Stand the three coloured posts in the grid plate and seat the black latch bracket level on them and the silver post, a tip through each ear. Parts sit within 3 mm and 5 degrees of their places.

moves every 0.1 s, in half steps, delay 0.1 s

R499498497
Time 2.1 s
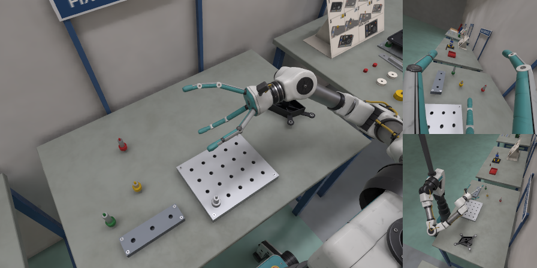C553 R497637363406516469471515595175t500404700i583548700m417548700e641670385

B498503500
B492511500
B485521500
B478531500
B472540500
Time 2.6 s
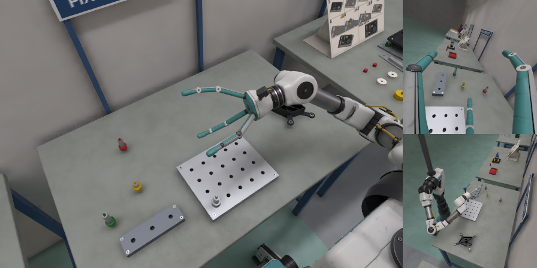C553 R495637357406516469471515595175t500404700i583548700m417548700e639670380

B467547500
B463550500
B462551500
B463550500
B465548500
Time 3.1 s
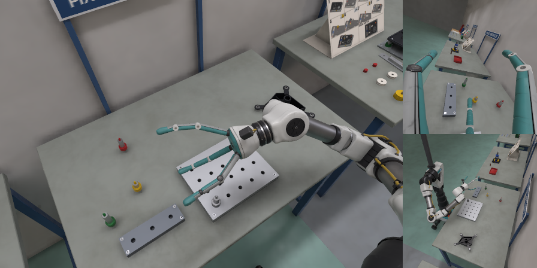C553 R480637322406517469471514595175t500404700i583548700m417548700e624669345

B468543500
B474536500
B480527500
B487517500
B495507500
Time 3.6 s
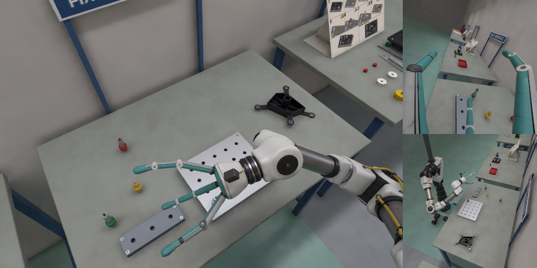C553 R473637303406517469471515595175t500404700i583548700m417548700e619670326

hold
hold
hold
R498496492
hold
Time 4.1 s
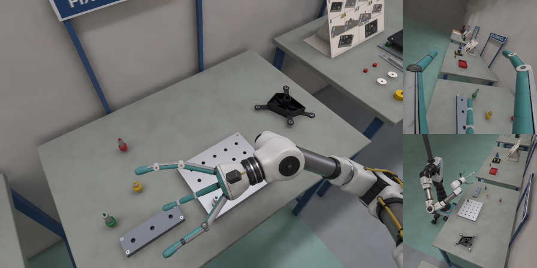C553 R474637303406516469471515595175t500404700i583548700m417548700e618670324

hold
hold
hold
hold
R497502498502502497500t500503500i498499500m502499500
R492504497505504496500t500508500i493496500m507496500
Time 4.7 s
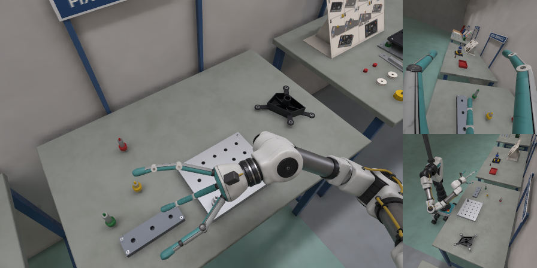C553 R473637302406516469471515595175t500404700i583548700m417548700e617670324

R489508498507506493500t500512500i490494500m510494500
R487512498508506491500t500511500i490494500m510495500
R484514499509508489500t500511500i491495500m509495500
R481518500510510488500t500511500i490495500m510495500
R481518500510510488500t500511500i491495500m509494500
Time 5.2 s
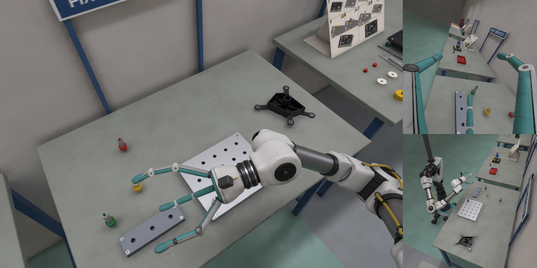C553 R470640303406524475477511597145t500421700i569540700m431540700e615665328

R481518500512510486500t500511500i491494500m509494500
R483520501512510486500t500511500i491494500m509494500
R482518502513510487500t500511500i490494500m510495500
R480518501513510487500t500511500i490495500m510495500
R480518501512510486500t500511500i490495500m510495500
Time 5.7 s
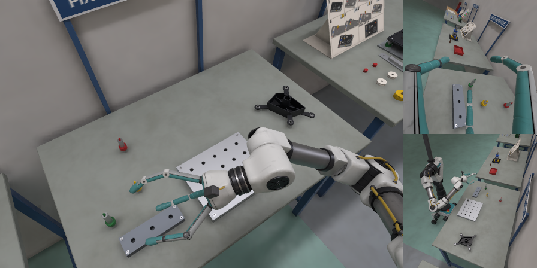C553 R466646305408535484485504599109t500440700i553530700m447531700e609661332

R479520498512512486500t500511500i490494500m510494500
R480520501512512486500t500512500i490494500m510494500
R481518500512510486500t500512500i490494500m510494500
R480518501512510486500t500512500i490494500m510494500
R480520501512510486500t500511500i489494500m510494500
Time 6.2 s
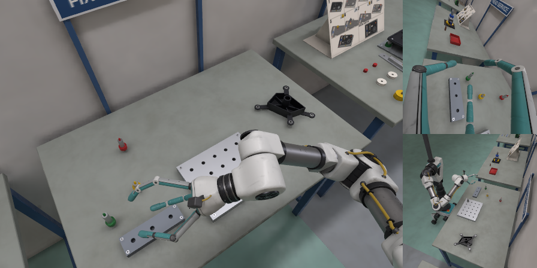C553 R462651306411545495493497600073t500459700i538522700m462522700e601659335

R480520501513512487500t500505500i495497500m505497500
R480518501513512487500t500503500i495497500m505497500
R481518500512510486500t500505499i495497499m505497499
R479520498510510488500t500509498i490494498m510494498
R480520501510510488500t500499500i499500500m501500500
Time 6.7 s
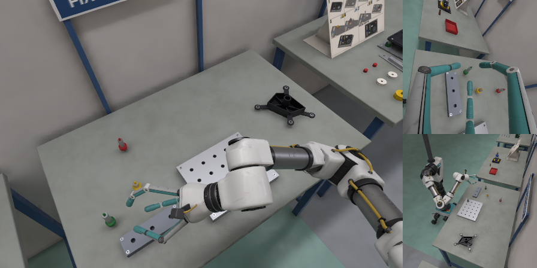C553 R458657308416554507500488599049t500470699i527515699m473516699e590657337

R478520500512510486500t500496501i503502501
R480518501512512486500t500495501i505503501
R478520500513512487500m498501500
R478520500513512487500
R478520500512510486500
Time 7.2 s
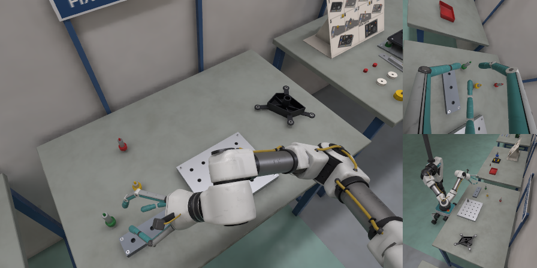C553 R454662310422560518507479598052t500468700i528516700m472516700e579654337

R480520501512510486500
R481520500510510488500
R481520500510510488500
R481516500511510491500
R484514499511508491500
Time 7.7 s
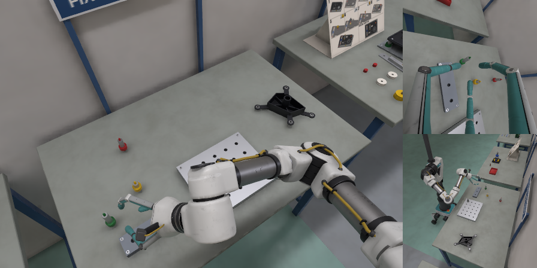C553 R450668311431566529512470595052t500468700i528516700m472517699e568652336

R489512498507506493500
R491508499504504493500
R494504498503502495500
R494502498502502497500
R495504497504502498500
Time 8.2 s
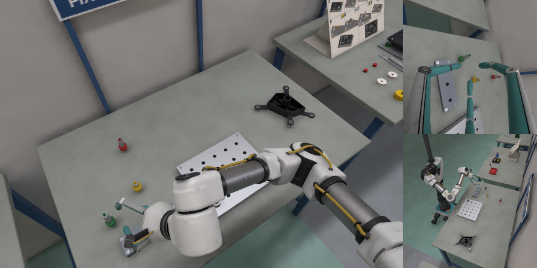C553 R448670312435568535513465593052t500468700i528516700m472517699e563651335

R497504498504502498500
R497502498
R497500498501502498500
hold
hold
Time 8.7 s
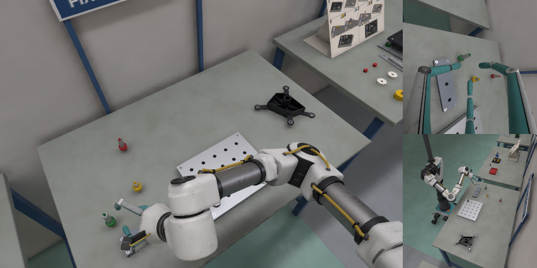C553 R448671312437568537514463592052t500468700i528516700m472517699e562650335

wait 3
R499496494
hold
R499496494
R499498494
hold
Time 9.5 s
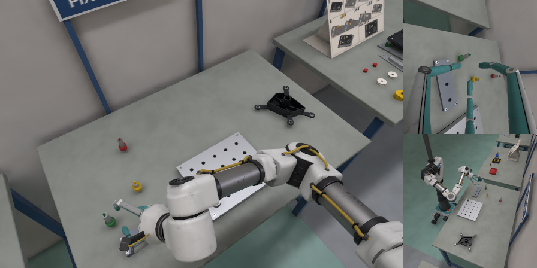C553 R447671312437568537514463592052t500468700i528516700m472517699e561650335

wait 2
R482508505498498496500
R462518511497494493500
R439532520495492489500
R426540525494490487500
R419544528493488486500
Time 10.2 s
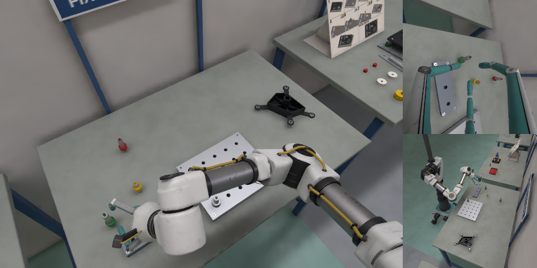C553 R440675314439572533510465593052t500468700i528516700m472517699e556650333

R419546528493488486500
R429548525492488487500
R443550517493490488500
R465556510495494489500
R483560503497498493500e489526483
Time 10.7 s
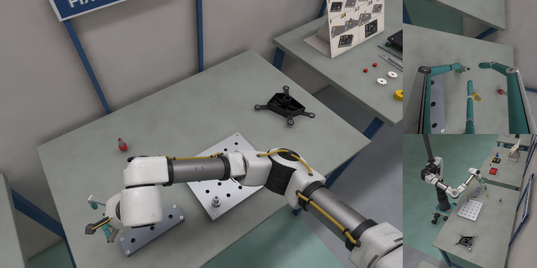C553 R425687320445580524498470595052t500468700i528516700m472517699e547649329

R494562498499500494500
R499558497498500496500
R501550498
R501540498
R501526498
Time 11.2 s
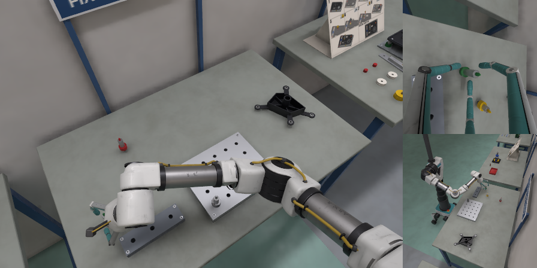C553 R424700320448583522496472596052t500468700i528516700m472517699e547654327

R499514497
R499506497501500498500
hold
R499498497
hold
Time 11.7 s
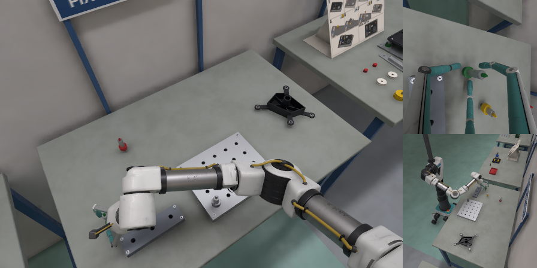C553 R424703320449583522496472596052t500468700i528516700m472517699e547656326

hold
R501496498
R503496499t500503500i497498500m502498500
Rt500505500i496497500m504497500
Rt500505500i496497500
Rt500505500i495497500m504498500
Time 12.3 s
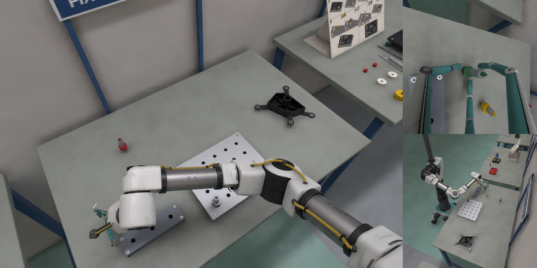C553 R424703320449583522496472596043t500472700i525514700m475514699e547655326

Rt500505500i495498500m504498500
Rt500505500i495498500m504498500
Rt500505500i495498500m504498500
Rt500499500i496497500m504498500
Rt500498500i496497500m504498500
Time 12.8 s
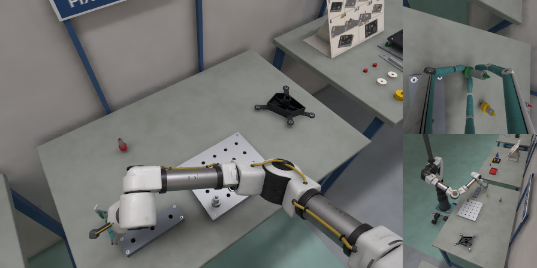C553 R424703320449583522496472596030t500479700i517510700m481512699e547655326

Ri496497500m499500500
Rt500505499i496498499m503498499
Rt500511497i490495496m510494496
Rt500516495i485491493m518490493
Rt500515495i484490493m519489493
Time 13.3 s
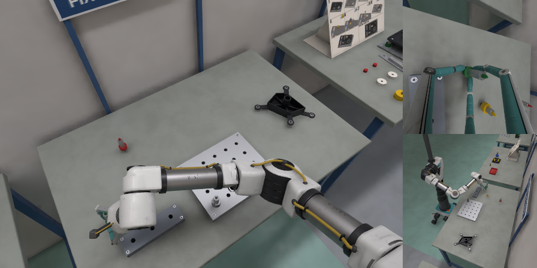C553 R424703320449583522496472596023t500480699i512507698m483511699e547656326

Rt500514496m518488493
Ri486492494
hold
hold
R499480497
R499462497
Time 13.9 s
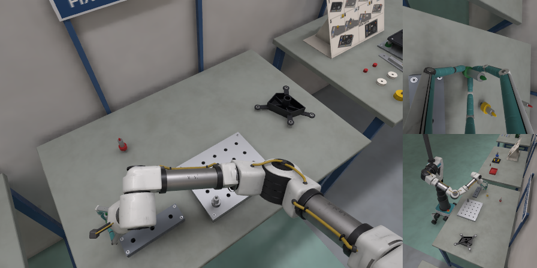C553 R424703320449583522496472596022t500480698i511506698m483511699e547655326

R501436498i486493495m518487493
R509422501
R530422520500504500500e516472520
R555438536499508497500
R581464556499512497500
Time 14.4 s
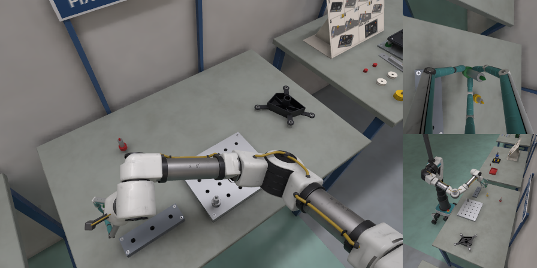C553 R429689323450583523498472596022t500480698i511506698m483510699e549649330

R596486566499512497500
R602500570499512494500
R603502573499514494500i486494495e592506527
R601500572501514496500
R602502570501514496500
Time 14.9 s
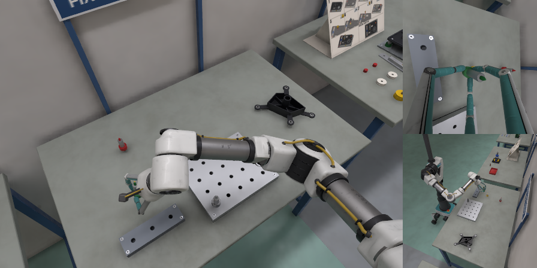C553 R452688340454585527507473596022t500480698i511507698m483510699e569649337

R602500570501514496500
R602500570499514494500
R601500572499512494500
R601498572499512494500
R601498572501514496500
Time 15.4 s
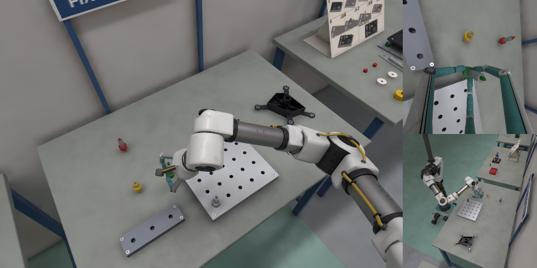C553 R475689357460586531516473595022t500480698i511507698m483510699e591647340

R601498569501514496500e589494496
R594502564501514496500
R581508556501512496500
R554518538499508497500i487495495m519486492
R529528517
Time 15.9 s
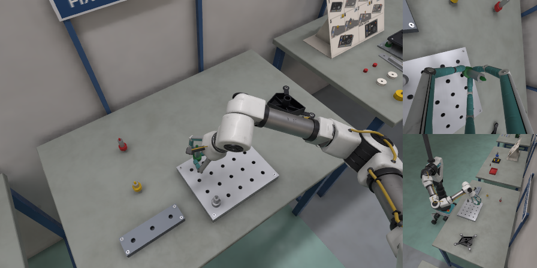C553 R495690371465587535524472593022t500480698i511507698m483510699e607646339

R509524504
R503512499
R499502497
hold
hold
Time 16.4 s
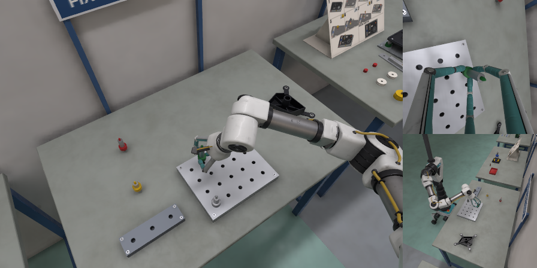C553 R497694372466587535524473593022t500480698i511507698m483510699e609647338

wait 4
R499498497
R502500497499500497500
R505504496499500494500
R505506496
R502508497t499513496i488495496m519487492
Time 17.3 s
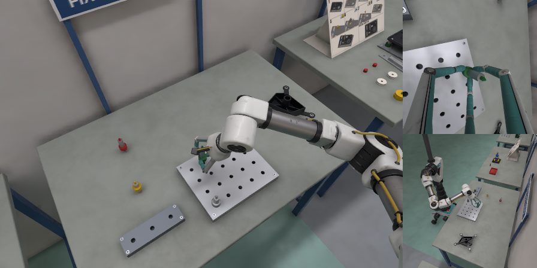C553 R497696372468588534524473593022t500480698i511507698m483510699e608647338

R501508496
R499508497
R499508497
R499510497t499513496m520487491
R499510497
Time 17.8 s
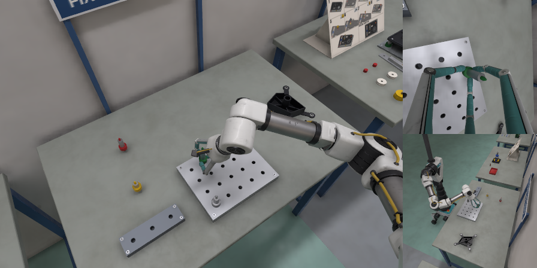C553 R498698372468588534524473593022t500480698i511507698m483510699e608648338

R499510497
R499508497
R499508497
R501508498
R501508498
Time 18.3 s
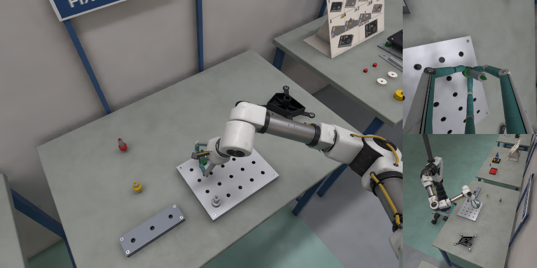C553 R498701372468588534524473593022t500480698i511507698m483510698e609649338

hold
hold
hold
R498502499t500507498i493498498m511493496
Rt500501500i499500500m501499500
Rt500499500i501500500m499500500
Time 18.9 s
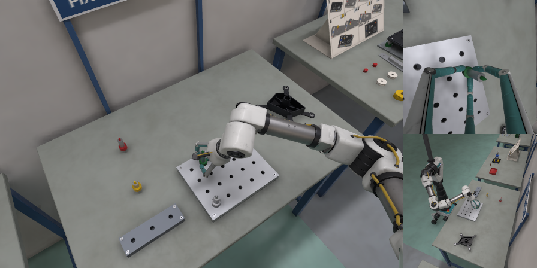C553 R498702372468588534524473593022t500480698i511507698m483511698e609649337

Rt500499500i502501500m499501500
Rt500499500
hold
hold
Rt500499500
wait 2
R499484497t500493501i506504501m496502500
R499466497t500486501i513508501m491505500
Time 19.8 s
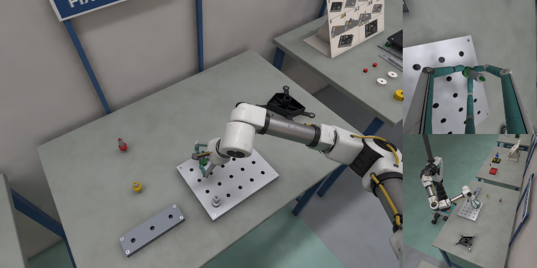C553 R498702372468588534524473593027t500478698i513508698m481512699e609649337

R499440497t500486501i513507501m491504501
R499422497t500496501i509505501
R498404496t500502500
R495396497
R484402499505498503500
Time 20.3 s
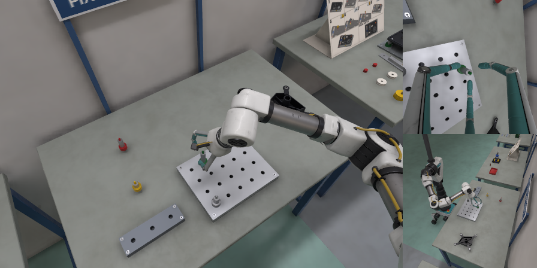C553 R498687372468588534524473593052t500467699i527516700m472516700e608644339

R468420501509498508500
R441454506515498517500
R417484513520500525500
R401506516523498530500
R394512516524498533500
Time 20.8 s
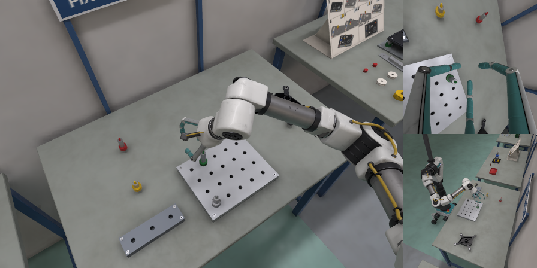C553 R483675375456579543527466590051t500468699i528516700m472516700e601642341

R390512518522498529500
R386512521516498523500
R382510523508498513500e413526493
R382508523501498506500
R393506520
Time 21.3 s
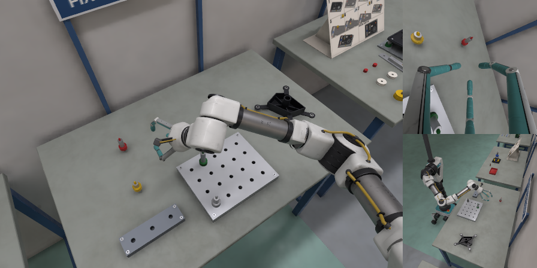C553 R457677381445567549531461587051t500468699i528516700m472516700e584648340

R408504516497498501500
R433504511
R452500507
R469498503499500502500
R480498501
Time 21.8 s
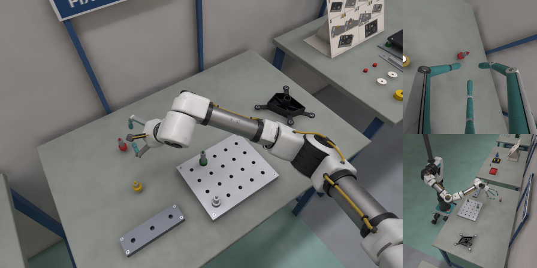C553 R442678384444568548530463588051t500468699i528516700m472516700e569646338

R488498500
R494498498
R497498498
hold
hold
hold
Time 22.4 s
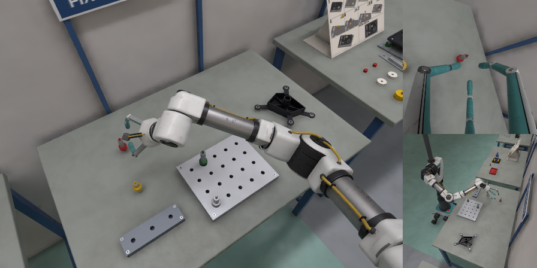C553 R440678385444568548530463588051t500468699i528516700m472516700e568646338

R483506503498500496500
R465516510494500491500
R442528519489500488500
R429536525488500485500
R429542525488500485500
R435542522488500485500
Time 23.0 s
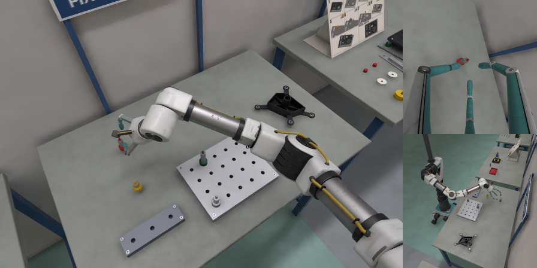C553 R430685389450575543528467590051t500468699i528516700m472516700e550641333

R454548515490500486500
R471552507492500490500
R487554501496500492500
R497550498496500495500
R501544498
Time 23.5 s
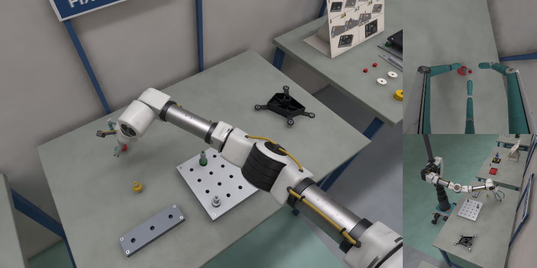C553 R422697391457582537525472593051t500468699i528516700m472516700e535637326

R502536497
R502522497
R501510496
hold
hold
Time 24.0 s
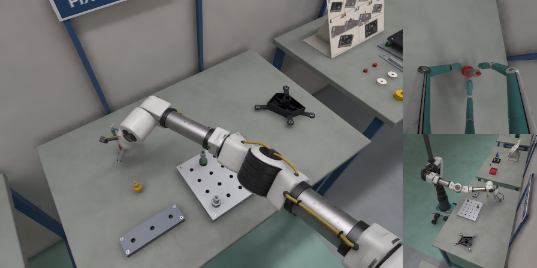C553 R422703391457583536524472593051t500468699i528516700m472516700e534639325

hold
hold
hold
R502496497
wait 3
Rt500502500i498498500m503498500
Rt500504500i496497500m505497500
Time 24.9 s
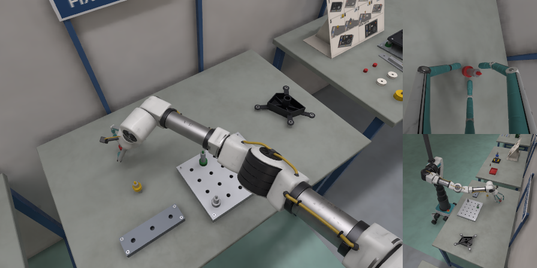C553 R422703391457583536524472593051t500468699i527516700m473516700e534639325

Rt500504500i496497500
Rt500504500i495498500m505497500
Rt500504500i495498500m505497500
Rt500504500i495498500
Rt500504500i496497500m505497500
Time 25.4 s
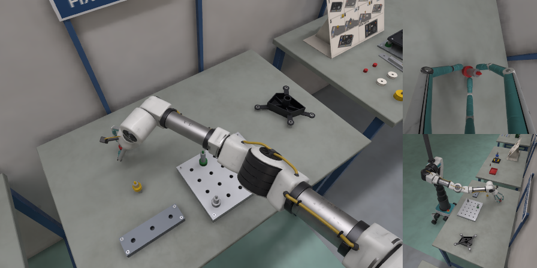C553 R422703391457583536524472593034t500475699i520512700m481511700e534639325

Rt500504500i496497500m505497500
Rt500504500i496497500
Rt500499500i496498500m500500499
Ri496498500m500500499
Ri495497500
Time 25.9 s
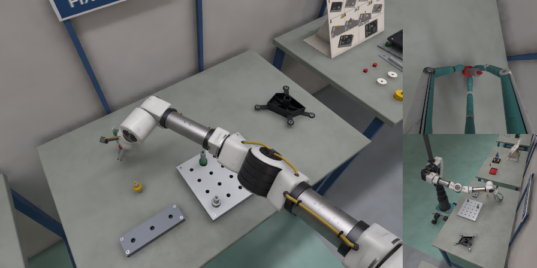C553 R422703391457583536524472593027t500476699i514508700m483510699e534639325

hold
Rt500502500i497498499m502498500
Rt500507498i492495496m508495497
Rm509495497
Rt500508498i490494496m510494497
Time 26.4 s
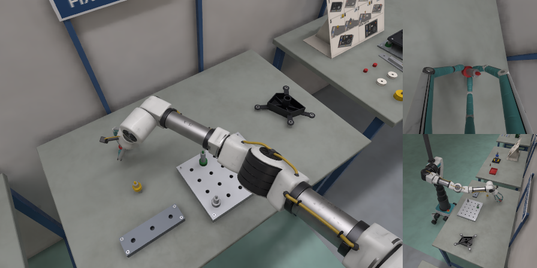C553 R422703391457583536524472593023t500477699i511506699m484510699e534639325

Rt500509498i489494496m511493496
Ri488493496m512492496
hold
hold
R501480496
R501462496
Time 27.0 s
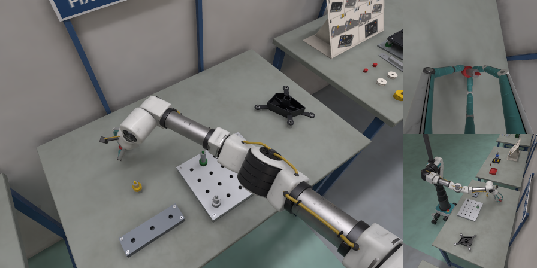C553 R422703391457583536524472593022t500478699i511506699m484509699e534639325

R501432496
R502410497t500510497i490495496m513493495
R505392496t500511497i488494495m515492495
R510386492t500513496i486493494m517490493e504458512
R528390487t500514496i485491493m518489493
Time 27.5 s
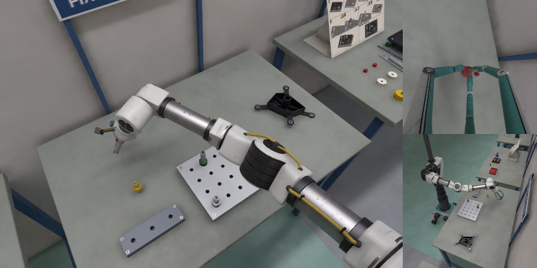C553 R423687391457583536524472593022t500478699i510506699m484510699e536631328

R551404481
R584438474498498499500
R610472465498496499500m518488493
R623496459
R627502457498496499500
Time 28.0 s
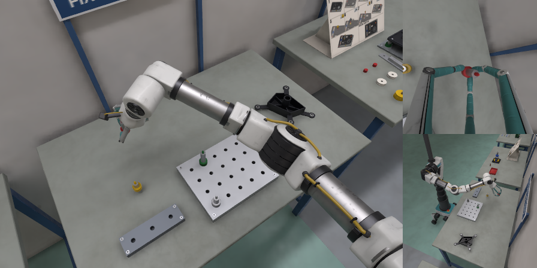C553 R438672386457583536523472593021t500478699i509506699m484509699e557635338

R627502457
R627502457497496498500e622534518
R625502456497496498500
R624502457498496496500
R624502457498496496500
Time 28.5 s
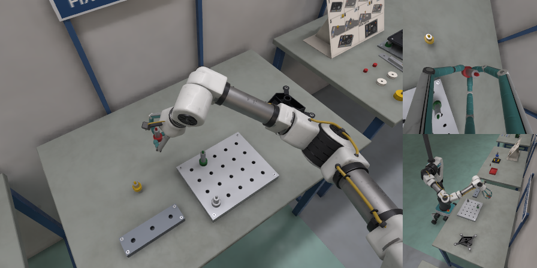C553 R467673377456583534521473594021t500478699i509506699m484509699e585641342

R626502458497496498500
R626500458497496498500
R626500458498496499500
R624500457498496499500
R626500458497496498500i486492494m518488492
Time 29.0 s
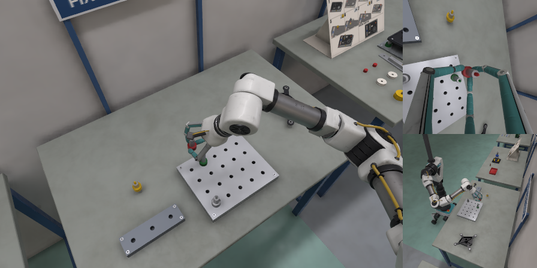C553 R495673368456584532518473595021t500478699i509506699m484509699e614642339

R626498458497496498500
R624498457497496498500
R624498457498496499500
R621500458498496499500
R608518463498496499500
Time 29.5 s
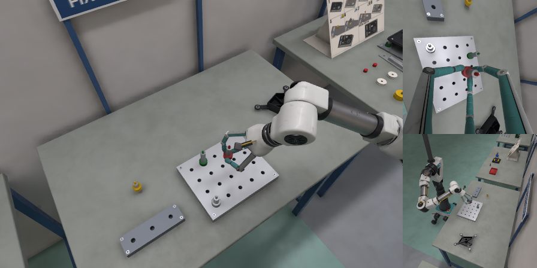C553 R521674360455584530516474595021t500478699i510506699m484509699e638637330

R587540469
R558568478
R532584488499498497500
R513580492
R502564497
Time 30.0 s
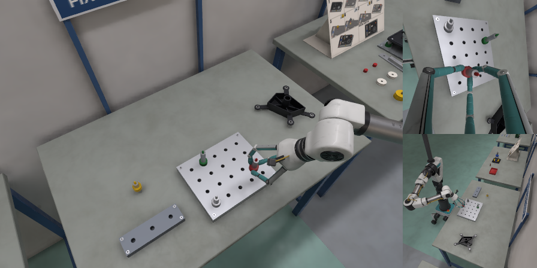C553 R539687354455585529513474596021t500478699i510506699m484509699e658628316

R501540496
R499518497
R499504497
hold
Ri486493495m518487493
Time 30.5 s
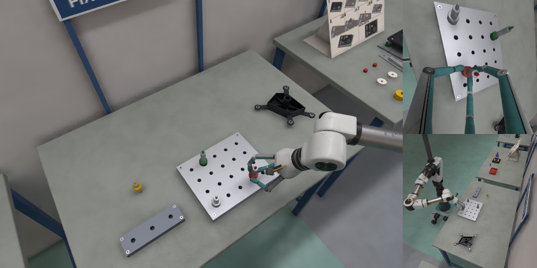C553 R539694354456585529513474596021t500478699i510506699m484509699e658629316

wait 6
R498498496
hold
hold
R497498498498500499500m518486492
R497502498496500499500
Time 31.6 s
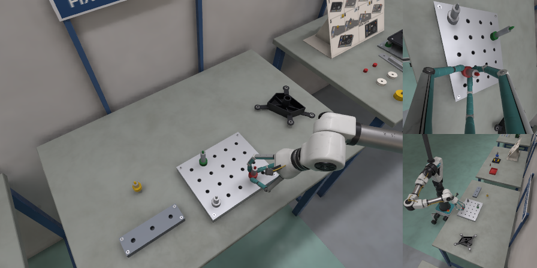C553 R539694354456585529513474596021t500478699i510506699m484509699e658629316

R497506498496500499500
R497510498
R498508496498500499500
R499508497
R499508497
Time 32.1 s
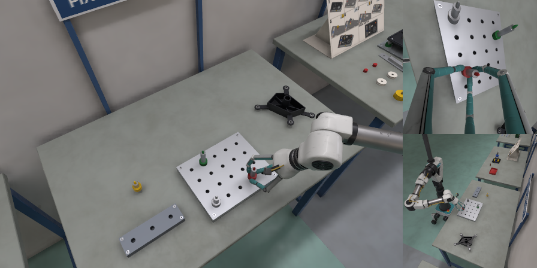C553 R539697354456586526513477596021t500478699i509506699m484509699e657631316

R499508497
R498508496
R499510497
R499508497
R499508497
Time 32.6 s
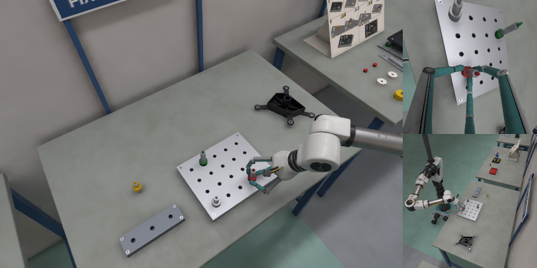C553 R539699354457586526513477596021t500478699i509506699m484509699e657631316

R498508496
R497508498
R497506498
hold
Rt499514496i488493495m519487492
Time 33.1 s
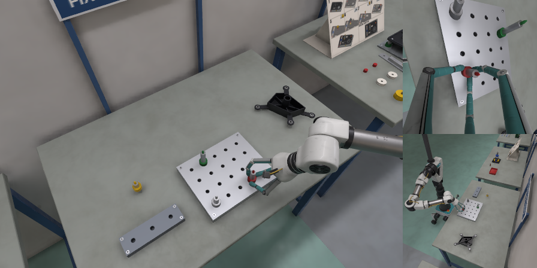C553 R539701354456586526513477596021t500478699i509506699m484509699e657632316

hold
R499496497
hold
R497496498
hold
hold
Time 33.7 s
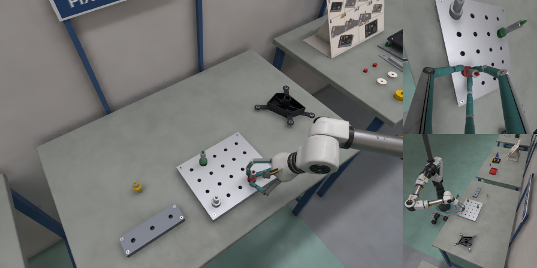C553 R539701354457586526513477596021t500478699i509506699m484509699e657632316

hold
Rt499513496i489494496m518488492
R497498498t500506498i495497498m509494497
Rt500499500i501500500m500500501
Rm499500500
Rt500499500i501501500m499501500
Rt500499500i502501500m499501499
Rt500499500
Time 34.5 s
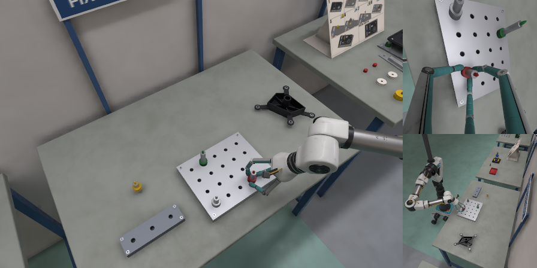C553 R539701354456586526513477596027t500475699i512507699m481511699e657632316

Rt500499500
hold
Rt500501500
Rt500502500
Rt500504500
hold
hold
Rt500503499
R501498498m500499500
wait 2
R501494498t500504499i499500500m501499500
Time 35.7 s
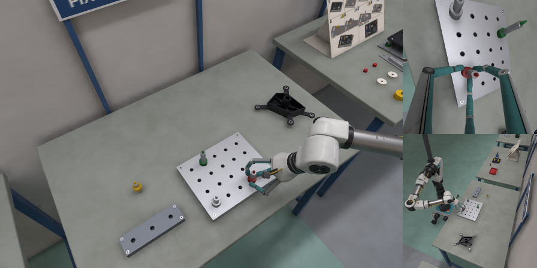C553 R539701354456586526513477596026t500477699i512507699m481511699e657632316

R501480498t500498500i506504500m496503500
R499462497t500491500i516509500m492505500
R498436499t500489500m492505500
R496416495
R492396494t500498501
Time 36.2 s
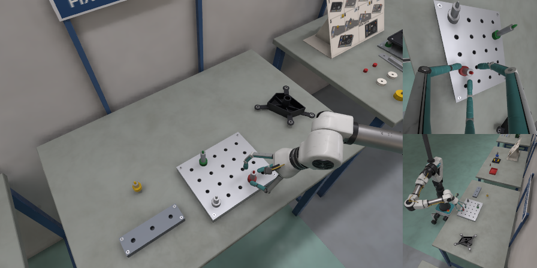C553 R539692355456586527513477596051t500467699i527516699m473516699e657629316

R483392493502500501500
R457410493504498508500
R430438490510496514500
R402470485513494520500
R383492485517494525500
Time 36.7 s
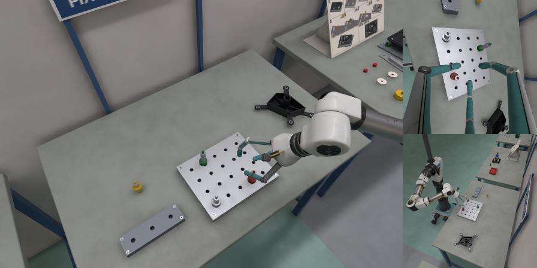C553 R528674354450581530513473595051t500467700i528516699m472516699e650633322

R372506483518494527500
R371510482517494525500
R370510483515494522500
R370508483511494517500
R368508485506494509500
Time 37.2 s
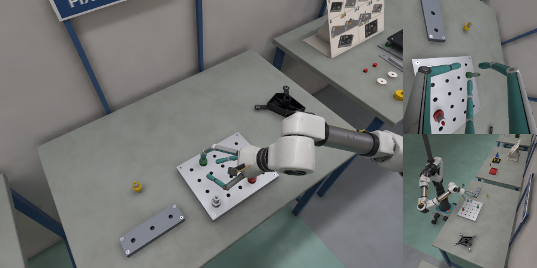C553 R498676351435568535514465593051t500467700i528516699m472516699e631648330

R367506487503494502500
R370504486
R376504485502496497500
R393502487502496497500
R413502490502496497500
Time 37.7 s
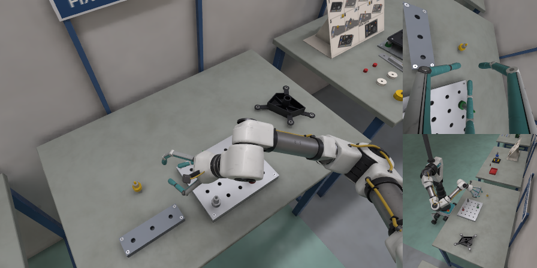C553 R470678349434568534510464593051t500467700i528516699m472516699e601655336

R442500493
R464500493500498500500
R479498496
R483498496
R488498497
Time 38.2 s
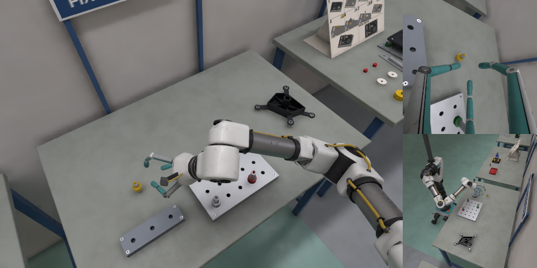C553 R461678348434568533508463593051t500467700i528516699m472516699e593656337

R491498496
hold
hold
hold
R479512498499500494500
R458526501497500491500
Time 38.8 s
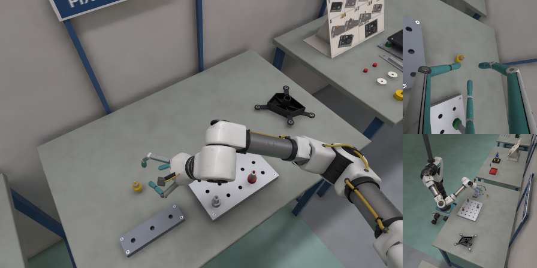C553 R459678348434568533508463593051t500467700i528516699m472516699e590656337

R433544504494500484500
R422552506490500482500
R426556504492500480500
R436556503492500480500
R457560500492500483500
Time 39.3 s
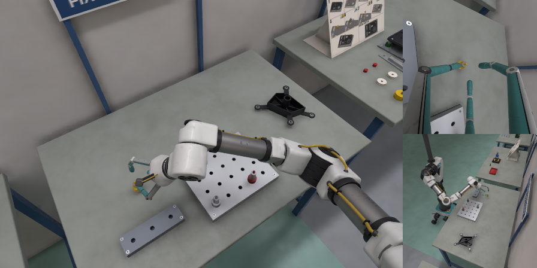C553 R445690349444578528504468595051t500467700i528516699m472516699e571655335

R477558499494500487500
R494552498
R499542497499500497500
R499526497
R499514497
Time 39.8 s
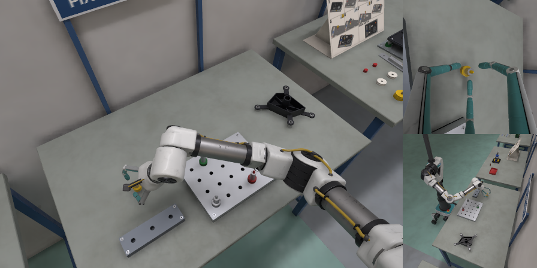C553 R441702350450583525501471596051t500467700i528516699m472516699e566657333

hold
hold
hold
Rt500503500i498499501m502499501
Rt500505500i496498501m504498501
Rt500505500i496498500m504498500
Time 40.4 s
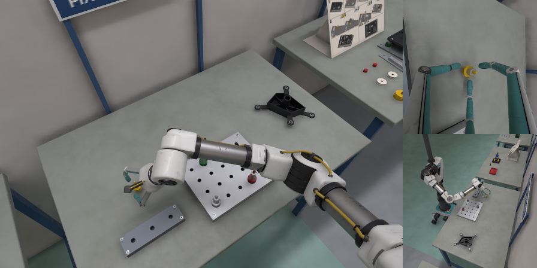C553 R441703350450583525501471596049t500469700i527516700m473515700e566658333

Rt500505500i495497500m505497500
Rt500505500i495497500m505497500
Rt500505500
Rt500505500i495497500m505497500
Rt500506500i495497500m505497500
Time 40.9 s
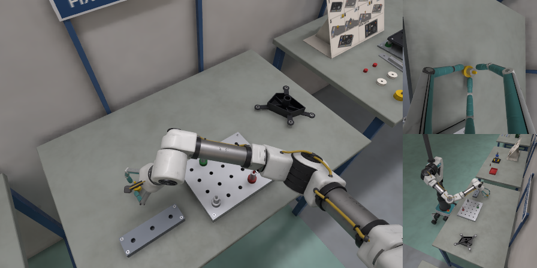C553 R441703350450583525501472596034t500476700i520512700m480512700e566658333

Rt500506500i495497500m505497500
Rt500500499i495497500m500500499
Rt500503499i498499499m503498499
Rt500508497i492496497m511493496
Rt500515496i487493495m518489494
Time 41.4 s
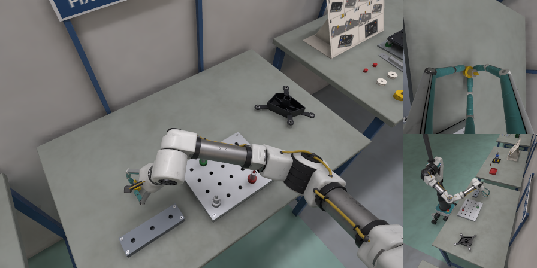C553 R441703350450583525501472596026t500480700i515508700m482511700e566658333

Rt500517495i482490493m522486492
hold
Rm521485491
Rt500511497i490495496m514489495
hold
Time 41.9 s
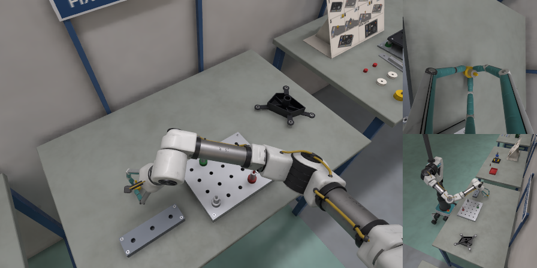C553 R441703350450583525501472596023t500482699i513507699m483511700e566658333

Rm515488494
hold
R499494497
R499480497
R499462497
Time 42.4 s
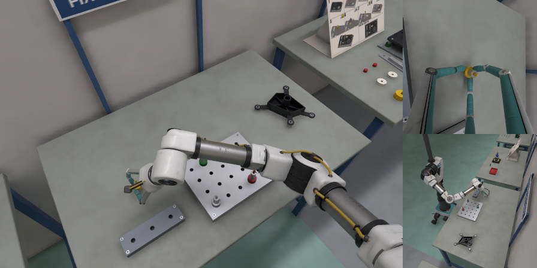C553 R441703350450583525501472596023t500481699i513508699m483511700e566657333

R499438497
R499418497m515487494
R501400498t500513496i488494496m517486493e487460513
R504388498t500515496i486493495m519485492
R513386502t500516495i484492494m521484491
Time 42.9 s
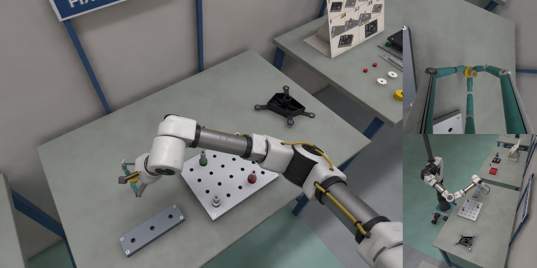C553 R442685350450583525501472596023t500481699i512508699m482510700e564650336

R529392507500502500500i485492494
R560422518499508497500m520485491
R589454525499514497500
R611484535501518496500e584502517
R618496535501520496500
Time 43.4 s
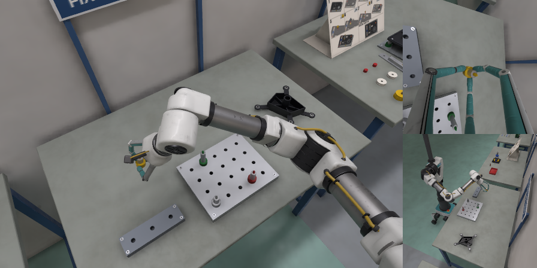C553 R456670355453583529508471596022t500482699i512508699m482510700e573642340

R620502536501520496500
R618502535501518496500
R617502537501518496500
R617500537501518496500
R617500537499518497500
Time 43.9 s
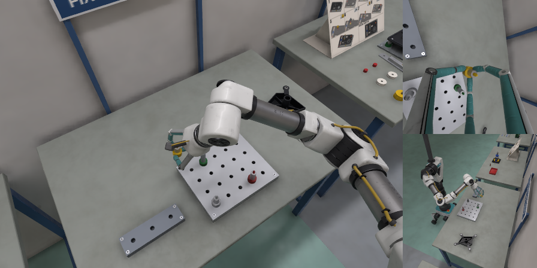C553 R484671364459584535521471593022t500482699i512508699m482510700e596642342

R618500535499518497500e600498487
R618500535501518496500t499516495i487492495
R617498537501518496500
R619498538501518496500
R617498537501518496500
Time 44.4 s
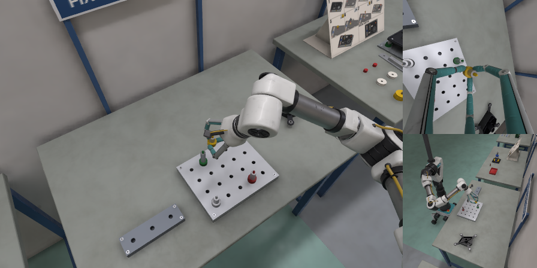C553 R511672373466585541533470590022t500481699i512507699m483510700e619640338

R616500535501520496500
R609508534501520496500
R588534527501516496500
R560562518
R532584509t499516495i488493496m520484491
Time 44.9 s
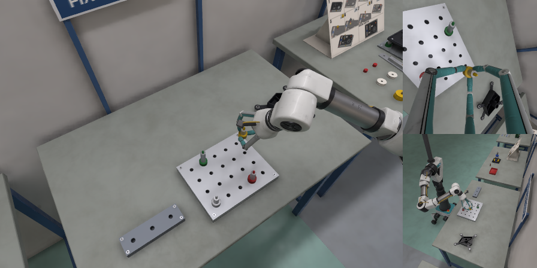C553 R534677381474586545543469585022t500481699i512507699m483510700e637637331

R515588503
R506576499
R501560496
R499534497
R499516497
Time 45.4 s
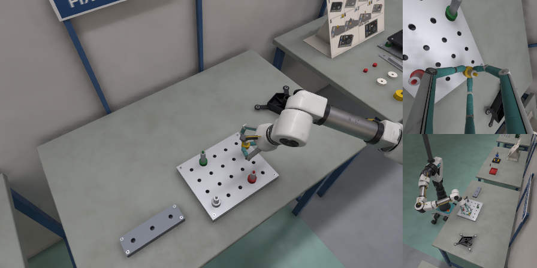C553 R536694381475586545543469585022t500481699i512508699m483510700e640641327

hold
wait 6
R499498494
R499504494501500498500
R500508493501500496500
R499510494
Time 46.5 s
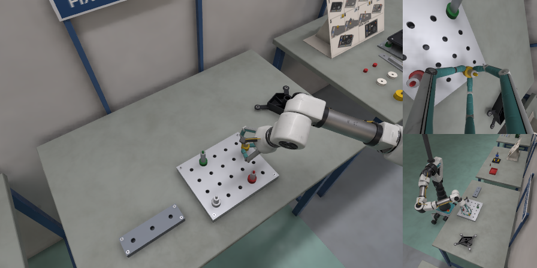C553 R536695381475586545543468585022t500481699i512508699m483510700e640642327

R499508494
R499508497
R499508497
R499508497
R499508497
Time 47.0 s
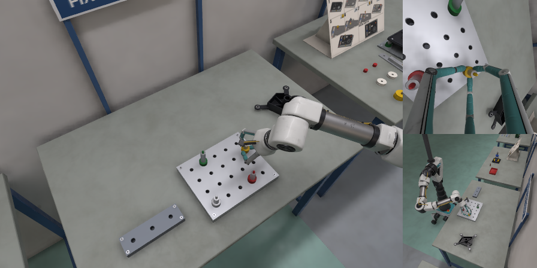C553 R536698381476586545543468585022t500481699i512508699m483510700e640642327

R499510497
R498508499
R499506497
R499508497
R499508497
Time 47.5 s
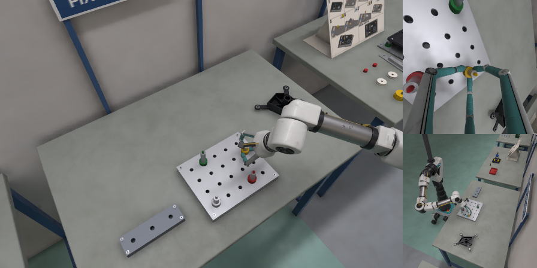C553 R536701381476586545543468585022t500481699i512507699m482510700e640643327

R499508497
hold
hold
Rt499512496i491495497m517486493
Rt500505499i497498499m506495498
Rt500499500i501500500m499500500
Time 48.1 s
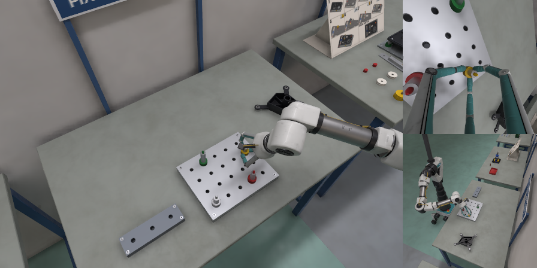C553 R536702381476586545543468585022t500482699i512508699m482510700e640643327

Rt500499500i501500500m499500500
Rt500498500i502501500m499500500
Rt500497500i502501500m499500500
Rt500495501i503502500m498501500
Rt500495501m497501500
Rt500494501m499501500
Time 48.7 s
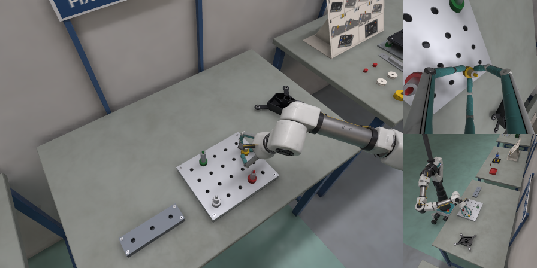C553 R536702381476586545543468585028t500480698i515509699m479512700e640643327

hold
R499502497t500494501m501499500
Rt500494501
R499502497500500500500
Rt500494502
Rt500494502
Rt500494502
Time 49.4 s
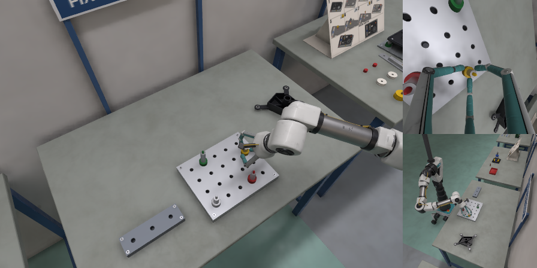C553 R536701381476586545543468584031t500478699i517510699m479512700e640643327

R498502496t500491502i502501500m499501500
R498488496t500485502i508504500m495503500
R498470496t500484501i508504500
R499446494t500486501m497502499
R499422497t500499500i503501500
R503402499t500507499
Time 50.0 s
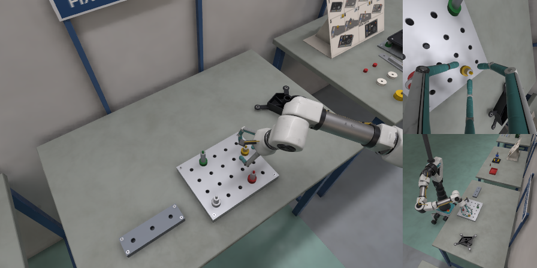C553 R536694381476586545543468585052t500461700i525515699m474514699e640641328

R506394502500502500500t500509499
R515404510502506504500
R526426519504514508500
R540456534507522514500
R552482544508528520500
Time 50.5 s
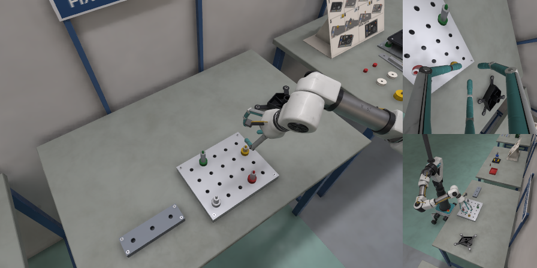C553 R540676384476585548548468582046t500470699i526515699m474515699e640636329

R563498553511532524500
R568504557512534525500
R568506557513536523500
R567506558512536522500
R567508558510536521500
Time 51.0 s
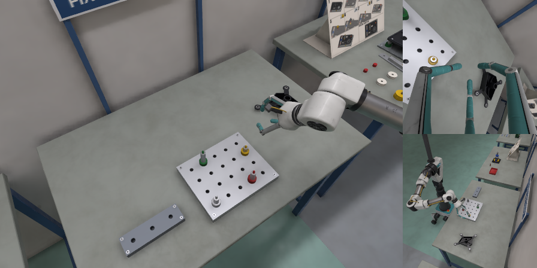C553 R555676399476575562575474561046t500470699i526515699m474515699e654630319

R569508562509536523500
R569506562506536523500
R572504565503536521500
R571504566501536520500
R571504566501538520500
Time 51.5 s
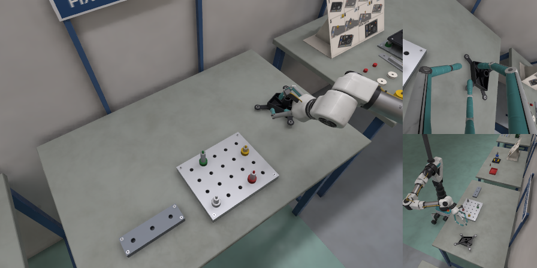C553 R570677413482569570591485539046t500470699i526515699m474515699e659626315

R566504560501536520500
R560504554501532517500
R545502541500524514500
R530500527501516510500
R519498515501510506500
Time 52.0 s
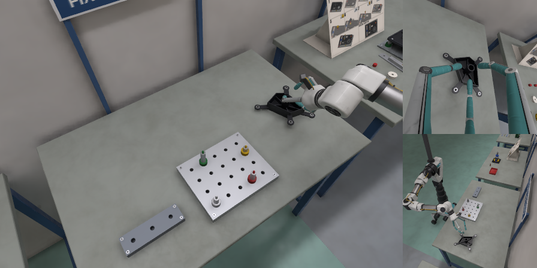C553 R585679427490567573599499515046t500470699i526515699m474515699e660626314

R512498510501508503500
R508498506
R503498502
R501496498502502501500
R499496497
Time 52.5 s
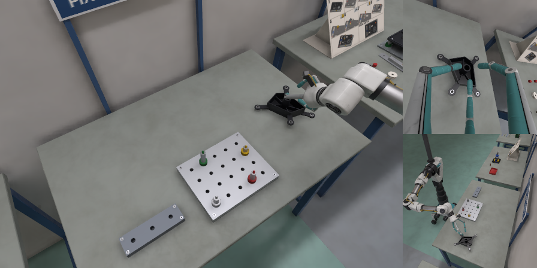C553 R587679429491567574599500512046t500470699i526515699m474515699e660626315

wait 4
R498496496
hold
hold
hold
R497510515489500498500
R494526534478500497500
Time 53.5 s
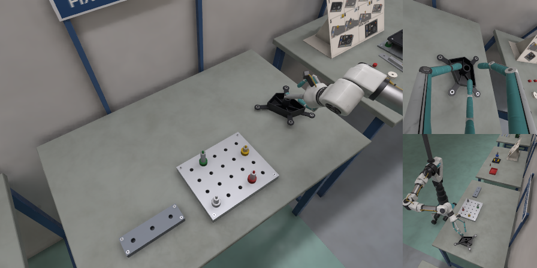C553 R587679429492568573599500511046t500470699i526515699m474515699e659627315

R491540554466500497500
R490548556462500496500
R491550542464500496500t500504499i494497499m506497499
R492552526473500497500t500501500i499500500m501500500
R495548511483500496500t500504499i495497499m505498499
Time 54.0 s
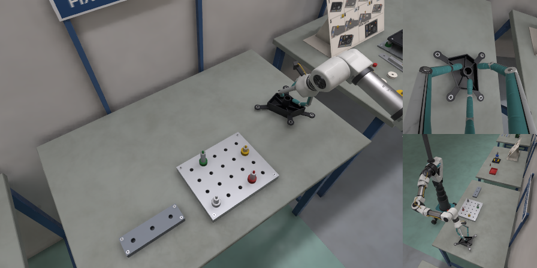C553 R586690438493584554599501511041t500472699i523513699m477513699e645637325

R497540501492500497500t500499501i502501501m497501501
R499524497
R499512497
R499502497m499501500
Ri501501500
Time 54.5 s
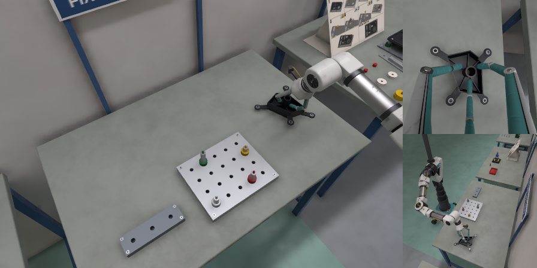C553 R585698439494587550599500511044t500471700i524514700m475514700e639640328

hold
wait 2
R503496499
R504496501t500503500i497498500m502499500
Rt500506500i495497500m504498500
hold
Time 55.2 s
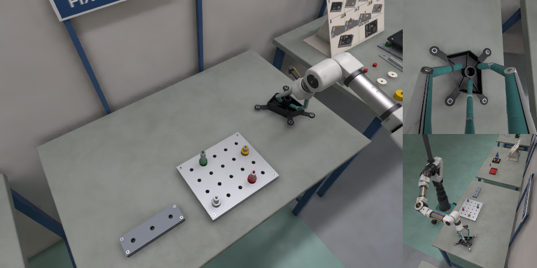C553 R586698440494587550599500511039t500474700i523513700m477513699e639640328

Rt500506500i495497500m504498500
Rt500506500i495497500m504498500
Rt500506500i495497500m504498500
Rt500500499i495497500m500499500
Rt500505498i494496498m506496498
Rt500512496i486492494m514491495
Rt500520494i479488491m522487492
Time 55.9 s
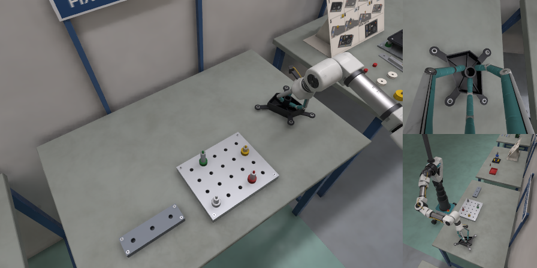C553 R586698440494587550599500511027t500480699i516509700m481511699e639640328

Rt500520493i478487490m523487491
Rt500518494
hold
Rm521486492
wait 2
R499480497
R499460497
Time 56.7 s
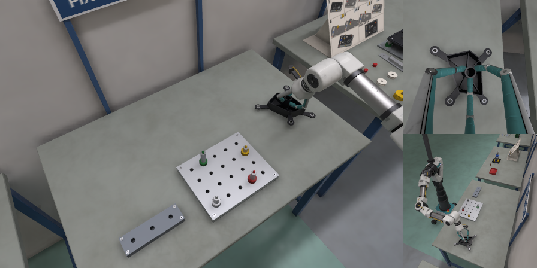C553 R586698440494587550599500511025t500482699i515510699m482511699e639640328

R499432497500498500500
R499414494500496500500
R499396494500496500500
R497388493500496500500i481486491
R488386482500494500500
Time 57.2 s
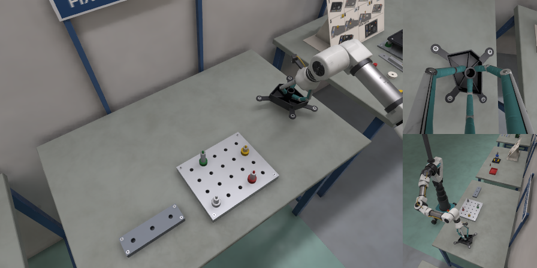C553 R586682439493587549599500513025t500482699i514510699m482511699e639634330

R477394470500492500500
R468416457498484499500
R462438449497474498500
R451460436497464498500
R439474426497458498500
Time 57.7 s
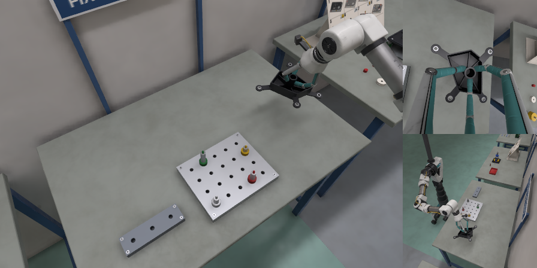C553 R579663432488587547597499525025t500482699i514509699m482511699e640629330

R430484413494456498500
R424490409494456498500
R423494406494456498500i481485492m522487492
R421494405494456498500
R421494405494456498500
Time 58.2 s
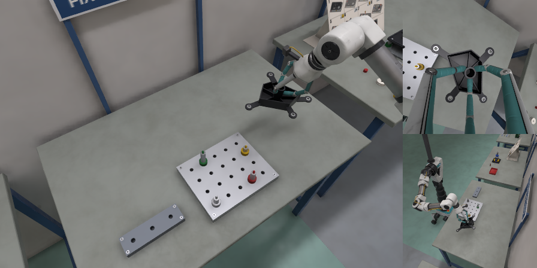C553 R563661413475589538583499556025t500482699i515509699m482511699e641630329

R419494406494456498500
R417496404495458497500
R418498403497460498500
R416498402498460496500
R416498402498460496500
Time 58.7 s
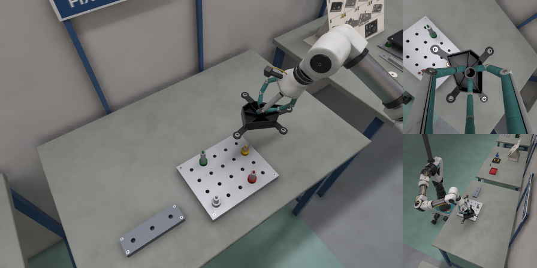C553 R544661391467591526561500580025t500482699i515509699m482511699e637633332

R415498403498460496500
R415500403498460496500
R419500406497460498500
R424502412497464498500m521486491
R439514429497470498500
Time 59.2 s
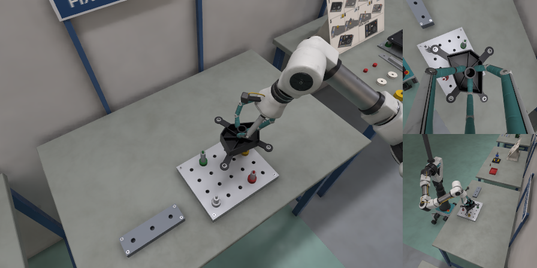C553 R525662369463592513533499594024t500482699i515509699m482511699e625636336

R454528446497478498500
R476546467
R489558483500494500500
R499558494500498500500
R501550496
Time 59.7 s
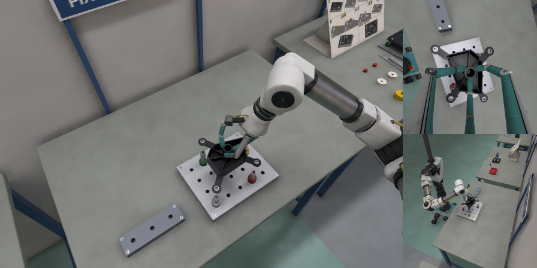C553 R517671360463593507521500598024t500482699i515509699m482511699e623641336

R501532498
R499516497
hold
hold
hold
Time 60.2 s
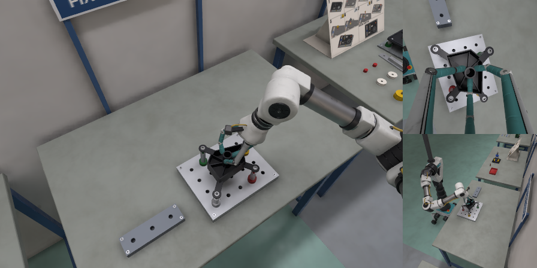C553 R517677360463593507521501598024t500482699i515509699m482511699e624642335

hold
Rm521485491
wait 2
R499498497
R499504497502500501500
R499508497
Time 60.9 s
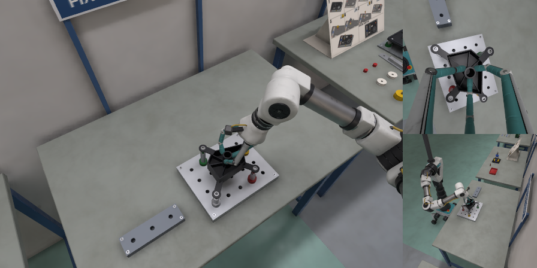C553 R517677360463593507521501598024t500482699i515509699m482510699e624642335

R498508496
R498508496
R498508496
R499508497
R501508498
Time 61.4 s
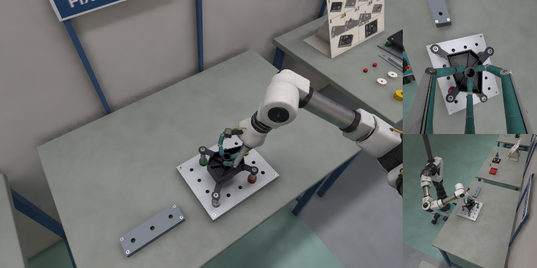C553 R517680360463592508521500598024t500482699i515509699m482510699e625643335

R499508497
R499508497i482485492
R499508497
R499508497
hold
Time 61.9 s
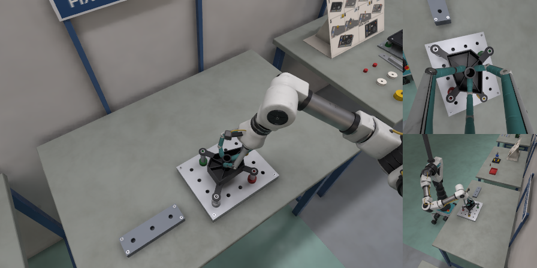C553 R517683360463592508521500598024t500482699i515509699m482510699e625644334

hold
R499498497
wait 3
Rt499513496i486489494m516489494
Rt500504499i495496498m505496498
Rt500499500i501500500m499500500
Rt500499500i501501500m499501500
Rt500499500i501501500m499501500
Rt500498500i502501500m498501500
Rt500494500i506503500m495503500
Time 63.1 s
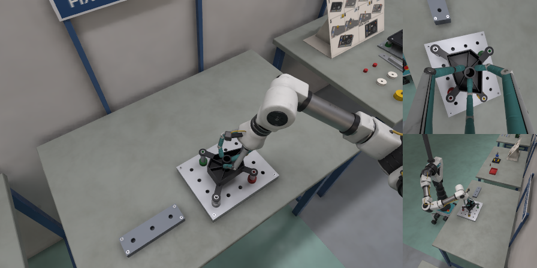C553 R517683360463592508521500598030t500479699i517510699m480511699e626644334

Rt500493500i506504500
Rt500495500i505503500m497502500
hold
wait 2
R499478494t500498500i502501500m499501500
R499456494
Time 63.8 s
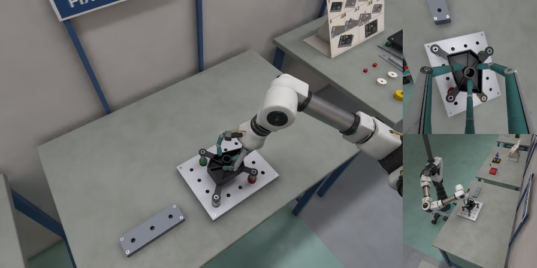C553 R517683360463592508521500598043t500472699i524514699m475514699e625644334

R500436493t500499500
R504432491502500501500t500497500i503502500m497501500
R512436482509504511500t500492500i507504500m492504500
R520440470517506521500t500492500i508504500
R528442458525508528500
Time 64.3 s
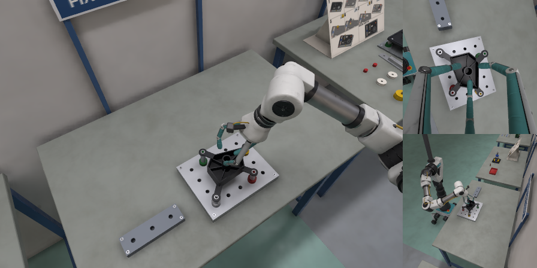C553 R518670359459591511522498598057t500465699i530517699m470517699e629640334

R532442452525508531500t500498500
R530442450525506531500
R528444454523506530500
R521454461521504523500
R515466469515504517500
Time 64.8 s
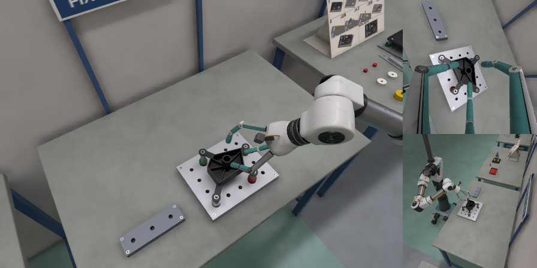C553 R523658351443577529529486595064t500461699i534519699m467519699e647633325

R506480480508502510500
R501488488
R499494494501500503500
hold
hold
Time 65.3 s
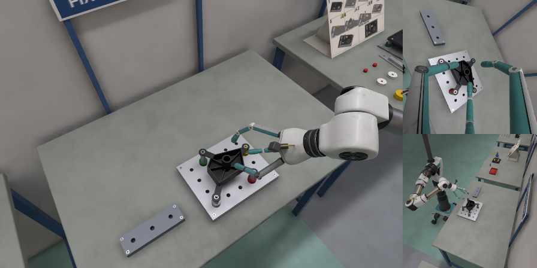C553 R525653348437569535533482593064t500461699i534519699m467519699e655628319

hold
hold
R498498496
hold
hold
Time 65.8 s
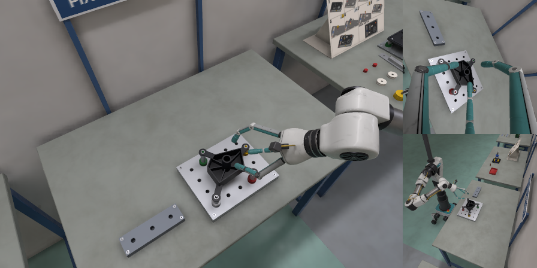C553 R525653348437569535533482593064t500461699i534519699m467519699e655628319

hold
hold
hold
hold
hold
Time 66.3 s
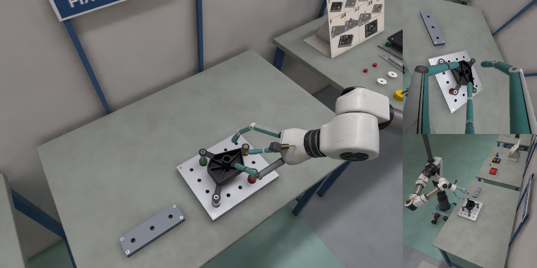C553 R525653348437569535533482593064t500461699i534519699m467519699e655628319

done
